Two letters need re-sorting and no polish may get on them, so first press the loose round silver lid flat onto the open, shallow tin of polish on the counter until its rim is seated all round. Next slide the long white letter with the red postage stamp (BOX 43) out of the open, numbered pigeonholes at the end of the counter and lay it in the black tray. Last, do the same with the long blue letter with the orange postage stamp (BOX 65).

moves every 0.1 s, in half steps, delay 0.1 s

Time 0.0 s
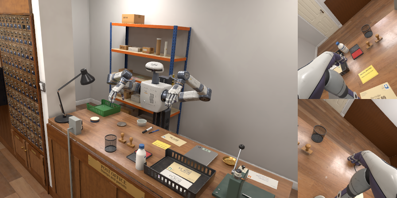C518 R447640655500600500435500424096t515488623i521606624m504606625r487607622l472604602e421618741 L549626619500600500564500576096t515512623i521394624m504394625r487393622l472396602e626621672

hold
Rm500498500
Ri498500500m500481499r500489501l500498501
Ri496500500m500456485r500458494l502476507
Ri495500500m502446462r502437467l506446496
Rm502461457r503452448l507440467
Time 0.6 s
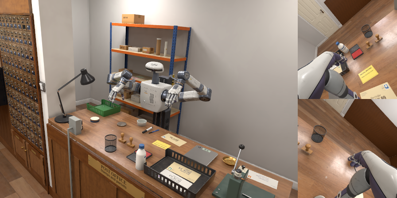C518 R447640655500600500435500424091t515488623i519605624m504582622r487588622l472596606e421618741 L549626619500600500564500576096t515512623i521394624m504394625r487393622l472396602e626621672

Ri498500500m502484471l504464455
Rl501491466
Rm500499494l500501486
Rm500500495r500500495
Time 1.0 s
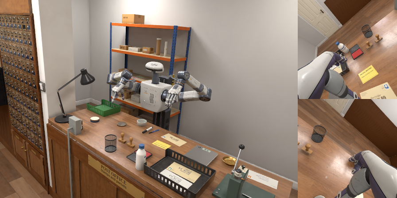C518 R447640655500600500435500424072t515488623i515605624m506543579r490540571l478538565e421618741 L549626619500600500564500576096t515512623i521394624m504394625r487393622l472396602e626621672

R501508506500506500500l501501497
R505520514500516500500r500500498
R508536522500528500500r500500499e500496503
R511546529500536500500e504480508
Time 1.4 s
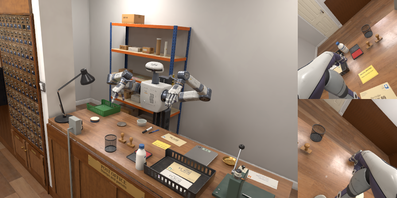C518 R447642656500600500430500429072t515488623i515606624m506543574r490540567l479539559e421619742 L549626619500600500564500576096t515512623i521394624m504394625r487393622l472396602e626621672

R513548533500540500500e508470509
R511548534500540500500e512472504
R513550533500540500500e516472502
R513552533500540500500e521468499
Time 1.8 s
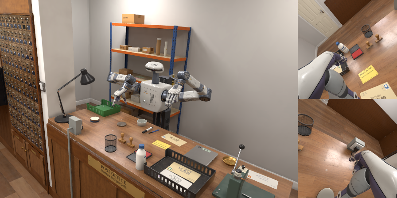C518 R449651662500600499415500448072t515488623i515606624m506543574r490540566l479539559e422614743 L549626619500600500564500576096t515512623i521394624m504394625r487393622l472396602e626621672

R511558534501540498500e519480495
R512570537501540498500e513496490
R513588538503532500500e509504489
R513602535502520501500e503514487
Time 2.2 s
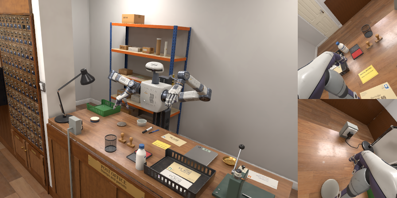C518 R452663669500600500403500474072t515488623i515606624m506543574r490540566l479539559e425611742 L550626619500600500564500576096t515512623i521394624m504394625r487393622l472396602e626621672

R511600531e494526488
R507580523
R505552514
R501524506
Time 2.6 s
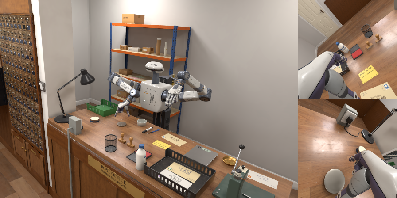C518 R454682676500600500402500482072t515488623i515606624m506543574r490540566l479539559e425615740 L549626619500600500564500576096t515512623i521394624m504394625r487393622l472396602e626621672

hold
hold
R500522500t500505501i500496501
R497544500t500510503i500490503m500500499r500500499
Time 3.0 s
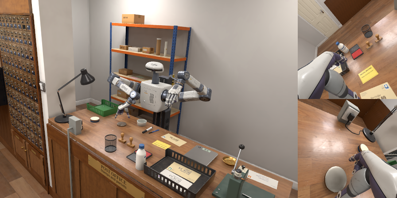C518 R454685676500600500402500482072t515488623i515606624m506543574r490540566l479539559e425616739 L549626619500600500564500576096t515512623i521394624m504394625r487393622l472396602e626621672

R496556502t500503501i500497501m500500501r500501500
R496552502m500500501
R499548502
R500538500
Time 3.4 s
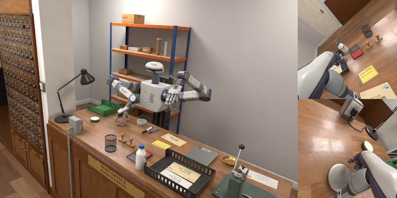C518 R453695677500600500402500482064t515493625i515600625m506543575r490541566l479539559e424621737 L549626619500600500564500576096t515512623i521394624m504394625r487393622l472396602e626621672

R501524498
R501508498498502499500r500499500
hold
R499498502500500500500
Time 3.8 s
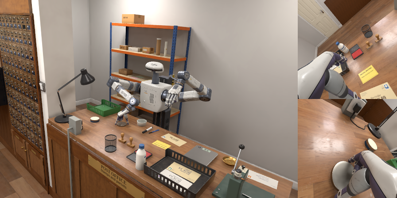C518 R454701676500600500401500483065t515492624i515601625m506543575r490540566l479539559e424624736 L549626619500600500564500576096t515512623i521394624m504394625r487393622l472396602e626621672

R499500502
R500500500t500504500i500496500
hold
Rt500504500i500496500
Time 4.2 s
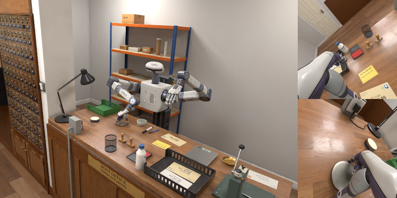C518 R453700677500600500401500483061t515495625i515598626m506543575r490540566l479539559e424624736 L549626619500600500564500576096t515512623i521394624m504394625r487393622l472396602e626621672

Rt500504500i500496500
Rt500504500i500495500
Rt500503500i500498500m500500499
Rt500508501i500493501m500500497r500501498l500500499
Rt500514502i500487502r500500497l500500497
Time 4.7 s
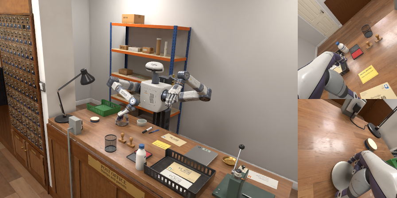C518 R454700677500600500401500483057t515497624i515595625m506543574r490540566l479539559e424624736 L549626619500600500564500576096t515512623i521394624m504394625r487393622l472396602e626621672

Rt500515502i500485502m500500497r500500497
Rt501516501i501484501m500500497r500500497l501500497
Rm500500497r500500497
Rm500500497r500500497l500500498
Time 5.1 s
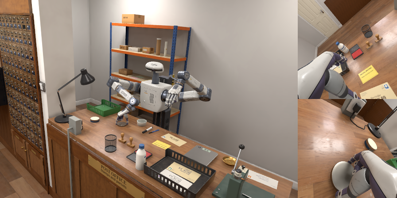C518 R454700677500600500401500483055t515499625i515594626m506544570r490540562l479539556e424624736 L549626619500600500564500576096t515512623i521394624m504394625r487393622l472396602e626621672

Ri500485501m500500497r500500497l500500498
hold
R497484500m500500497r499501497l500501498
R494458501
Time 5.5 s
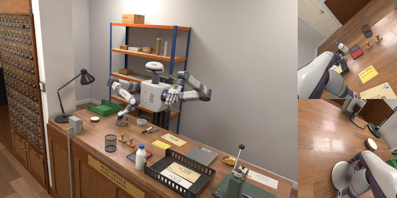C518 R454700677500600500401500483055t515499625i515594626m506544567r491540559l479540553e424624736 L549626619500600500564500576096t515512623i521394624m504394625r487393622l472396602e626621672

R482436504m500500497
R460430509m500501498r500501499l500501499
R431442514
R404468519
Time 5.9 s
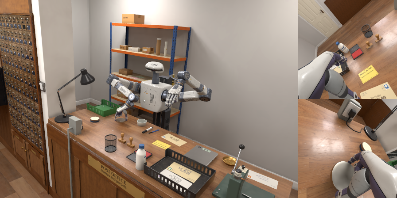C518 R450690677500600500401500483055t515499625i515594626m506544563r490541557l478541552e421618741 L550626619500600500564500576096t515512623i521394624m504394625r487393622l472396602e626621672

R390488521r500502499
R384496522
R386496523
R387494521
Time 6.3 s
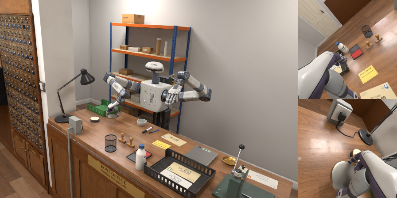C518 R429685681500600500401500483056t515499625i515594626m506545563r490543556l478541551e411617755 L549626619500600500564500576096t515512623i521394624m504394625r487393622l472396602e626621672

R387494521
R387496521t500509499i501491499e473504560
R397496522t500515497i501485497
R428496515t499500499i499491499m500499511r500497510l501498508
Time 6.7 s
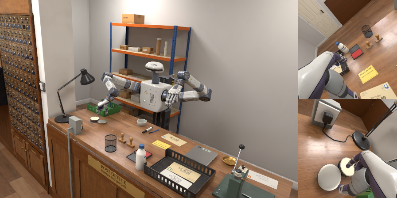C518 R402684686500600500401500483029t516516625i516576626m506545563r490543556l478541551e403619771 L549626619500600500564500576096t515512623i521394624m504394625r487393622l472396602e626621672

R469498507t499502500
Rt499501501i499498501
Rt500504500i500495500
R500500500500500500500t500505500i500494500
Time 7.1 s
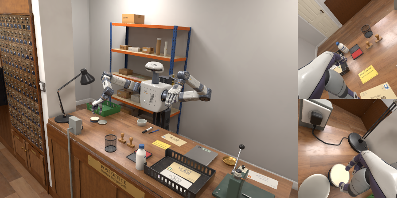C518 R396684688500600500402500483021t515520625i515569626m506543573r490540565l479539559e402620772 L549626619500600500564500576096t515512623i521394624m504394625r487393622l472396602e626621672

Rt500493500i500512500
Rt500480500i500526500
Rt500469500i500535499
Rt500473498i500527497
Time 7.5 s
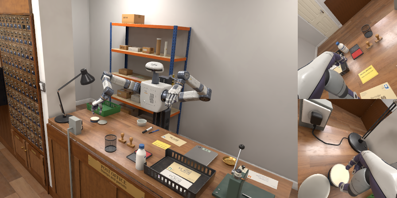C518 R396684688500600500402500483040t515510625i515585626m506544574r490540566l479539559e402620773 L549626619500600500564500576096t515512623i521394624m504394625r487393622l472396602e626621672

hold
hold
hold
hold
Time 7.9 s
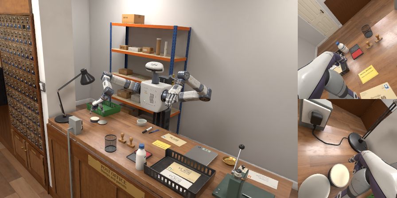C518 R396684688500600500401500483070t515488623i515601625m506544574r490540566l479539559e402620773 L549626619500600500564500576096t515512623i521394624m504394625r487393622l472396602e626621672

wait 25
R502500497
R517502491500494500500
R533504483500488500500
R549506472500482500500
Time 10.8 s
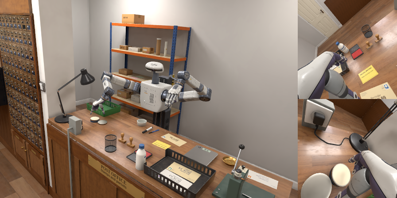C518 R398684687500600500402500480070t515488623i515601625m506544574r490540566l479539559e402620772 L549626619500600500564500576096t515512623i521394624m504394625r487393622l472396602e626621672

R559508467500480500500
R555508469500482500500
R540506478500486500500
R521502489
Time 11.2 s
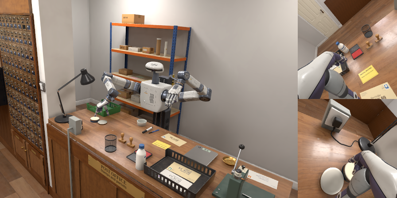C518 R409685681500600500405500468070t515488623i515601625m506544574r490540566l479539559e404620766 L550626619500600500564500576096t515512623i521394624m504394625r487393622l472396602e626621672

hold
hold
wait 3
R500504500t500504501i500499500
R500524500i500499500
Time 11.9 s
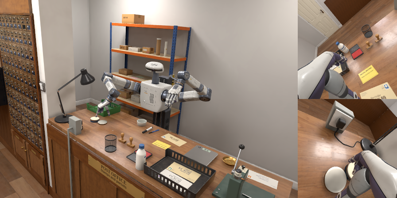C518 R411686680500600500406500466070t515488623i515601625m506544574r490540566l479539559e405620765 L549626619500600500564500576096t515512623i521394624m504394625r487393622l472396602e626621672

R500544500i500501500
R499554502
R500552500
R499548502
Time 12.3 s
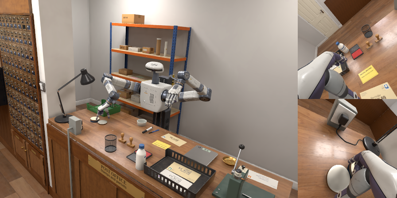C518 R410693680500600500406500466065t515492624i515599626m506544574r490540566l479539559e404623764 L549626619500600500564500576096t515512623i521394624m504394625r487393622l472396602e626621672

R500540500
R500522500
R500508500
R500500500
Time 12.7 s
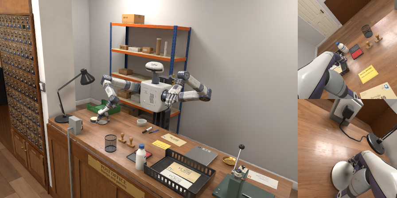C518 R410701680500600500406500466065t515492624i515601625m506544574r490540566l479539559e403627762 L549626619500600500564500576096t515512623i521394624m504394625r487393622l472396602e626621672

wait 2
Rt500507500i500497500
hold
Rt500506500
Rt500502501i500505499
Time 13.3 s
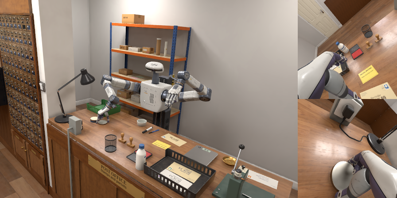C518 R410701680500600500406500466058t515497624i515596627m506544574r490540566l479539559e403627762 L549626619500600500564500576096t515512623i521394624m504394625r487393622l472396602e626621672

Rt500508501i500499500m500500499r500500499
Rt500513501i500493501m500500497r500500497l500500497
Rt500515501i500488502
Ri500490502m500500497r500500497
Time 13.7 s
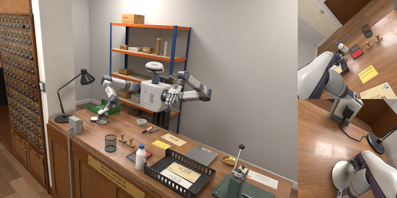C518 R410701680500600500406500466055t515500625i515596627m506544573r490540565l479539558e403627762 L549626619500600500564500576096t515512623i521394624m504394625r487393622l472396602e626621672

Rm500500497r500500497l501501498
Rt501516501m500500497l501501498
Rt501515501m500500497r500500497l500501498
hold
Ri500490502m500500497r500501497l500500498
hold
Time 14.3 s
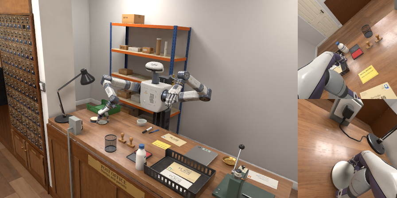C518 R410701680500600500406500466054t515500625i515595627m506544567r490540559l479541554e403627762 L549626619500600500564500576096t515512623i521394624m504394625r487393622l472396602e626621672

R500488500m500500497l500501498
R501468498m500501498r499501499
R501446498
R500434500e507464511
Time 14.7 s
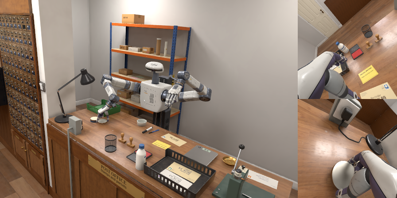C518 R411697680500600500406500466054t515501625i515596627m506544563r490541557l478542552e404626763 L549626619500600500564500576096t515512623i521394624m504394625r487393622l472396602e626621672

R485438506r500502499l500500499e504464521
R464450517e495478536
R441470527e486492547
R430484532e481504551
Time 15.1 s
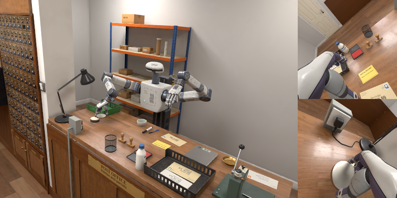C518 R406685682500600500406500466054t515501625i515596627m506545563r490543556l478542551e404620767 L550626619500600500564500576096t515512623i521394624m504394625r487393622l472396602e626621672

R431494533e482510547
R444498527e487508540
R461498518
R481498508
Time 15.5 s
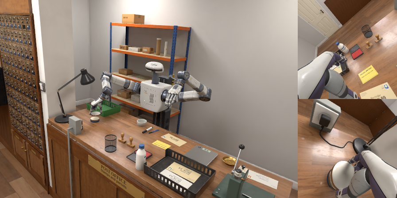C518 R393684688500600500406500466054t515501625i515596627m506545563r490543556l478542551e400621777 L549626619500600500564500576096t515512623i521394624m504394625r487393622l472396602e626621672

hold
hold
hold
R498514499502500494500
R496528499504500488500
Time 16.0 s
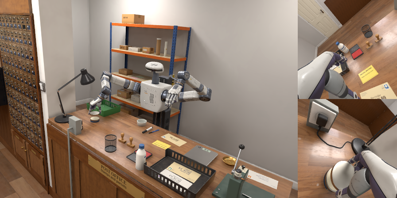C518 R392684689500600500406500466054t515501625i515596627m506545563r490543556l478542551e400621779 L549626619500600500564500576096t515512623i521394624m504394625r487393622l472396602e626621672

R491540498507500485500
R491542498507500485500
R496536499503500490500
R500524500
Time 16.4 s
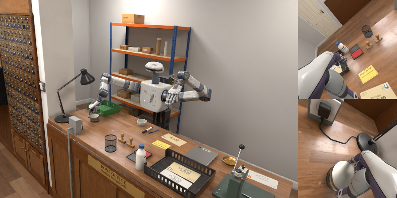C518 R390692688511599504407512466054t515501625i515596627m506545563r490543556l478542551e399625777 L549626619500600500564500576096t515512623i521394624m504394625r487393622l472396602e626621672

R503512502
R506506502
R506502502
R506502502
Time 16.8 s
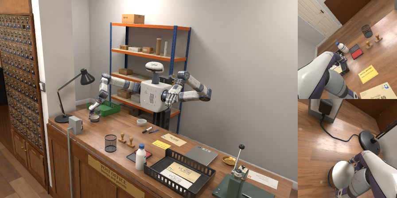C518 R391694689511599504407512466054t515501625i515596627m506545563r490543556l478542551e399627777 L549626619500600500564500576096t515512623i521394624m504394625r487393622l472396602e626621672

R506504502497500508500
R506504502495500514500t500513501i501488502
R504506501495500516500
R503506500495500514500
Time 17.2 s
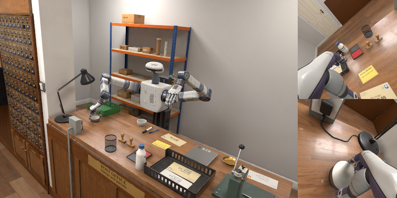C518 R392695689505600502406505466054t515501625i515596627m506545563r490543556l478542551e399627777 L549626619500600500564500576096t515512623i521394624m504394625r487393622l472396602e626621672

R500504500497500508500
hold
hold
hold
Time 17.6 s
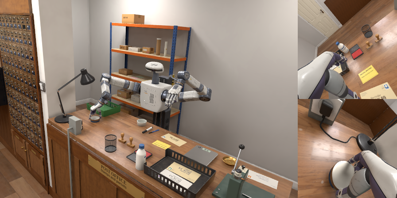C518 R392696689500600500406500466055t515501625i516596627m506545563r490543556l478542551e399627777 L549626619500600500564500576096t515512623i521394624m504394625r487393622l472396602e626621672

Rt500507500i500494501
Rt499500500i499500500
Rt500498500i500502499
Rt500496500i500503499
Rt501491499i501504499m500499503r500499502l500499501
Rt500490498i500508498m500500506r500500504l501497503
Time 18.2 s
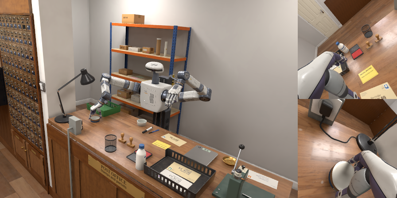C518 R392696689501600500406500466058t515497625i515596626m506545563r490543556l478542551e399627777 L549626619500600500564500576096t515512623i521394624m504394625r487393622l472396602e626621672

Rt500493498i500509497m500500506r500499504l501498505
Rm500500506r500497504
Rm500499505r500498504
Rr500499505l500500502
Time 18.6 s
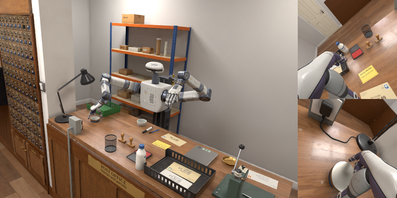C518 R392696689501600500406500466072t515488623i516605624m506544570r490541561l478539555e399627777 L549626619500600500564500576096t515512623i521394624m504394625r487393622l472396602e626621672

Rm500500502r500501503
Rr500500502l500500502
Rr500500501
Rl501500502
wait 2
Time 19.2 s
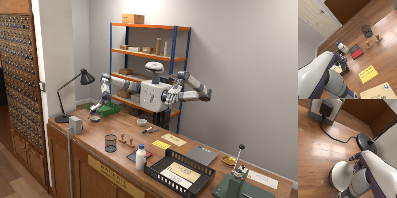C518 R392696689501600500406500466072t515488623i516606623m506544574r490540566l479539559e399627777 L549626619500600500564500576096t515512623i521394624m504394625r487393622l472396602e626621672

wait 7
R500490500t500504501i499496501
R500482500
R498474499i500497501
R498474499502500501500t500501501
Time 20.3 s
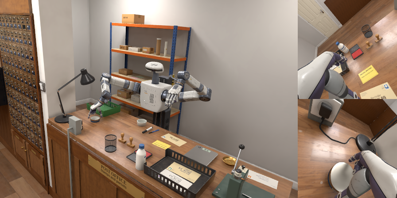C518 R392693689501600500406500466067t515491623i515602624m506544574r490540566l479539559e399626778 L549626619500600500564500576096t515512623i521394624m504394625r487393622l472396602e626621672

R498484499
hold
R500500500
hold
hold
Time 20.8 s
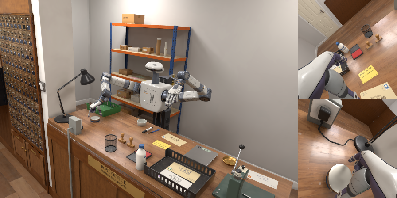C518 R392690689500600500406500466066t515491624i515602625m506544574r490540566l479539559e399625778 L549626619500600500564500576096t515512623i521394624m504394625r487393622l472396602e626621672

Rt500512500i500485500
hold
Rt500510500i500488500
Rt500510499i500494500
Rt500505500i500494500
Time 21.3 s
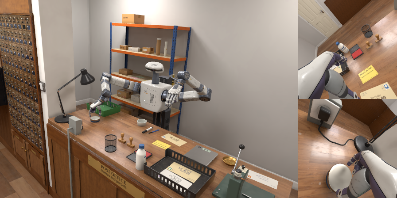C518 R392690689500600500406500466047t515503624i515587625m506544574r490540566l479539559e399625778 L549626619500600500564500576096t515512623i521394624m504394625r487393622l472396602e626621672

Rt500505500i500495500
Rt500501500i500499500
Rt500510500i500491500m500500499r500500499l500500499
Rt500503500i500499500m500500501r500500501l500500501
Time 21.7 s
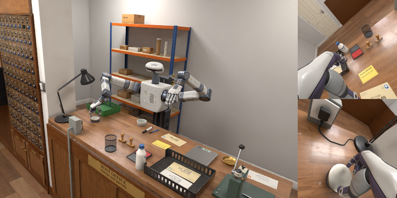C518 R392690689500600500406500466038t515510624i515581625m506544574r490540566l479539559e399625778 L549626619500600500564500576096t515512623i521394624m504394625r487393622l472396602e626621672

Rt501509499i501491499m500500499r500500499l500500499
Rt500498500i500504500m500500501r500500501l500500501
hold
hold
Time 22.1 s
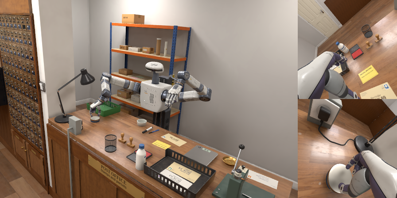C518 R392690689500600500406500466027t515517624i516575625m506544574r490540566l479539559e399625778 L549626619500600500564500576096t515512623i521394624m504394625r487393622l472396602e626621672

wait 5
Rr500500499
hold
R500504500
R503512500
R504518501
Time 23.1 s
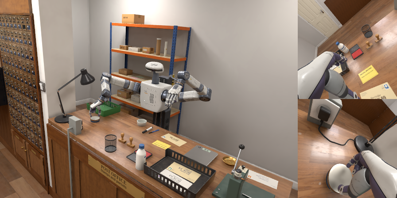C518 R392691689500600500406500466034t515513624i515580625m506544575r490540566l479539560e399625778 L549626619500600500564500576096t515512623i521394624m504394625r487393622l472396602e626621672

R503520500
R500520500
R500522500
R499530502
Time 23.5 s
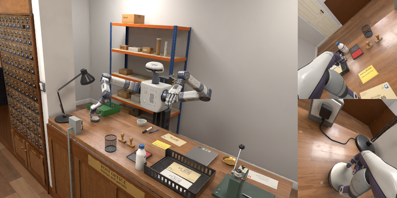C518 R392693689500600500406499466034t514513624i515580625m506544575r490540566l479539560e399626777 L550626619500600500564500576096t515512623i521394624m504394625r487393622l472396602e626621672

R499538502
R499540502
Rt502500501
Ri500499501
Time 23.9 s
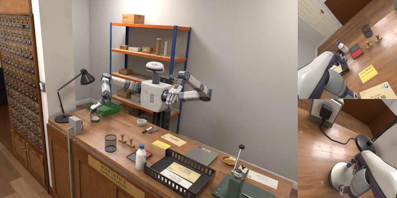C518 R393694689500600499406499466034t514514624i515581625m506544575r490540566l479539560e399627777 L550626620500600500564500576096t515512623i521394624m504394625r487393622l472396602e626621672

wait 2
Rt503500501e499504494 L492498494
R498532503e499496494 L492490494e500488500
R498518503t504499501i501499500e499486494 L492480494e500478500
R497502500503500500500i501498500e499476494 L494468495e500466500
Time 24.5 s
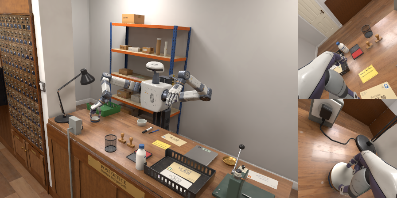C518 R393693689500600499406499466033t514514624i515581626m506544575r490540566l479539560e399625777 L550625620500600500564500576096t515512623i521394624m504394625r487393622l472396602e626620672

R499480502e500466497 L496456499e499456502
R500458500e500458500 L499448502e498448503
R502450501t499500499i500501500e500456500 L502452501e499452502
R502452501t498501499e500454500 L503454500e500456500
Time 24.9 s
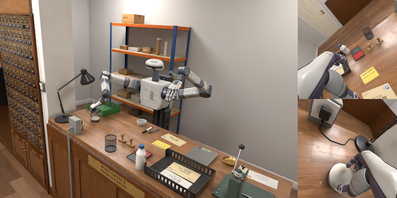C518 R392690689500600500406500466034t517513625i515579626m506544575r490540566l479539560e399619777 L549616619500600500565500576096t515512623i521394624m504394625r487393622l472396602e626612672

R500456500e500456500 L501458498e501458498
R498456499t499500500e500456500 L498458499e500458500
R498458499e500458500 L497460500e500458500
R500460500e500458500 L499460502e500460500
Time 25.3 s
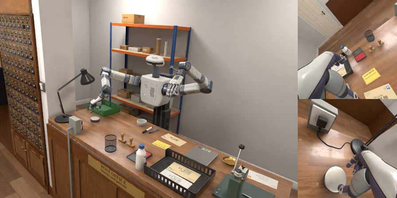C518 R392679689500600500406500466034t515513624i515580626m506544575r490540566l479539560e399608777 L549606619500600500564500576096t515512623i521394624m504394625r487393622l472396602e626600672

R500460500e500460500 L502460501e500460500
R500460500e500460500 L501460498e500460500
R500462500e500460500 L500462500e500460500
R500464500e500460500 L500464500e501462498
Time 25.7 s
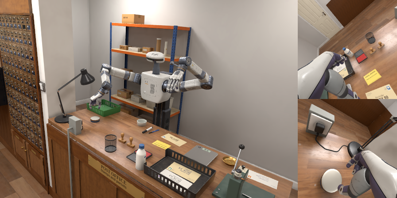C518 R392671689500600500406500466034t515513624i515580626m506544575r490540566l479539560e399601777 L550599619500600500564500576096t515512623i521394624m504394625r487393622l472396602e626594673

R500458500e500458500 L500458500e500458500
R500456500e500458500 L500456500e500458500
R500458500e500460500 L500458500e500460500
R500464500e500462500 L500464500e501464498
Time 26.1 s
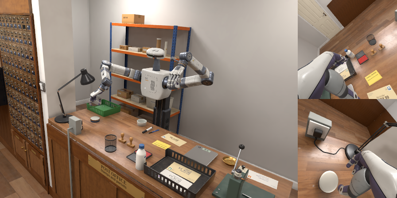C518 R392663689500600500406500466034t515513624i515580626m506544575r490540566l479539560e399593777 L549590619500600500564500576096t515512623i521394624m504394625r487393622l472396602e626586673

R500460500e500460500 L500460500e500460500
R500462500e500460500 L500462500e500462500
R500464500e500462500 L500464500e501464498
R500472500e500464497 L500472500e502470497
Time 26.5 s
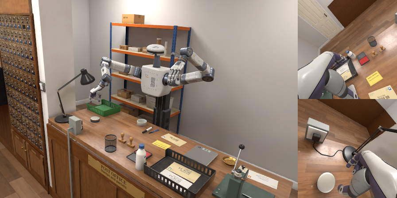C518 R392655689500600500406500466034t515513624i515580626m506544575r490540566l479539560e399585777 L549582619500600500564500576096t515512623i521394624m504394625r487393622l472396602e626578672

R500482500e500474497 L500482500e502480497
hold
hold
hold
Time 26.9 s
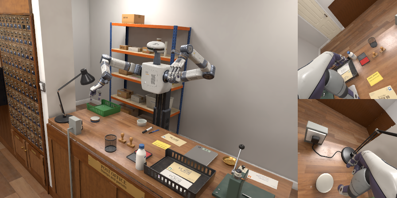C518 R392651689500600500406500466034t515513624i515580626m506544575r490540566l479539560e399580776 L550578619500600500564500576096t515512623i521394624m504394625r487393622l472396602e626574672

hold
hold
R526492492495512491500
R555486484491524483500
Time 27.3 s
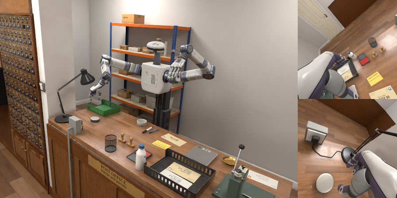C518 R392651689500600500406500466034t515513624i515580626m506544575r490540566l479539560e399580776 L549578619500600500564500576096t515512623i521394624m504394625r487393622l472396602e626574672

R584480474484536475500
R595474470480544470500
R600468466479548466500
R597462466477550464500
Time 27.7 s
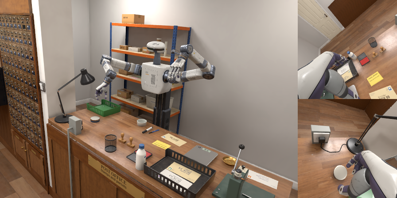C518 R410646683517597485402516492034t515513624i515580626m506544575r490540566l479539560e400579771 L550578619500600500564500576096t515512623i521394624m504394625r487393622l472396602e626574672

R594456464473550464500
R589452460471550462500e512490474
R584448457468550460500
R578446452467548457500
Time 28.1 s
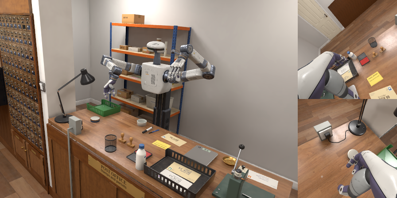C518 R430637674531586459411542520034t515513624i515580626m506544575r490540566l479539560e403578765 L549578619500600500564500576096t515512623i521394624m504394625r487393622l472396602e626574672

R572444452466546456500
R565440452464542455500
R560434455462538451500
R556432457462532448500
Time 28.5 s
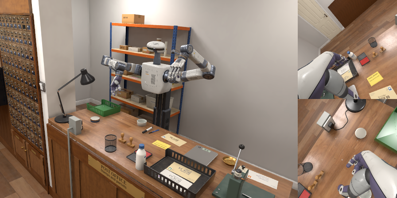C518 R445624663536561430438572530034t515513624i515580626m506544575r490540566l479539560e404579761 L550578619500600500564500576096t515512623i521394624m504394625r487393622l472396602e626574672

R551432464463526443500e491514511
R549430470464522442500e488520516
R542428482465516440500
R535428491468512437500
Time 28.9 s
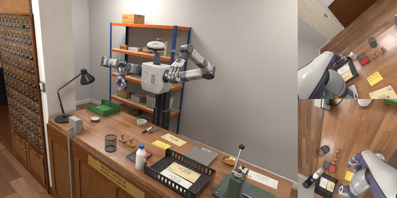C518 R456608656539525411476596517034t515513624i515580626m506544575r490540566l479539560e403582762 L549578619500600500565500576096t515512623i521394624m504394625r487393622l472396602e626574672

R530428503472506435500
R526428515473502434500
R520430530476496433500
R514432541480494431500
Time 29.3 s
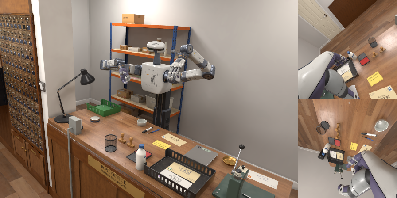C518 R462592657538489408523597498034t515513624i515580626m506544575r490540566l479539560e399590767 L549578619500600500564500576096t515512623i521394624m504394625r487393622l472396602e626574672

R506434555483490431500
R500436566486486431500
R488442577490484431500
R481448587494482432500
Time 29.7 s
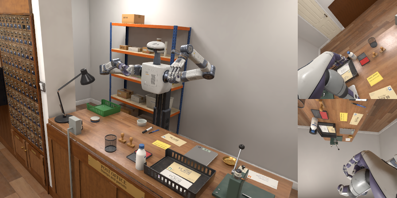C518 R462578669532462413566574492034t515513624i515580626m506544575r490540566l479539560e395604778 L549578619500600500564500576096t515512623i521394624m504394625r487393622l472396602e626574672

R471454596499480433500
R467460601501480437500
R462470602503480441500
R458478604506480444500
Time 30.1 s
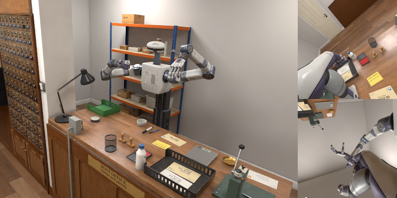C518 R456568688522450416593537502034t515513624i515580626m506544575r490540566l479539560e396621791 L549578619500600500564500576096t515512623i521394624m504394625r487393622l472396602e626574672

R453486603509480446500
R450492603511482450500
R450498603512484451500
R449506602516486454500
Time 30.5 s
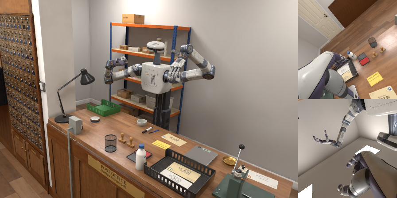C518 R445565709513450414599499515034t515513624i515580626m506544575r490540566l479539560e401634809 L549578619500600500564500576096t515512623i521394624m504394625r487393622l472396602e626574672

R447514601516490457500
R450518598518494461500e566542597
R451524596519496462500e580558582
R448532594521500463500e591556578
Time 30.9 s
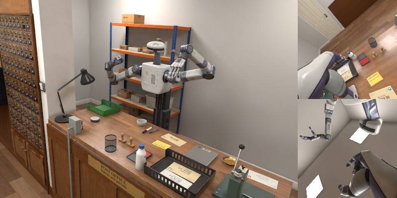C518 R434568729504459409593468519034t515513624i515580626m506544575r490540566l479539560e411641831 L549578619500600500564500576096t515512623i521394624m504394625r487393622l472396602e626574672

R446540595521506466500
R448546594522510469500
R452548592522514472500
R450552590524518473500
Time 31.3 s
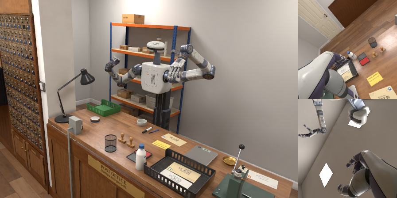C518 R423577748492473404583445508034t515513624i515580626m506544575r490540566l479539560e431650848 L549578619500600500564500576096t515512623i521394624m504394625r487393622l472396602e626574672

R451554589522524474500
R451554586522528479500
R452552584519530482500
R454550586521534483500
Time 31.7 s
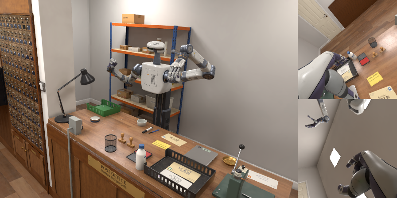C518 R412588766472492404572432485034t515513624i515580626m506544575r490540566l479539560e453651860 L549578619500600500564500576096t515512623i521394624m504394625r487393622l472396602e626574672

R454548588519536485500
R455544591518538486500
R456542593514540488500
R458538594515544491500e576502500
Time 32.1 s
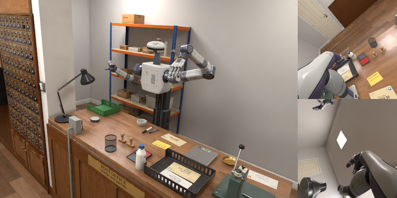C518 R402598785449507415557428459034t515513624i515580626m506544575r490540566l479539560e472648867 L549578619500600500564500576096t515512623i521394624m504394625r487393622l472396602e626574672

R462530595513544493500e563518488
R465524597512544494500e553520483
R469520585511538496500
R477514566507530498500
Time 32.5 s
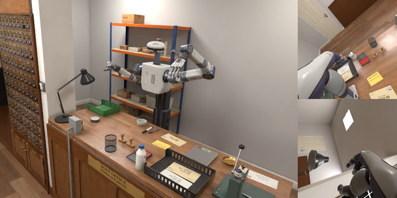C518 R393605805426517435538431439034t515513624i515580626m506544575r490540566l479539560e486650866 L549578619500600500565500576096t515512623i521394624m504394625r487393622l472396602e626574672

R486508537504518498500
hold
R500500500
hold
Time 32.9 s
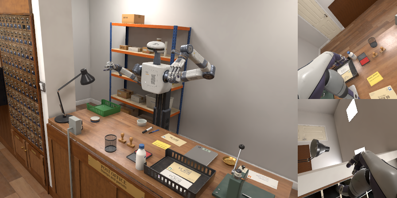C518 R391606812420520444530432433034t515513624i515580626m506544575r490540566l479539560e491649866 L550578619500600500564500576096t515512623i521394624m504394625r487393622l472396602e626574672

R500500500
Ri500501500
Rt500495501i501507501m500500509
Rt500486501i504513501m499512532
Rt500479499i505520499m499541546
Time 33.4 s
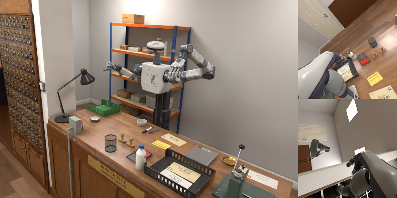C518 R391606812420520444530432433040t515510625i516585626m506543581r490540566l479539560e491649866 L549578619500600500564500576096t515512623i521394624m504394625r487393622l472396602e626574672

Rt500481498i506517498m501554537
Ri505511498m501547516
Rm501526502
hold
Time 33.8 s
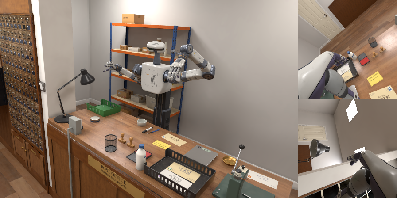C518 R391606812420520444530432433096t515488623i524605625m506603626r490540566l479539560e491649866 L549578619500600500564500576096t515512623i521394624m504394625r487393622l472396602e626574672

hold
hold
B500498500
B500491500
B500482500
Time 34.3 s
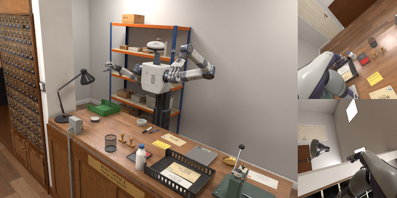C518 R391606812420520444530432433096t515488623i524605625m506606625r490540566l479539560e490649867 L549578619500600500564500576096t515512623i521394624m504394625r487393622l472396602e625574673

B500471500
B500462500
B500453500
B500446500
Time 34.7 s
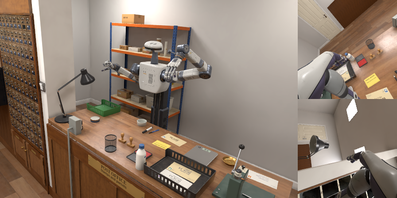C518 R383606819420520444530432433096t515488623i524605625m506606625r490540566l479539560e482649873 L542579626500600500564500576096t515512623i521394624m504394625r487393622l472396602e618574679

B500440500
B500435501
B500432501
B500429500
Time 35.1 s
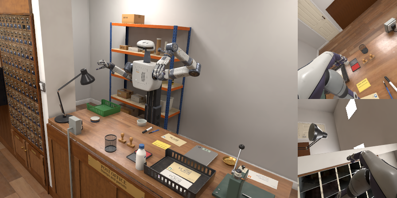C518 R364606835420520444530432433096t515488623i524605625m506606625r490540566l479539560e464649889 L523578642500600500564500576096t515512623i521394624m504394625r487393622l472396602e599574695

B500429500
B500428500
B500431500
B500435500
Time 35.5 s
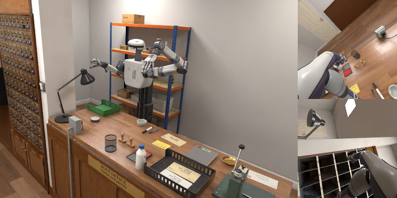C518 R341606854420520444530432433096t515488623i524605625m506606625r490540566l479539560e441649908 L499578662500600500564500577096t515512623i521394624m504394625r487393622l472396602e576574714

B499440500
B499446500
B500452500
B501460501
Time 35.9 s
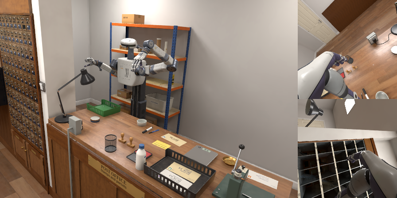C518 R321607871420520444530432433096t515488623i524605625m506606625r490540566l479539560e421649925 L480578678500600500564500577096t515512623i521394624m504394625r487393622l472396602e557574731

B500469500
B499480500
B500490500
hold
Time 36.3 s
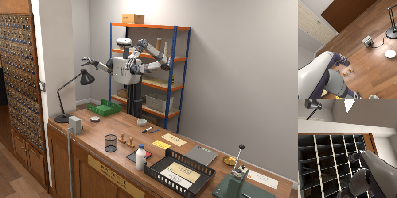C518 R310607880420520444530432433096t515488623i524605625m506606625r490540566l479539560e411649934 L468578688500600500564500577096t515512623i521394624m504394625r487393622l472396602e546574740

hold
hold
hold
hold
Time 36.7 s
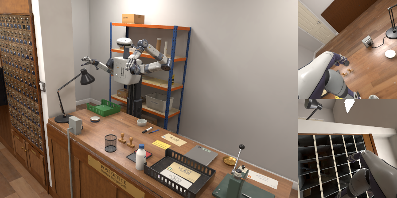C518 R311606880420520444530432433096t515488623i524605625m506606625r490540566l479539560e410649934 L470579687500600500564500577096t515512623i521394624m504394625r487393622l472396602e546574740

hold
hold
hold
hold
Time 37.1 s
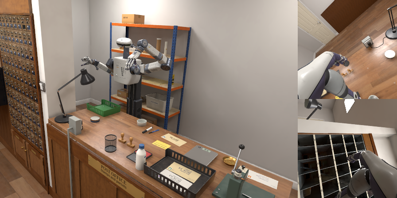C518 R310606880420520444530432433096t515488623i524605625m506606625r490540566l479539560e410649934 L469578688500600500564500577096t515512623i521394624m504394625r487393622l472396602e546574740

hold
R476490494t500513501i500491501m500492500e466508499
R451476488t500516501i500488501m500488500e434504504
R426464478t500514501i500488500m500488500
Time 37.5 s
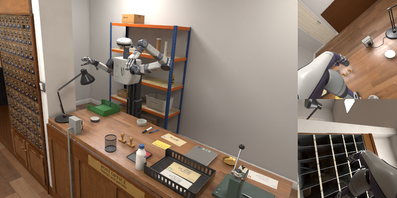C518 R308605879420520443530432433089t515496624i524599626m506601625r490540566l479539560e404650934 L470578687500600500564500577096t515512623i521394624m504394625r487393622l472396602e546574740

R412460473t500512500i500490499m500488500
R406456470t500513500i500490500m500488500
R406454470t500513500i500488500m500488500
R408454472t500511500i500488500m500488500
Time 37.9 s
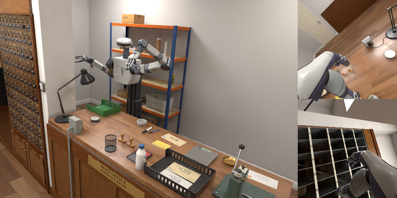C518 R292598875420520443530432433061t515511625i524586625m506587625r490540566l479539560e388644937 L469578687500600500564500577096t515512623i521394624m504394625r487393622l472396602e546574740

R406454470t500509500i500488500m500488500
R406454470t500509500i500489500m500488500
R406456470t500503499i500498499m500498499l500500499
R405454472t501516496i499491498m500492498r500500498l500500498
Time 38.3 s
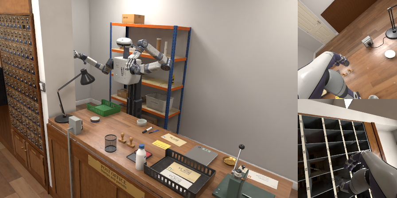C518 R273588869420520443530432433033t515523625i524570626m506571625r490540566l479539560e368634937 L469578687500600500564500577096t515512623i521394624m504394625r487393622l472396602e546574740

R408456472t500503500i500498500m500498500r499500500l501500500
R409458467t501514496i499491499m500491498r500500499l501500499
R409462460t499495502i500501501m500500501r500500501l500500501
R414472448t500506498i500497499m500496499r500500499l500500499
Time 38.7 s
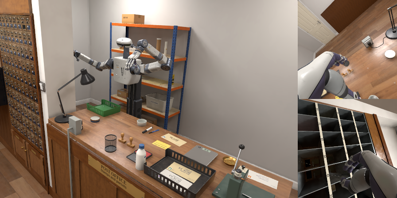C518 R254579862420520443530432433017t516533623i523564625m506565624r490540565l479539559e350623931 L469578687500600500564500577096t515512623i521394624m504394625r487393622l472396602e546574740

R421482442t499492502i501504501m500503501r500500501l500500501
R437490444m500502501
R457496454
R478500473
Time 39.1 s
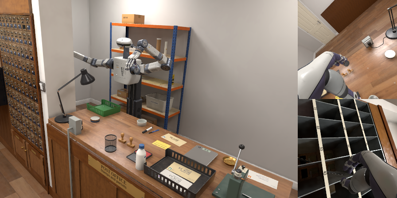C518 R238575851420520443530432433020t515530624i524566625m506566625r490540566l479539559e336611923 L469578687500600500564500577096t515512623i521394624m504394625r487393622l472396602e546574740

hold
hold
hold
hold
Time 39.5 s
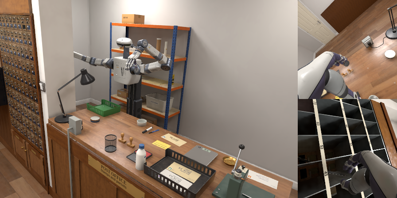C518 R235575848420520444530432433024t515528624i524566625m506566625r490540566l479539560e334608921 L469578687500600500564500577096t515512623i521394624m504394625r487393622l472396602e546574740

R478504480502500504500
R455504460504500505500
R441502442504500505500
R439504435503500502500
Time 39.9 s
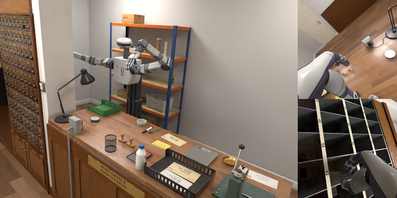C518 R231575844420519444532433433024t515528624i524566625m506566625r490540566l479539560e331604918 L469578688500600500564500577096t515512623i521394624m504394625r487393622l472396602e546574740

R447504441
R458500450e468460440
R467500461
R473500466
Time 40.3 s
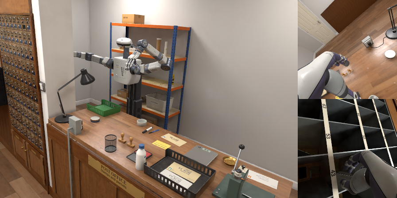C518 R220575833419519444532435432024t515528624i524566625m506566625r490540566l479539560e324591905 L469578687500600500564500577096t515512623i521394624m504394625r487393622l472396602e546574740

R483498479
R493500492
hold
hold
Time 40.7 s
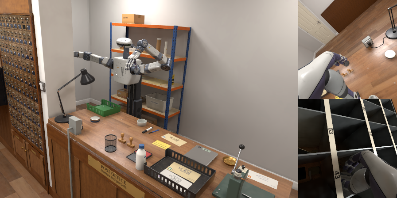C518 R216575828419519444532435432024t515528624i524566625m506566625r490540566l479539560e321588899 L469578687500600500564500577096t515512623i521394624m504394625r487393622l472396602e546574740

hold
hold
R500500497t500505500i500495500m500495500
hold
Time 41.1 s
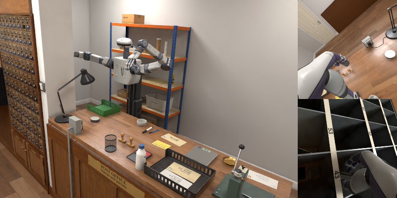C518 R216575828419519444532435432023t515528624i524566625m506566625r490540566l479539560e321588899 L469578687500600500564500577096t515512623i521394624m504394625r487393622l472396602e546574740

Ri500494500m500495500
Rt500504500i500494500m500495500
Ri500494500m500495500
Rt500504500i500494500m500495500
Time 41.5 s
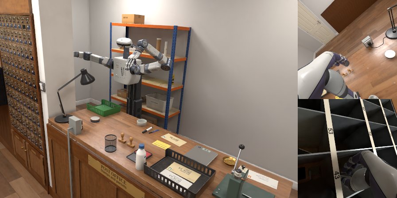C518 R216575828419519444532435432010t515534624i524558626m506559625r490540566l479539560e321588899 L469578687500600500564500577096t515512623i521394624m504394625r487393622l472396602e546574740

Rt500504500i500494500m500495500
Rt500504500i500495499m500500499
Rt500504500m500501499
Rt501507498i499496499m500495498
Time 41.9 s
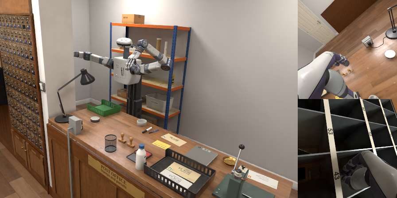C518 R216575828419519444532435432001t515538625i524551625m506557625r490540566l479539560e321588899 L469578687500600500564500577096t515512623i521394624m504394625r487393622l472396602e546574740

Rt502519492i497491496m499487495r500500498l500500498
Rt504530484i495484492m498481490r500500497l501500497
Rt505533482i495484492m498480489r500500497
Rr500500497l501501497
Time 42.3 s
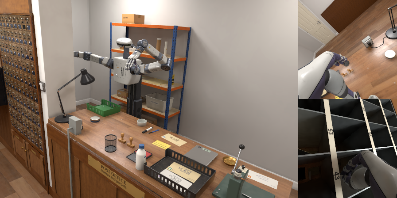C518 R216575828419518444533435432000t514540624i523548624m508555625r490540564l479539557e321588899 L469578687500600500564500577096t515512623i521394624m504394625r487393622l472396602e546574740

Rr500500497
Rr500500497l500500498
Rt507533482r500500497l500500498
hold
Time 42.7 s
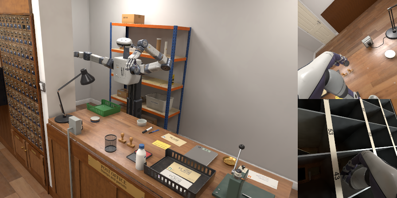C518 R216575828419518444533435432000t514540623i524548624m507555625r490540560l479540555e321588899 L469578687500600500564500577096t515512623i521394624m504394625r487393622l472396602e546574740

Rr500501498l500501498
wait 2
Rm497481489r500501498l500501499
R499500504
R509498517
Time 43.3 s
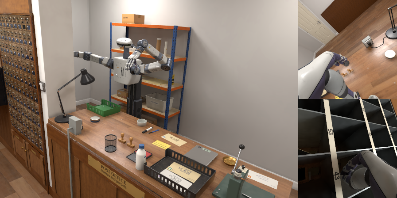C518 R216575828420518443533435432000t514540623i524548624m507555625r490541557l478541552e321588899 L469578687500600500564500577096t515512623i521394624m504394625r487393622l472396602e546574740

R524498534t508533482r499502499l500500499
R536496548
R544496557
R554498570
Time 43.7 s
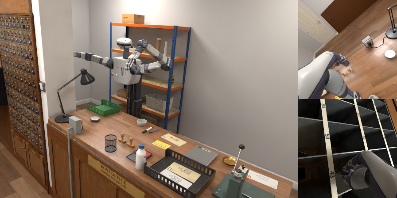C518 R222575834419518444533435432000t514540623i524548624m507555625r490543556l478542551e324591906 L469578687500600500564500577096t515512623i521394624m504394625r487393622l472396602e546574740

R564500580
R569502587
R570500590
R571500591e552578540
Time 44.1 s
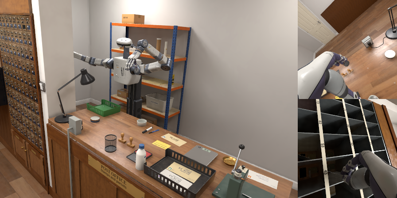C518 R235575850420518444533435432000t514540624i524548624m507555625r490543556l478542551e333608919 L469578687500600500564500577096t515512623i521394624m504394625r487393622l472396602e546574740

R573500592e558564540
R573502592t509533481m497480489
R573500592
R571500591
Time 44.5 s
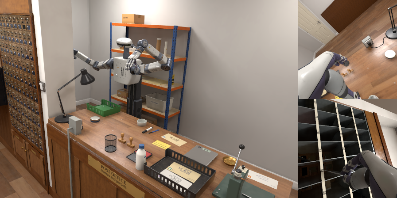C518 R250574867420518443533435432000t514540623i524548624m507555625r490543556l478542551e343622927 L469578687500600500564500577096t515512623i521394624m504394625r487393622l472396602e546574740

R571502588
R576506584501502496500
R579512574500502490500
R581524553499500479500
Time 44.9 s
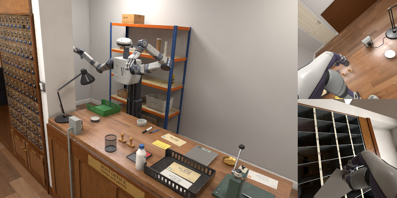C518 R265575885420520444531434432000t516542623i525550625m507552625r490543556l478542551e354631931 L469578687500600500564500577096t515512623i521394624m504394625r487393622l472396602e546574740

R574536525497500468500t507531483i493482491m498483490e574518529
R571544507497500462500e576512529
R566544500497500462500e565518517
R563546501495498461500m500485490e557522509
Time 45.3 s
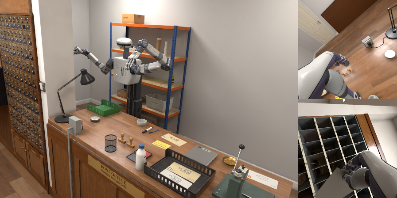C518 R280583890425536444516427433000t515542623i525550625m505552625r490543556l478542551e368635937 L469578687500600500564500577096t515512623i521394624m504394625r487393622l472396602e546574740

R561546499495498461500e555520507
R561548499495498461500e550522504
R561546499497500462500e548524500
R561546499497500462500i493481489m501486491e542528492
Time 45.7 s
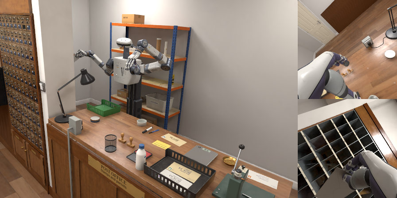C518 R295595890440554442493423436000t515542623i525550625m504552625r490543556l478542551e382641938 L469578687500600500564500577096t515512623i521394624m504394625r487393622l472396602e546574740

R560546501497500462500e545524494
R560548501495498461500e553514500
R558546500497498462500e558504504
R550538501497498468500e542508497
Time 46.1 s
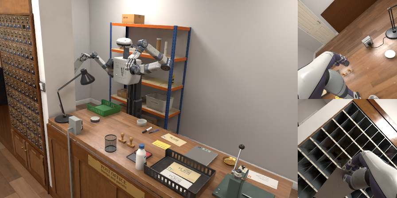C518 R308605890457567440473426438000t515542623i524550625m504552625r490543556l478542551e393644938 L469578687500600500564500577096t515512623i521394624m504394625r487393622l472396602e546574740

R537528501498500476500e521518489
R520516500498500486500e507516491
hold
hold
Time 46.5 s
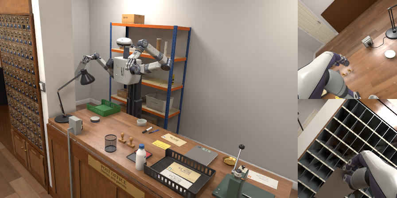C518 R314609890464571439464429439000t515542623i524550625m504552625r490543556l478542551e396647936 L469578687500600500564500577096t515512623i521394624m504394625r487393622l472396602e546574740

Ri493480489
Rt506530484
B500501500
B500505501
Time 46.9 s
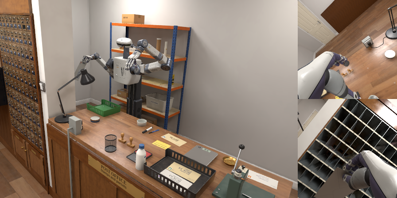C518 R313609890465571439464429439000t515542623i524550625m504552625r490543556l478542551e396647936 L469578687500600500564500577096t515512623i521394624m504394625r487393622l472396602e546574740

B500510502
B500516503
R505498496 B500522504
B500527506
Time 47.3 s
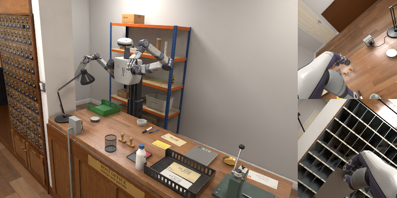C518 R316609886465571439465429439000t515542623i524550625m504552625r490543556l478542551e398647934 L473578685500600500564500577096t515512623i521394624m504394625r487393622l472396602e549574739

Ri493479489m501486492 B500532507
B501537507
B501542508
B501546509
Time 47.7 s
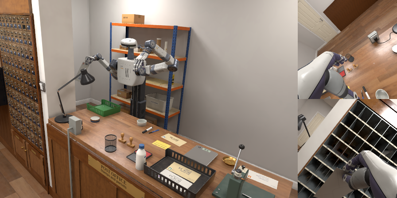C518 R326609874466571438466429438000t516542623i524550625m507552625r490543556l478542551e406647924 L487578676500600500562500578096t515512623i521394624m504394625r487393622l472396602e561574732

B502550510
B502554511
B502558512
B504561513
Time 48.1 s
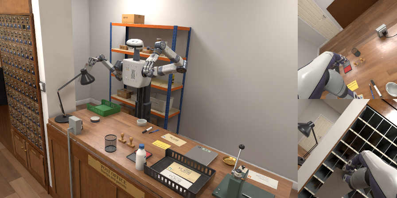C518 R342609856468571437468429437000t516542623i524550625m508552625r490543556l478542551e420647909 L509578663500600500560500580096t515512623i521394624m504394625r487393622l472396602e580574721

B505565513
B505568513
B505571514
B507573515
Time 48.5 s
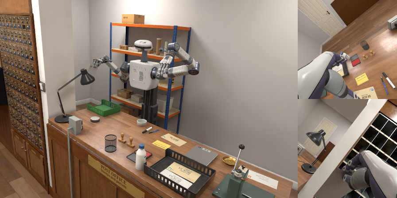C518 R361609833471571436470429436000t516542623i524550625m508552625r490543556l478542551e437647889 L535578646500600500557500582096t515512623i521394624m504394625r487393622l472396602e603574708

B508574515
Ri493479488 B508575515
B510577515
B511578516
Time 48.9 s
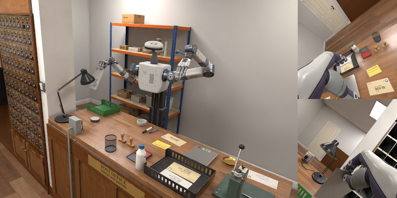C518 R384609806473571435473429434000t516542623i524550625m508552625r490543556l478542551e457647867 L566578627500600500553500585096t515512623i521394624m504394625r487393622l472396602e631574692

B511577516
B512576516
B513576515
B514574515
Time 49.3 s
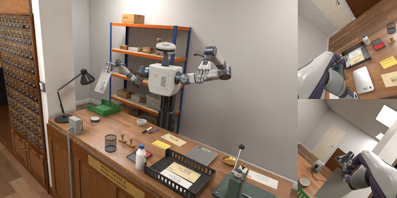C518 R408609778476571433476429433000t515542623i523550625m508552625r490543556l478542551e478647842 L598578608500600500549500587096t515512623i521394624m504394625r487393622l472396602e660574676

B515573515
B514570514
B514567513
B515564513
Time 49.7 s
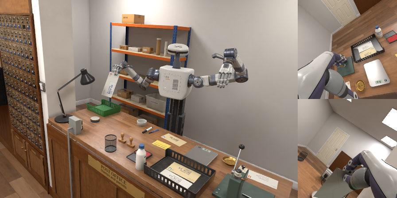C518 R431609752479571433479430432000t515542623i523550625m508552625r490543556l478542551e498647819 L628579590500600500545500589096t515512623i521394624m504394625r487393622l472396602e687574661

B515562513
B515559513
Rt506529485 B515556512
B513550510
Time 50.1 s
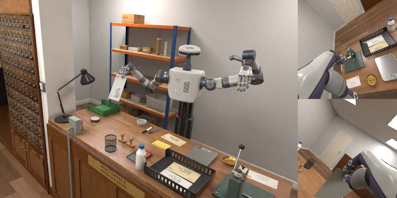C518 R452609727482571432482429431000t515541623i523550625m508552625r490543556l478542551e519647794 L656578573500600500542500591096t515512623i521394624m504394625r487393622l472396602e716574645

B513547509
B512542509
B511538508
B510533507
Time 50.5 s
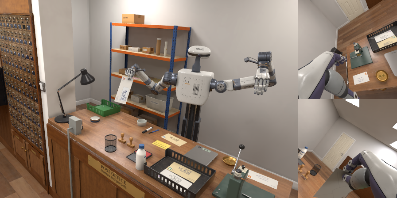C518 R467609711484571431484429431000t515541623i523550625m508552625r490543556l478542551e532647780 L675578563500600500539500592096t515512623i521394624m504394625r487393622l472396602e732574636

B509528506
B507523505
B505517504
B504512503
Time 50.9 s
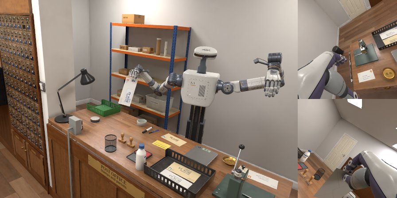C518 R474609703485571431485430431000t515541623i523550625m508552625r490543556l478542551e538647773 L684579557500600500538500592096t515512623i521394624m504394625r487393622l472396602e740574632

B503507501
hold
hold
hold
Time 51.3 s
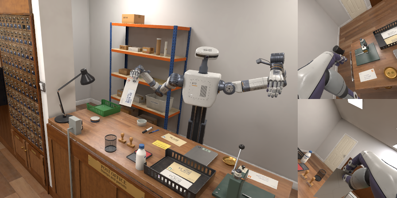C518 R476609701485571431485429431000t515541623i523550625m508552625r490543556l478542551e540647770 L686578556500600500538500593096t515512623i521394624m504394625r487393622l472396602e743574630

hold
hold
hold
hold
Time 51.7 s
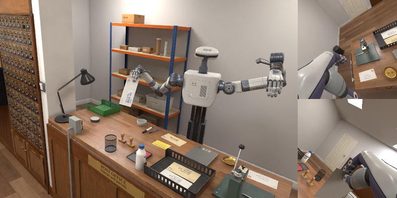C518 R476609701485571431485429431000t515541623i523550625m508552625r490543556l478542551e540647770 L686578556500600500538500593096t515512623i521394624m504394625r487393622l472396602e743574630

hold
hold
R502486484499492504500
R503470464499482512500
R504458445498474516500
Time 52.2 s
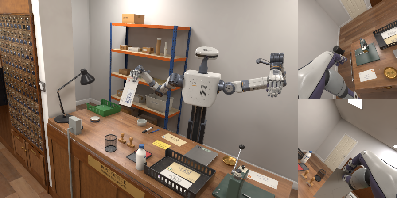C518 R476608700486570431487429431000t515541623i523550625m508552625r490543556l478542551e539647770 L686578556500600500538500593096t515512623i521394624m504394625r487393622l472396602e743574630

R505452435497468518500
R506448431497466520500
R506444431496466522500
R504444432494466521500
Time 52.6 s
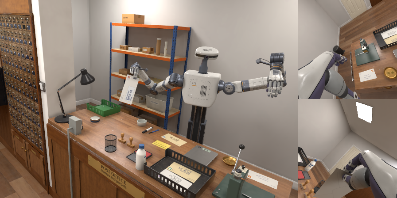C518 R477598687492568427511428432000t515541623i523550625m508552625r490543556l478542551e524642766 L686578556500600500538500593096t515512623i521394624m504394625r487393622l472396602e743574630

R503440431494466518500
R501438427493464515500
R499436426492464514500
R495434425489464511500
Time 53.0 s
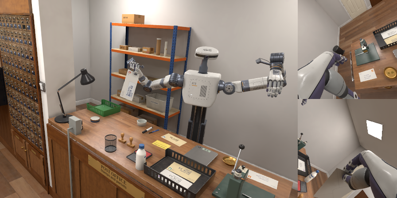C518 R478586673502564423536428440000t515541623i523550625m508552625r490543556l478542551e507632757 L686578556500600500538500593096t515512623i521394624m504394625r487393622l472396602e743574630

R490430424485464509500
R486430423484466505500
R482434422480468500500
R476448426473476492500
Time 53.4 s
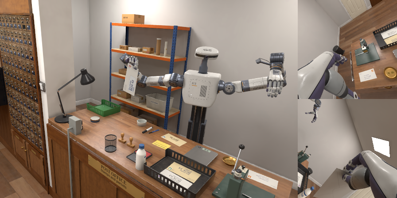C518 R477572658518558420554427459000t515541623i523550625m508552625r490543556l478542551e492618745 L686578556500600500538500593096t515512623i521394624m504394625r487393622l472396602e743574630

R471464432471484485500
R473490444469496478500
R477510454468504475500
R483532459472512474500
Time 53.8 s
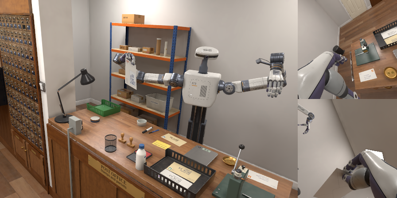C518 R473563643533539414551416481000t515541623i523550625m508552625r490543556l478542551e486608737 L686578556500600500538500593096t515512623i521394624m504394625r487393622l472396602e743574630

R492542458475514473500
R501554453478518470500
R510562447480520470500e515536517
R521570438485520471500
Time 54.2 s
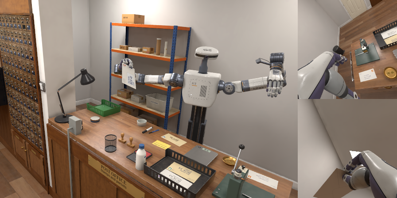C518 R470570634530517406532406494000t515541623i523550625m508552625r490543556l478542551e489614740 L686578556500600500538500593096t515512623i521394624m504394625r487393622l472396602e743574630

R531574430486518472500
R542572423491516473500t506528486i494479488m497485491
R547568420496514476500
R551566418501512483500
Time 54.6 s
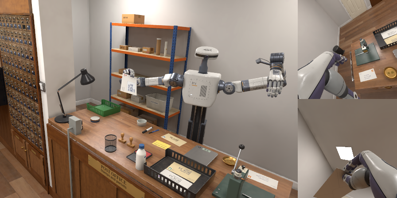C518 R477586617518502402509400500000t515541623i523549625m507552625r490543556l478542551e490624738 L686578556500600500538500593096t515512623i521394624m504394625r487393622l472396602e743574630

R555560419504510485500
R558556419507508488500
R561550418507504491500
R565548416509502495500
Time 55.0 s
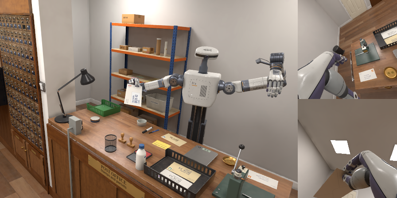C518 R488598601512503401499400497000t515541623i523549625m507552625r490543556l478542551e491639725 L686578556500600500538500593096t515512623i521394624m504394625r487393622l472396602e743574630

R565546416511500496500
R568542416512500497500
R569538417516498499500
R569538417517496501500
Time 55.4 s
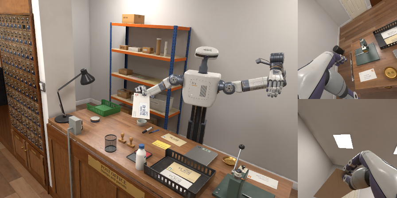C518 R502607583512511401496401489000t515541623i523549625m507552625r490543556l478542551e496653708 L686578556500600500538500593096t515512623i521394624m504394625r487393622l472396602e743574630

R567536417516496502500
R568538419518494503500
R568534419519492505500
R569536417521490506500
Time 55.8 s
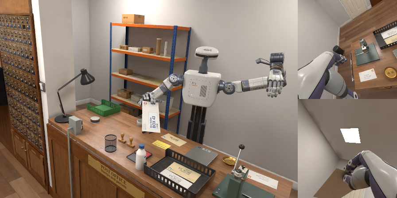C518 R515613568516521403498402479000t515541623i523549625m507552625r490543556l478542551e500657696 L686578556500600500538500593096t515512623i521394624m504394625r487393622l472396602e743574630

R571534418519488508500
R570536420519486508500
R570536420521484509500
R570538420521482509500
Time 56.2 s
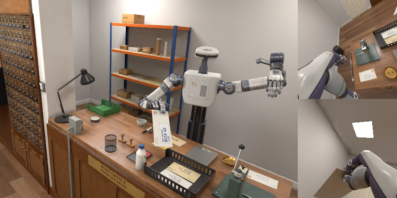C518 R531621552522535409505406465000t515541623i523549625m507552625r490543556l478542551e501654679 L686578556500600500538500593096t515512623i521394624m504394625r487393622l472396602e743574630

R570542420521480509500
R567548423520478510500
R562554427518478509500
R550562435515482507500
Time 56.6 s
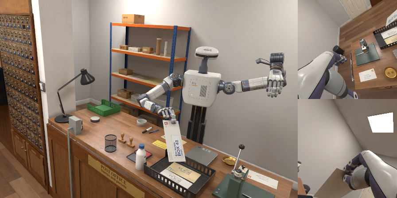C518 R546630536532549419517413454000t515541623i523549625m507552625r490543556l478542551e498638662 L686578556500600500538500593096t515512623i521394624m504394625r487393622l472396602e743574630

R537570445511488506500
R527580458
R519586466503498502500
R512590479504498501500
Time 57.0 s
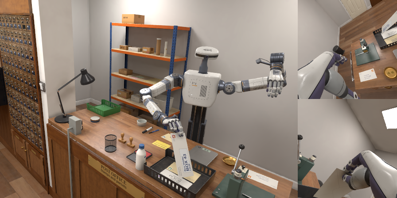C518 R555644524536557426526418449000t515541623i523549625m507552625r490543556l478542551e503625647 L686578556500600500538500593096t515512623i521394624m504394625r487393622l472396602e743574630

R507586488504500501500
R498584506508500503500
R491578521511500506500
R484572528512500507500i494481489m498486492
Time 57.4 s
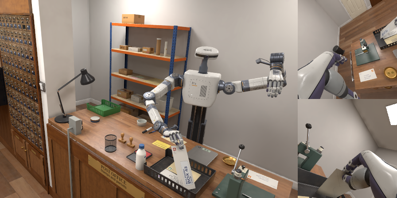C518 R557662522536560429527420447000t515541623i523549625m507552625r490543556l478542551e510631643 L686578556500600500538500593096t515512623i521394624m504394625r487393622l472396602e743574630

R484570531515500507500
R486562527515500507500t506530485m499488493
R489560524515500507500i494482490m500490494
R490554520514500508500t507532484m502493497
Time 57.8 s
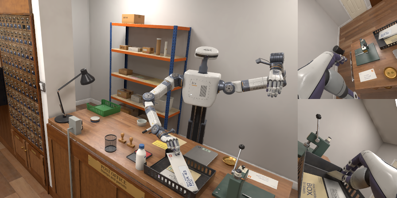C518 R553676528533568434531426440000t515539624i524548624m504550624r490543556l478542551e508633646 L686578556500600500538500593096t515512623i521394624m504394625r487393622l472396602e743574630

R492546517512500507500m503495497
R495528509509500505500t504532484m501492496
R496516505m499487493
hold
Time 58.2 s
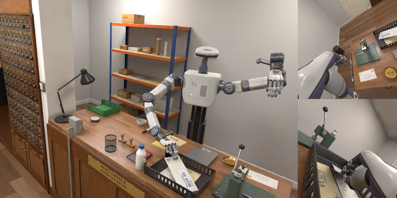C518 R552685531531573439533432435000t517538624i524550625m507553625r490543556l478542551e508634647 L686578556500600500538500593096t515512623i521394624m504394625r487393622l472396602e743574630

Ri494481490m498485492
hold
R500506500506500505500t502518493i497490495m500492496
R500510500511500506500t501501500i501500500m504501500
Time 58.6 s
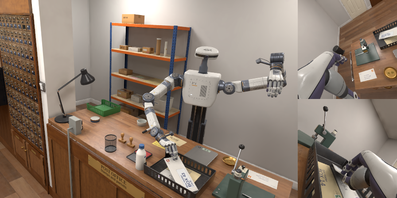C518 R552686531531573439533431435000t515537624i523550625m503552625r490543556l478542551e508634647 L686578556500600500538500593096t515512623i521394624m504394625r487393622l472396602e743574630

R500512500515500507500t500499500i501502500m503503501
R501510498515500507500t500498499i500504500m501505500
R501510498512500507500t500494499i501512501m501510500r500499502l500499501
R502510501512500507500t499494499i501513500m501510500r501496504l501498505
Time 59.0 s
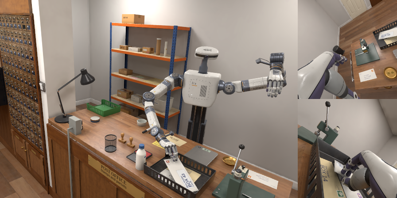C518 R551688532529578444535438430006t516533625i525553625m507555625r490543556l478542551e508631645 L686578556500600500538500593096t515512623i521394624m504394625r487393622l472396602e743574630

R502510501512500507500t499496500i499509500m500506501r500499505l501499504
R503510500512500507500t499500500i499502500m499501500r500499503l501498504
R500512500511500506500i499499500r500501504l501499504
R499512502511500506500r500501504l500500504
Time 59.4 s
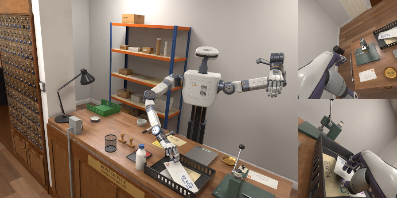C518 R552691532525584451538445425022t515528624i524565625m507564626r490541560l478539555e509626642 L686578556500600500538500593096t515512623i521394624m504394625r487393622l472396602e743574630

R496510505509500505500r500501503
R494500511506500502500r500500502
R493482515
R493454512t500502500r500499501
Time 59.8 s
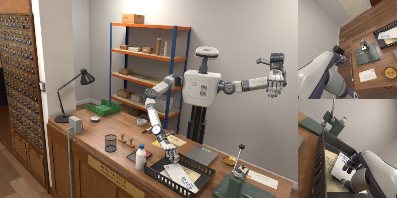C518 R551692533522587456539451422020t515529624i524564625m506564625r490542565l478539559e509622640 L686578556500600500538500593096t515512623i521394624m504394625r487393622l472396602e743574630

R494428508
R497412508r500499501
R497404513496500499500
R500400520489500494500
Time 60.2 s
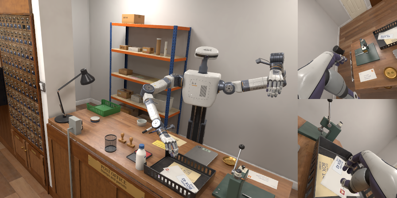C518 R549680535522587456539451422018t515530624i524563625m506564625r490540566l478539559e504613643 L686578556500600500538500593096t515512623i521394624m504394625r487393622l472396602e743574630

R501398531480500490500
R503398542473500486500
R501406557471504488500
R499418573474508495500
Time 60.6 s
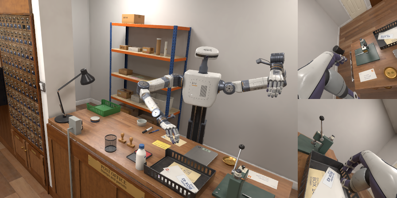C518 R550659541527580446536440429018t515531624i524563625m506564625r490540566l478539559e494614655 L686578556500600500538500593096t515512623i521394624m504394625r487393622l472396602e743574630

R491434587479514501500
R480446598482518507500
R464454601484520511500
R451456599486518512500
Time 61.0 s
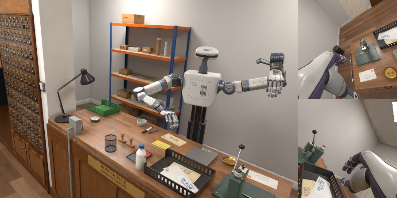C518 R548644557522570432530429436018t515531624i524563625m506564625r490540566l478539559e489631676 L686578556500600500538500593096t515512623i521394624m504394625r487393622l472396602e743574630

R440456590487516510500
R432456581489512511500
R426456572489508511500
R420452567490506510500
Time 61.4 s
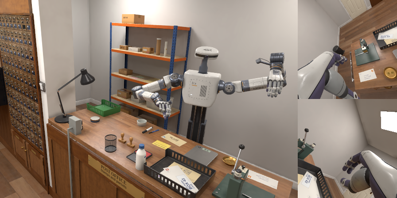C518 R536634576508565424529426440018t515531624i524563625m506564625r490540566l478539559e484632698 L686578556500600500538500593096t515512623i521394624m504394625r487393622l472396602e743574630

R415452563491504508500
R411450560489502507500
R420456552489502507500
R442468536494500505500
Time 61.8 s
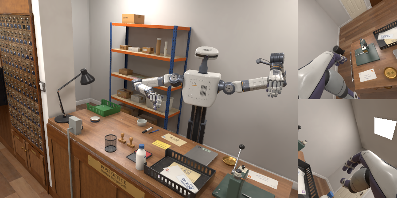C518 R519624589501559419531423444018t515531624i524563625m506564625r490540566l478539559e482619718 L686578556500600500538500593096t515512623i521394624m504394625r487393622l472396602e743574630

R460478522496498505500
R464480517496498505500
R465482519495500504500
R467482520496500502500
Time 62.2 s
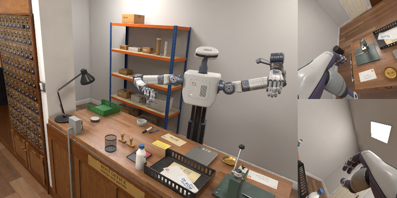C518 R508618595500556417535422448018t515531624i524563625m506564625r490540566l478539559e483611728 L686578556500600500538500593096t515512623i521394624m504394625r487393622l472396602e743574630

R468484521496498502500
R470484522495498504500e509500525
R470488522495498504500e510510526
R471486521e510512523
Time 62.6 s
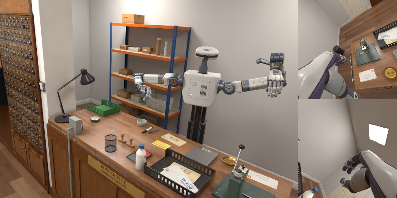C518 R502614599500553415537421451018t515531624i524563625m506564625r490540566l478539559e485610733 L686578556500600500538500593096t515512623i521394624m504394625r487393622l472396602e743574630

R471486521498498503500
R468486528495498506500
R458486554490498510500
R446488582486500515500
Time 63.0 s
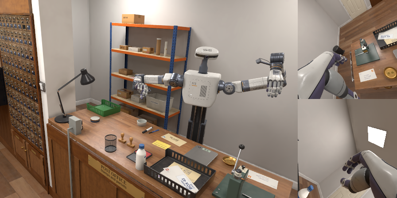C518 R496612604499551414540421453018t515531624i524563625m506564625r490540566l478539559e487613737 L686578556500600500538500593096t515512623i521394624m504394625r487393622l472396602e743574630

R449500605485502519500
R461510612486506522500
R473520610486510522500
R478524610487514523500
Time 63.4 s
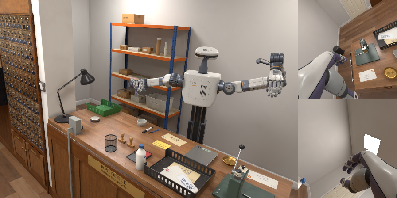C518 R486611623492541409549422460018t515531624i524563625m506564625r490540566l478539559e499627751 L686578556500600500538500593096t515512623i521394624m504394625r487393622l472396602e743574630

R481530612488516521500
R485530610490518520500
R487532611491522518500
R490530611492522517500
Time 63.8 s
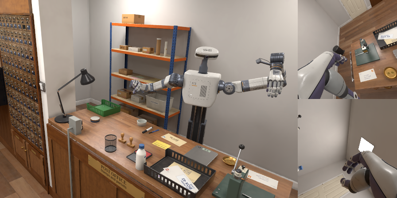C518 R481616646476531408556427461018t515531624i524563625m506564625r490540566l478539559e520641764 L686578556500600500538500593096t515512623i521394624m504394625r487393622l472396602e743574630

R490530611493524512500
R490528611494526511500
R491526609497528508500
R492524605498526506500
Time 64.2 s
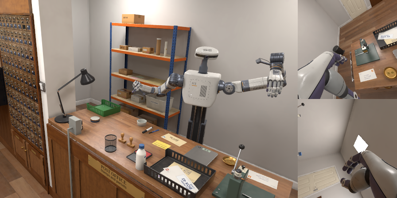C518 R478622670457523413555430454018t515531624i524563625m506564625r490540566l478539559e544650769 L686578556500600500538500593096t515512623i521394624m504394625r487393622l472396602e743574630

R492520592498522506500
R493516571499518504500
R496508538
R499504512500504500500
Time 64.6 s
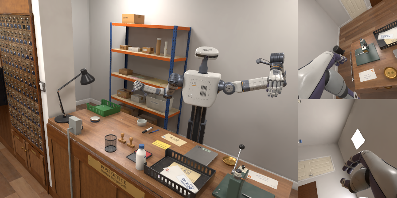C518 R476626690441520421550432446018t515531624i524563625m506564625r490540566l478539559e562653770 L686578556500600500538500593096t515512623i521394624m504394625r487393622l472396602e743574630

R498500499
hold
hold
hold
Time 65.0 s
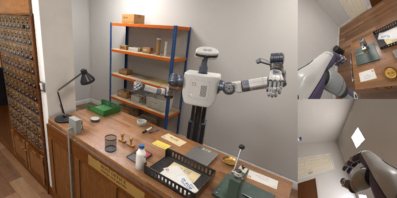C518 R476626691441520422549432446018t515531624i524563625m506564625r490540566l478539559e562653770 L686578556500600500538500593096t515512623i521394624m504394625r487393622l472396602e743574630

hold
B499497499
B497492498
B495485496
B493479495
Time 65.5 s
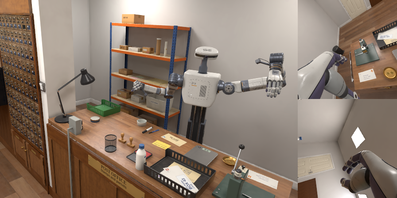C518 R475626692441520422549432445018t515531624i524563625m506564625r490540566l478539559e561653772 L685579556500600500538500592096t515512623i521394624m504394625r487393622l472396602e741574630

B491473493
B490467492
B488462490
B487457489
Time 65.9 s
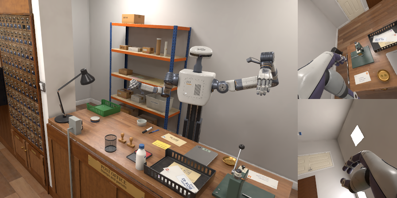C518 R464626704439520423548432445018t515531624i524563625m506564625r490540566l478539559e554653780 L672578564500600500540500592096t515512623i521394624m504394625r487393622l472396602e731574635

B486451488
B485447487
B484442485
B484439484
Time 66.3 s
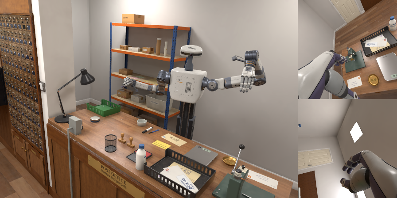C518 R448626723436520426546432443018t515531624i524563625m506564625r490540566l478539559e541653795 L650578575500600500543500590096t515512623i521394624m504394625r487393622l472396602e713574645

B483435484
B483432483
B484429482
B485427482
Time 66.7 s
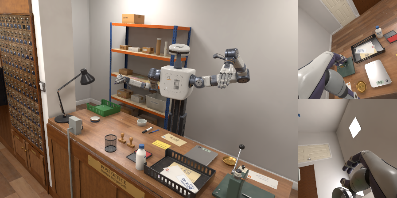C518 R427626749433520429543432441018t515531624i524563625m506564625r490540566l478539559e523653816 L621578591500600500548500588096t515512623i521394624m504394625r487393622l472396602e689574657

R497502500 B485426482
B486425482
B487426482
B488425482
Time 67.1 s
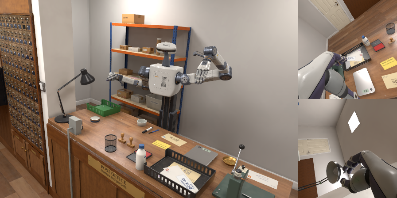C518 R400626781429520433539432438018t515531624i524563625m506564625r490540566l478539559e498653845 L585578612500600500553500585096t515512623i521394624m504394625r487393622l472396602e653574675

B489426482
B491428482
B492429482
B493432483
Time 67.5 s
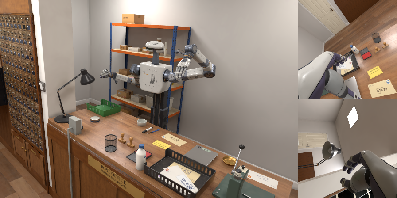C518 R380626805426520436536432437018t515531624i524563625m506564625r490540566l478539559e484653861 L557578628500600500557500582096t515512623i521394624m504394625r487393622l472396602e632574686

B493435484
B495440486
B497444487
B497448488
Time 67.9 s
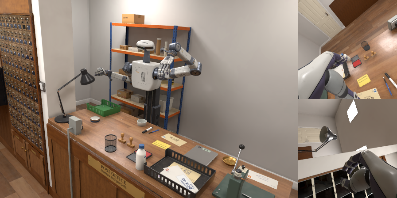C518 R361627829423520439534432435018t515531624i524563625m506564625r490540566l478539559e467653881 L530578644500600500560500580096t515512623i521394624m504394625r487393622l472396602e606574699

B497454488
B498459490
B499464491
B500470493
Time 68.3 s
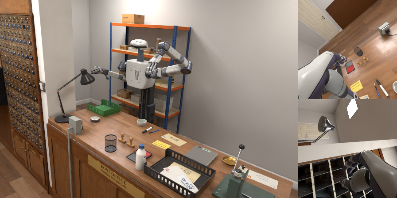C518 R347627846421520442531432434018t515531624i524563625m506564625r490540566l478539559e454653895 L510578656500600500563500578096t515512623i521394624m504394625r487393622l472396602e588574709

B500476494
B499483496
B499490497
hold
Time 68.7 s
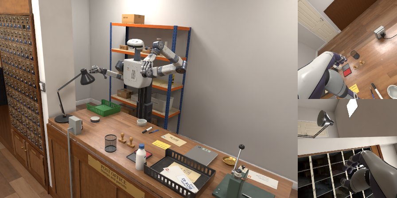C518 R341627854420520443530432433018t515531624i524563625m506564625r490540566l478539559e448653903 L500578661500600500564500577096t515512623i521394624m504394625r487393622l472396602e578574714

hold
hold
hold
hold
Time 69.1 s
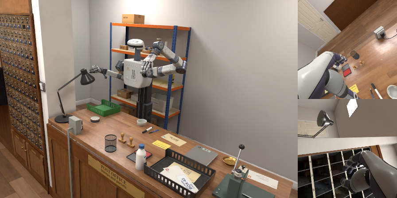C518 R341626854420520443530432433018t515531624i524563625m506564625r490540566l478539559e448653904 L501578661500600500564500577096t515512623i521394624m504394625r487393622l472396602e577574714

hold
hold
hold
hold
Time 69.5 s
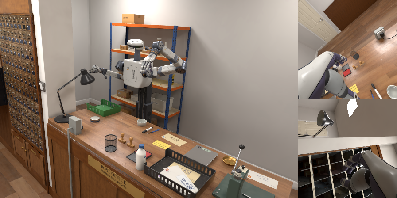C518 R341626854420520443530432433018t515531624i524563625m506564625r490540566l478539559e448653904 L500578661500600500564500577096t515512623i521394624m504394625r487393622l472396602e577574714

hold
hold
R475506490t500497500i500503500m500503500
R448512480
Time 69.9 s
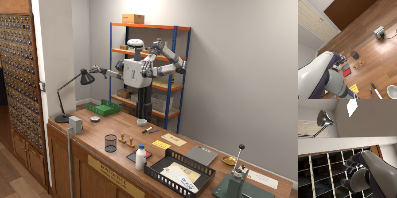C518 R340627853420520443530432433019t515530624i524564625m506564625r490540566l478539559e446653904 L501578661500600500564500577096t515512623i521394624m504394625r487393622l472396602e577574714

R420516469
R404520464
R398522459
R399522460
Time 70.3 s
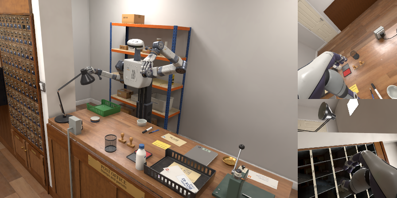C518 R324630847420520443531432433024t515528624i524566625m506567625r490540566l478539559e433654905 L500578661500600500564500577096t515512623i521394624m504394625r487393622l472396602e577574714

R401520461
R399520460
R398522459500502500500
R399522460
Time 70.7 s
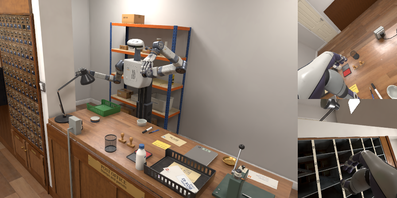C518 R303634839420520443531432434024t515528624i524566625m506567625r490540566l478539559e412655902 L501578661500600500564500577096t515512623i521394624m504394625r487393622l472396602e577574714

R401520458
R403516452
R409512442
R418510436
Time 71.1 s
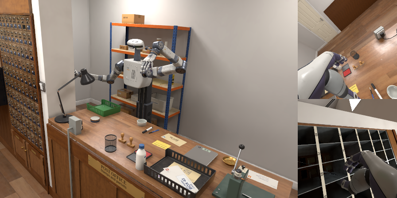C518 R281638828420519443530432434024t515528624i524566625m506567625r490540566l478539559e388654891 L500578661500600500564500577096t515512623i521394624m504394625r487393622l472396602e577574714

R435506440
R454502449
R476500472
hold
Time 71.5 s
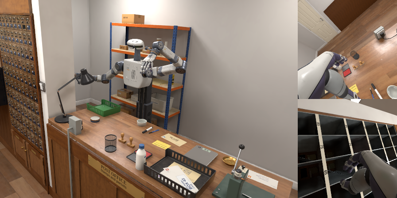C518 R271639818420520444530432433024t515528624i524566625m506567625r490540566l478539559e378652884 L500578661500600500564500577096t515512623i521394624m504394625r487393622l472396602e577574714

R502500501
hold
hold
R483502477498500499500
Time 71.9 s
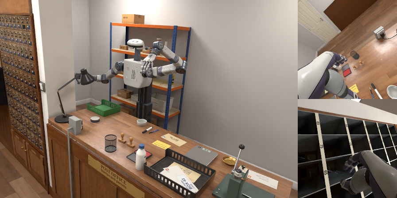C518 R270639818420520444530432433024t515528624i524566625m506567625r490540566l478539559e377652883 L501578661500600500564500577096t515512623i521394624m504394625r487393622l472396602e577574714

R463504453495500496500e464502455
R448502437495500496500e451496436
R444504431498500496500e449490432
R451500439
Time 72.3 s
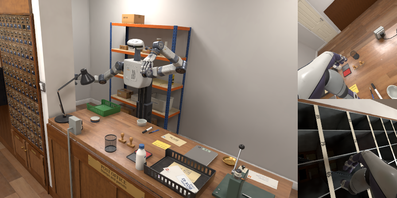C518 R261640806420520443529430435024t515528624i524566625m506567625r490540566l478539559e368651872 L500578661500600500564500577096t515512623i521394624m504394625r487393622l472396602e577574715

R461500452
R468500463
R472500468
R482500478
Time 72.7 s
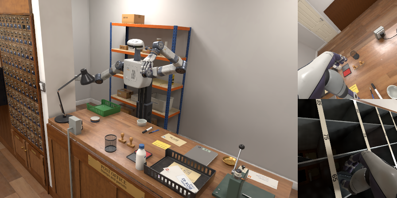C518 R255640798420520443528430435024t515528624i524566625m506567625r490540566l478539559e363649864 L501578661500600500564500577096t515512623i521394624m504394625r487393622l472396602e577574715

hold
hold
hold
hold
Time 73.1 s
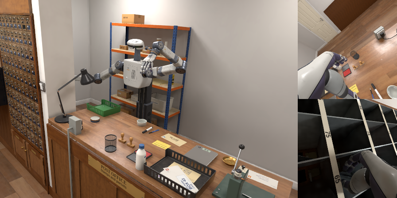C518 R253640796420521443528430435024t515528624i524566625m506567625r490540566l478539559e361648861 L500578661500600500564500577096t515512623i521394624m504394625r487393622l472396602e577574715

hold
Rt500506500i500495500m500495500
hold
Rt500505500i500495500m500495500
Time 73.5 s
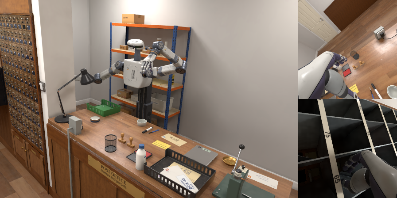C518 R253640796420521443528430435018t515531624i524564625m506564625r490540566l478539559e361648861 L500578661500600500564500577096t515512623i521394624m504394625r487393622l472396602e577574715

Rt500504500i500495500m500495500
Rt500504500i500495500m500495500
Rt500504500i500495500m500495500
Rt500504500i500494500m500495500
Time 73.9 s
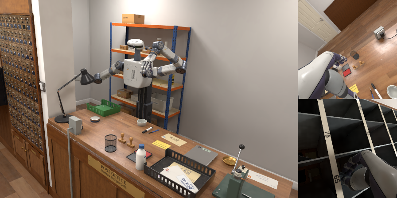C518 R253640797420520443528430435007t515536624i524558626m506558625r490540566l478539559e361648861 L500578661500600500564500577096t515512623i521394624m504394625r487393622l472396602e577574715

Rt500504500i500494500m500495500
Rt500506498i499497499m500497498
Rt502520492i497492496m499491495r500500498l501500498
Rt504531484i496488493m498485491r500500497
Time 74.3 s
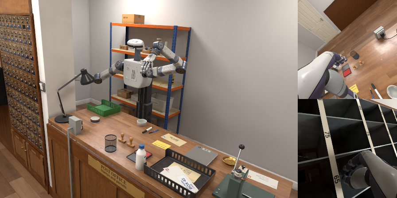C518 R253640796420520443528430435000t515539624i523551625m507556626r490540566l478539559e361648861 L501578661500600500564500577096t515512623i521394624m504394625r487393622l472396602e577574715

Rt505533482i497486493m498481489r500500497l501500497
Ri498488494m501480488r500500497
Ri497490495m502479488r500500497l501500498
Rr500500497l500500498
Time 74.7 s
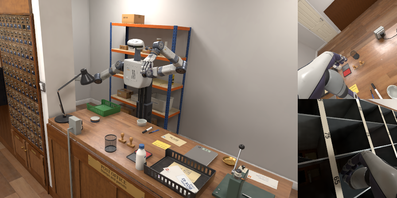C518 R254639796421520443529430435000t514541623i524549624m505556625r490540562l479539556e361648861 L501578661500600500564500577096t515512623i521394624m504394625r487393622l472396602e577574715

Ri497488494r500500497l500500498
hold
Rm499481489r500501497l500501498
hold
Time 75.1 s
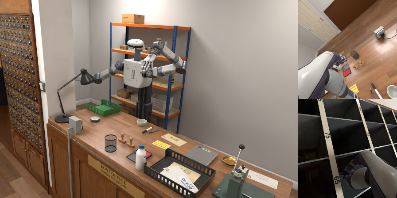C518 R254639796421520442529430435000t511541623i519550623m506556625r490540559l479540554e361648861 L501578661500600500564500577096t515512623i521394624m504394625r487393622l472396602e577574715

hold
Rt511531483r499501499l500501499
hold
R503500512
R515498527r500502499l500501499
R530496543
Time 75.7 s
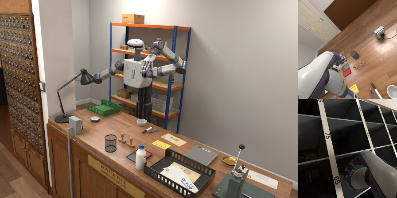C518 R254639796421520442530430435000t510541623i518550623m505556625r490541557l478541552e361648861 L501578661500600500564500577096t515512623i521394624m504394625r487393622l472396602e577574715

R540496556
R553498569
R563500582t512531483m500480488
R571500588
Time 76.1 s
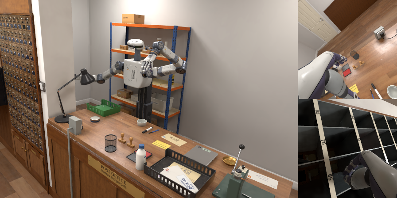C518 R262639806421520442529430435000t510541623i518549623m505556625r490543556l478542551e368650874 L501578661500600500564500577096t515512623i521394624m504394625r487393622l472396602e577574715

R573500592e582520571
R575502593
R575502593
R575502593
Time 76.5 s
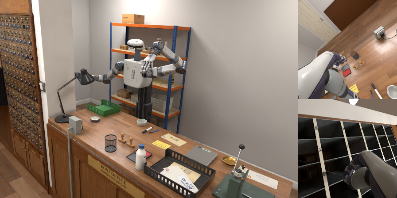C518 R279639826421520443529430435000t511541623i518549623m505556625r490543556l478542551e388654891 L501578661500600500564500577096t515512623i521394624m504394625r487393622l472396602e577574714

R575502593
R576502592
R574500590
R578494586499502494500t510533482m500484490
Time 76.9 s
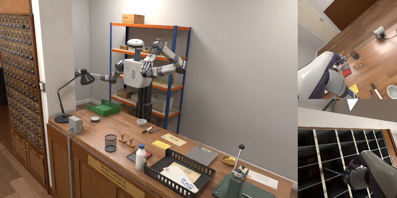C518 R294639845421520443529430435000t513540623i518550624m505552624r490543556l478542551e405655900 L500578661500600500564500577096t515512623i521394624m504394625r487393622l472396602e577574714

R583484579498502486500i501486493m500487492
R580470557498500476500
R571458532497498468500t506531483e570450544
R565450515497498462500t504531483i497486493e556454536
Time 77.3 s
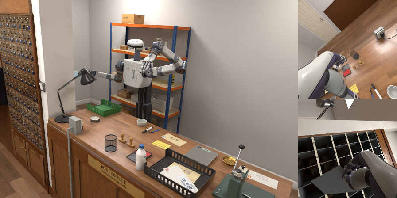C518 R309636858422527443522427435000t517541623i523552624m506550622r490543556l478542551e418651907 L500578661500600500564500577096t515512623i521394624m504394625r487393622l472396602e577574714

R559448508498498460500e550462526
R558448507498498460500e544466522
R557450509498498460500i500482491m499490494e539466518
R558450510496498459500t503529484i500480490e536468515
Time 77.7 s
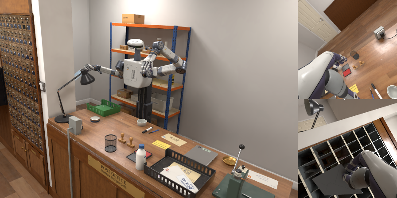C518 R322626861433546442502423436000t517543623i519553625m506550622r490543556l478542551e428642913 L500578661500600500564500577096t515512623i521394624m504394625r487393622l472396602e577574714

R559450508496498459500e530470513
R558450507496498459500t501530483i498484492m497487492e524472511
R557450509496498459500i497486493e521476509
R551456509497500465500i498483492m498488493e514482505
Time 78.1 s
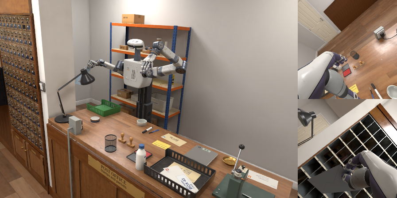C518 R334617863449562440481424438000t518542623i521553625m507550623r490543556l478542551e435635916 L501578661500600500564500577096t515512623i521394624m504394625r487393622l472396602e577574715

R542464507498500470500t501529484i499481490m500491495e508490503
R528476504499498479500i496484492e500496503
R512488501
Rt500528484i499480490
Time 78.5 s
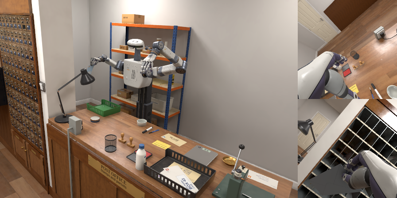C518 R344609864464571439465429438000t517543623i520554625m504550623r490543556l478542551e437633917 L501578661500600500564500577096t515512623i521394624m504394625r487393622l472396602e577574714

Ri501476488m501492496
Rt499527485i500478489
Rt497528485i497483492m500490494
Rt496529484i497486493m498488492 B500503501
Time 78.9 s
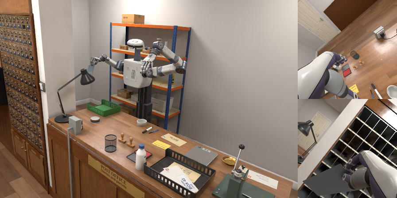C518 R344609864465571439465429438000t519542623i523552625m507551624r490543556l478542551e436632917 L500578661500600500564500577096t515512623i521394624m504394625r487393622l472396602e577574714

Ri496488494m496487492 B500509502
Ri495491496 B501516504
Ri495489495m500488493 B501522506
Ri495486493m498487492 B500528508
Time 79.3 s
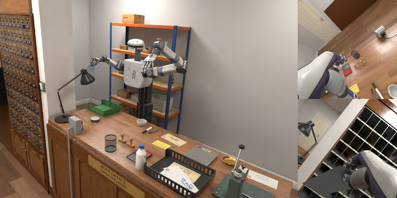C518 R346609861466571438465429438000t516543623i525553625m507552624r490543556l478542551e440632913 L504578659500600500564500577096t515512623i521394624m504394625r487393622l472396602e582574712

B500534509
B501540510
Rt500528485i497484492m497486492 B501546512
B502551514
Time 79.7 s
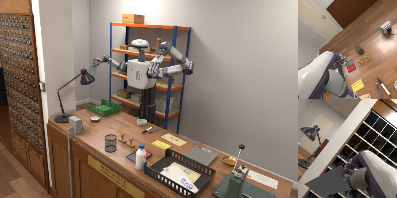C518 R355609849467571438467429437000t515543622i523553625m508552624r490543556l478542551e446632905 L518578651500600500562500579096t515512623i521394624m504394625r487393622l472396602e593574706

B503555515
Ri497483491m499487492 B503559516
B504563517
Ri496485493 B505567518
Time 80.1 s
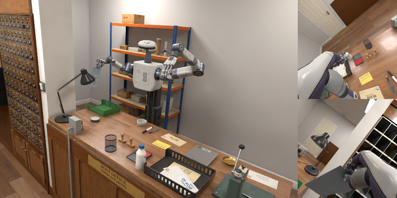C518 R371609828470571436470429436000t514543622i523552624m505552624r490543556l478542551e459632888 L542578637500600500558500581096t515512623i521394624m504394625r487393622l472396602e614574696

Ri495491496 B506569518
Ri496487494m499485491 B508573519
Rt505527486i498482491 B509574520
Ri497485492m498484490 B510574520
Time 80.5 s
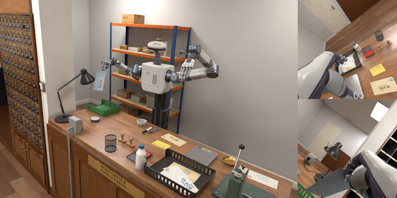C518 R391609802473571435473429435000t511544622i522552624m507554625r490543556l478542551e476632866 L572578621500600500554500584096t515512623i521394624m504394625r487393622l472396602e642574683

Rt506527486i497488494m496482489 B511576520
Ri496494497 B512576520
B513574520
Rt510526486i498487493m500483490 B515573520
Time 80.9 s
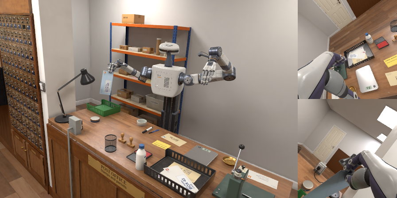C518 R414609772477571433477429433000t509544622i522550623m505555625r490543556l478542551e495632842 L606578602500600500549500587096t515512623i521394624m504394625r487393622l472396602e671574669

B515571519
B515569519
Rt511527486i497488494 B516566518
B516562517
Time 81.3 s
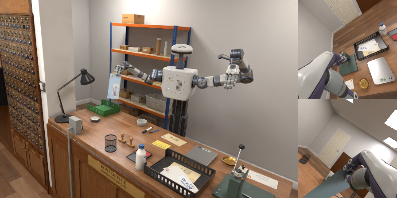C518 R437609744481571432481429432000t509544622i523550623m505555625r490543556l478542551e514632818 L637578585500600500544500590096t515512623i521394624m504394625r487393622l472396602e699574655

B515558516
B515554515
B515550514
Rt512527486i496489494 B514545513
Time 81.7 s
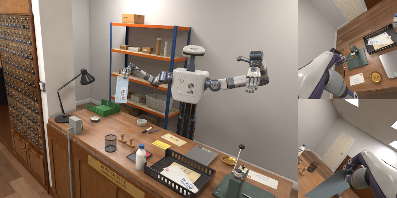C518 R456609720484571431484429431000t510544622i524550623m505555625r490543556l478542551e529632798 L664578571500600500539500592096t515512623i521394624m504394625r487393622l472396602e722574644

B512540511
B511533509
B510527507
Rt512527486i496487494 B507521506
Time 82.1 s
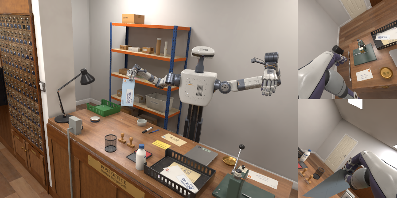C518 R470609704486571431487429430000t511544622i524550624m505555625r490543556l478542551e540632784 L683579561500600500536500593096t515512623i521394624m504394625r487393622l472396602e738574637

B505516505
B503509503
Rt512527486i493490495m500482490
hold
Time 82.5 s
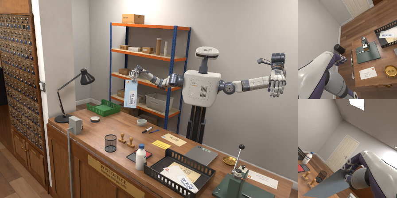C518 R475609697487571431487429430000t512543622i527549624m505555625r490543556l478542551e545632778 L690578558500600500535500594096t515512623i521394624m504394625r487393622l472396602e744574634

Ri494487493m499482489
Ri496484491m498482488
hold
hold
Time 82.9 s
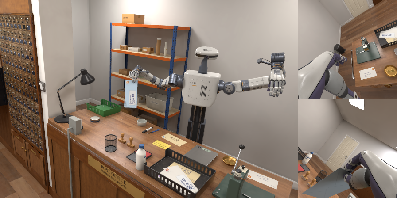C518 R475609698487571431487429430000t513543622i523551624m507554625r490543556l478542551e545632778 L689578558500600500535500594096t515512623i521394624m504394625r487393622l472396602e744574634

hold
Rt512527485i498482491
hold
hold
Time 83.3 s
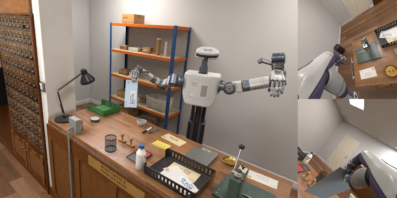C518 R475609697487571431487429430000t513543622i521552624m507553624r490543556l478542551e545632778 L690578558500600500535500594096t515512623i521394624m504394625r487393622l472396602e744574634

R500500497498500499500
R499504479491502495500e493528487
R496508456481504492500e486558469
R489514436470506490500e481584450
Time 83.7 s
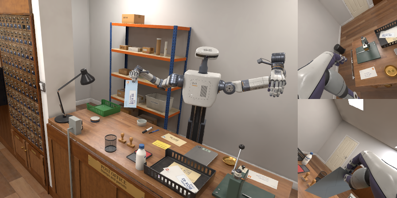C518 R475610694488568428485427433000t514543622i521552624m507553624r490543556l478542551e543638775 L690578558500600500535500594096t515512623i521394624m504394625r487393622l472396602e744574634

R486516423465508486500e484584445
R487518416464510485500e491572450
R488516415464512485500
R486516413465514486500e497540468
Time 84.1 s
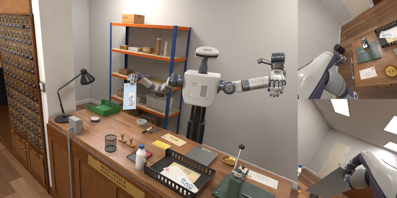C518 R473612680490553416476416451000t514543622i521552624m507553624r490543556l478542551e541650767 L690578558500600500535500594096t515512623i521394624m504394625r487393622l472396602e744574634

R485516412467516484500e492530471
R479518410469520481500e484520475
R475516408470522480500
R473516401474524478500
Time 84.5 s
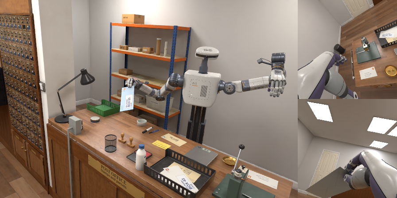C518 R469614662485533407461411475000t514543622i521552624m507553624r490543556l478542551e539657761 L690578558500600500535500594096t515512623i521394624m504394625r487393622l472396602e744574634

R471514394477524477500
R469514390483524477500e373418488
R466516387488524476500
R465518385497522475500
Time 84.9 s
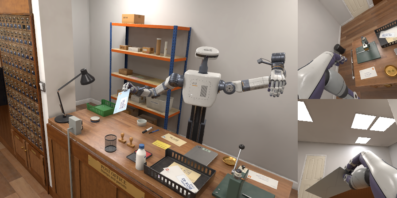C518 R462617638473520406443418499000t514543622i521552624m507553624r490543556l478542551e515645755 L690578558500600500535500594096t515512623i521394624m504394625r487393622l472396602e744574634

R468514384501518476500e372426411
R472508390506512479500t511526486i497481490m498482489e384414405
R477504399508508483500e403406407
R483500414508506486500e423406413
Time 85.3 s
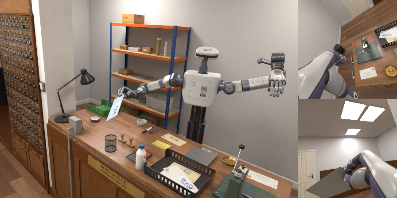C518 R456619617467524409432427505000t514543622i522552624m506553624r490543556l478542551e496634742 L690578558500600500535500594096t515512623i521394624m504394625r487393622l472396602e744574634

R487498435510504490500t510527486i495484492m499485491e451436432
R488500447509502492500e478488447
R491500450508500493500e494536449
R494498439509498492500t507528486i493487493e502562438
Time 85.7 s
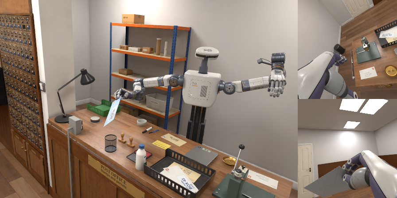C518 R453619602466532412427432503000t517542623i527551624m506552624r490543556l478542551e485622727 L690578558500600500535500594096t515512623i521394624m504394625r487393622l472396602e744574634

R497498416513494490500e505570415
R499494393516490489500i493485492
R508490382517486491500t507526486i495481489
R514486381520484490500
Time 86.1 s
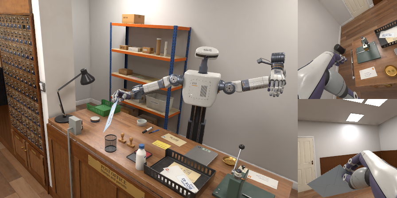C518 R452620586472542414422437495000t518543623i525553625m506552624r490543556l478542551e485634710 L690578558500600500535500594096t515512623i521394624m504394625r487393622l472396602e744574634

R521484385519482492500i493483491
R527484387519480495500t505527486i495481490m499487492
R535484390518478496500
R543484389518474496500
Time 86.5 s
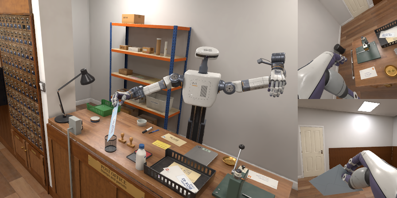C518 R458617560487556419421444474000t518542623i523553624m505550623r490543556l478542551e487632681 L690578558500600500535500594096t515512623i521394624m504394625r487393622l472396602e744574634

R551486392517472498500t504527486m500489493e515456405
R558486399516470499500
R568486406512468501500m501491495
R576490412510466503500t503527486m503495497
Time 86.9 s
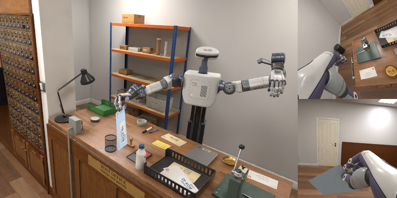C518 R470614538503566425428449452000t518542623i524553624m502550623r490543556l478542551e491623663 L690578558500600500535500594096t515512623i521394624m504394625r487393622l472396602e744574634

R584496421508466503500
R590498430505466506500m501491495
R599504440501462508500t502526487m501488494
R604508451497462510500e525488464
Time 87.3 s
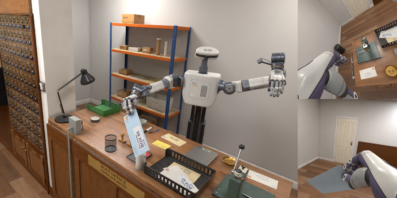C518 R486613524517570430442450436000t518543623i524553624m504552624r490543556l478542551e496619652 L690578558500600500535500594096t515512623i521394624m504394625r487393622l472396602e744574634

R607514464493462512500
R608518475489464514500t501527486m496486491
R605526488487466517500
R604530497484466518500
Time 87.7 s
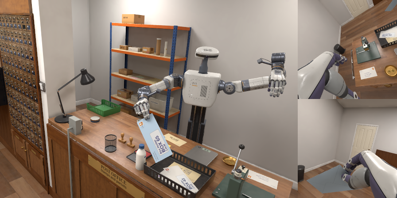C518 R508616516529569434465443426000t518542623i524552624m508551624r490543556l478542551e501619646 L690578558500600500535500594096t515512623i521394624m504394625r487393622l472396602e744574634

R601532507482468519500m498488493
R595534515480470520500
R592538525478472521500
R588542530477474523500m500490494
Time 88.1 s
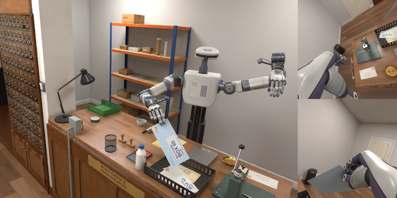C518 R528622517535565433491431428000t517542623i524552624m505551624r490543556l478542551e503625646 L690578558500600500535500594096t515512623i521394624m504394625r487393622l472396602e744574634

R584544535479476524500
R580552534479476524500
R572564525478480521500t501527486m497488492
R564578512482484517500
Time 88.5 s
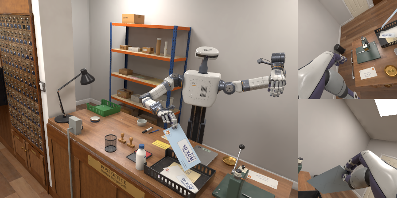C518 R546631523536561429514421440000t518542623i524552624m508551624r490543556l478542551e505635650 L690578558500600500535500594096t515512623i521394624m504394625r487393622l472396602e744574634

R546588493489490511500
R529590479
R517594478500498503500
R507588485503500502500
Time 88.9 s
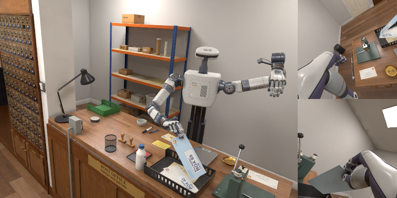C518 R556648523537557427525418449000t518542623i524552624m507551623r490543556l478542551e520653649 L690578558500600500535500594096t515512623i521394624m504394625r487393622l472396602e744574634

R498584503506500505500t500527486m498489494e524522506
R491580518509500507500
R484576528514500508500
R484570531515500507500m496488493
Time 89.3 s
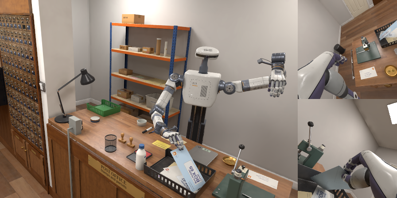C518 R556665523536561429527421445000t518542623i524552624m509551623r490543556l478542551e526659650 L690578558500600500535500594096t515512623i521394624m504394625r487393622l472396602e744574634

R485566529517500508500
R488560526515500509500t500529485i495484492
R490556520514500508500t501531484i496486493
R492548517514500505500
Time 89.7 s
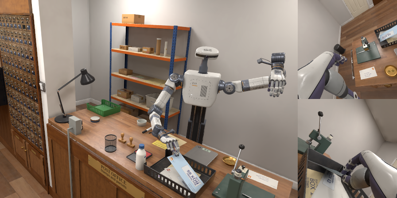C518 R553680530531571437532429437000t516539624i524549623m509552624r490543556l478542551e523661656 L690578558500600500535500594096t515512623i521394624m504394625r487393622l472396602e744574634

R495530509
hold
hold
R500504497
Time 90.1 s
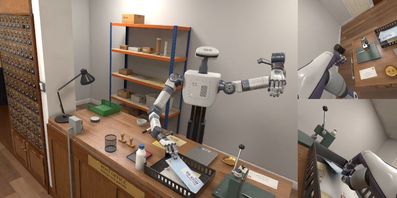C518 R552685531531573439532432435000t515538624i522549623m509553624r490543556l478542551e523661657 L690578558500600500535500594096t515512623i521394624m504394625r487393622l472396602e744574634

hold
hold
R500508497508498506500t502521492i498492496m497490495
R500512497512498507500t500504499i500499499m499498499
R500514497514500508500t500499500i500502500m500502500
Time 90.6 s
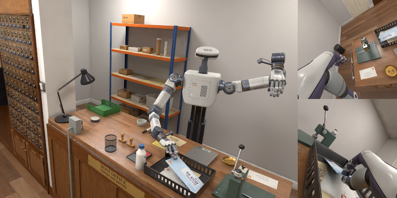C518 R552686532530575441534434433001t514535625i522550623m509553624r490543556l478542551e522660656 L690578558500600500535500594096t515512623i521394624m504394625r487393622l472396602e744574634

R500514497515500507500t500498499i500504500m501504500e475470486
R498510499512500507500t500495499i501508501m501509500r500499501l500499501
R498510499511500506500t501482499i502523501m500520500r500500503l501498504
R502510501511500506500t501474499i502529501m499521501r500499504l500499503
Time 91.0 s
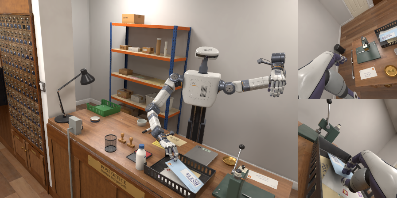C518 R551689532527581447537441428013t514531624i523557624m510561624r490542557l478542551e518656654 L690578558500600500535500594096t515512623i521394624m504394625r487393622l472396602e744574634

R500510500511500506500t500481500i500523501m498520501r500497504l501498505
R500510500511500506500t500491500m498511501r500498505l500500503
R500512500511500506500m498505500r500500504l500500503
R496508505509500505500r500501503l500500502
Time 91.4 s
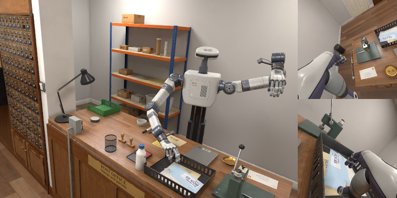C518 R551691532523585453539448424060t515509624i524584625m508583625r490540563l478540557e517653652 L690578558500600500535500594096t515512623i521394624m504394625r487393622l472396602e744574634

R494502511506500502500r500500502
R495482514t500501500
R496462512r500499501l501500501
R495436509r500500501
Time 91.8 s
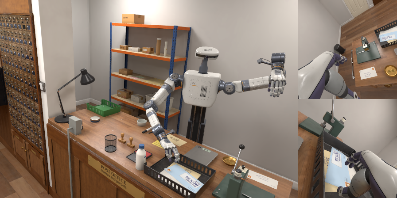C518 R550690534522587457539451422060t515509624i524584625m507584625r490540565l478540558e514650652 L690578558500600500535500594096t515512623i521394624m504394625r487393622l472396602e744574634

R495420509l500499501e461458505
R499408512498500499500l500499501e458456508
R501410518497500498500e462464516
R508406532489500494500
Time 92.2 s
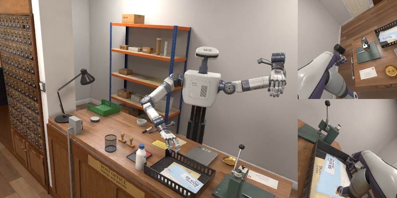C518 R550674536522587456539451422060t515509624i524584625m507584625r490540566l478539560e506643654 L690578558500600500535500594096t515512623i521394624m504394625r487393622l472396602e744574634

R514402541483500492500
R519402550480500490500
R520404549480500490500
R518422542482498491500
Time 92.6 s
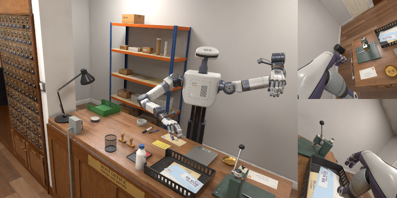C518 R553651546527579445535438430060t515509624i524584625m507584625r490540566l479539560e498640663 L690578558500600500535500594096t515512623i521394624m504394625r487393622l472396602e744574634

R514442531488498493500
R508468516
R504488505497500498500
R500500500
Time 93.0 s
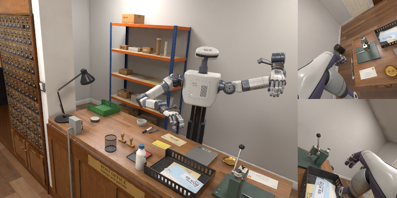C518 R555643550530575441534434433060t515509624i524584625m507584625r490540566l479539560e497641666 L690578558500600500535500594096t515512623i521394624m504394625r487393622l472396602e744574634

hold
hold
hold
hold
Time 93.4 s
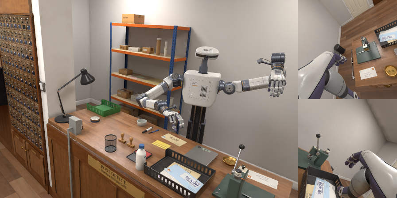C518 R555643550530574440533433434060t515509624i524584625m507584625r490540566l479539560e497641666 L690578558500600500535500594096t515512623i521394624m504394625r487393622l472396602e744574634

hold
hold
hold
hold
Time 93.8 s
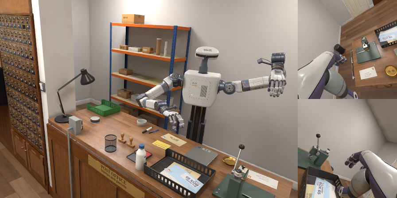C518 R555643550530574440534433434060t515509624i524584625m507584625r490540566l479539560e497641666 L690578558500600500535500594096t515512623i521394624m504394625r487393622l472396602e744574634

done
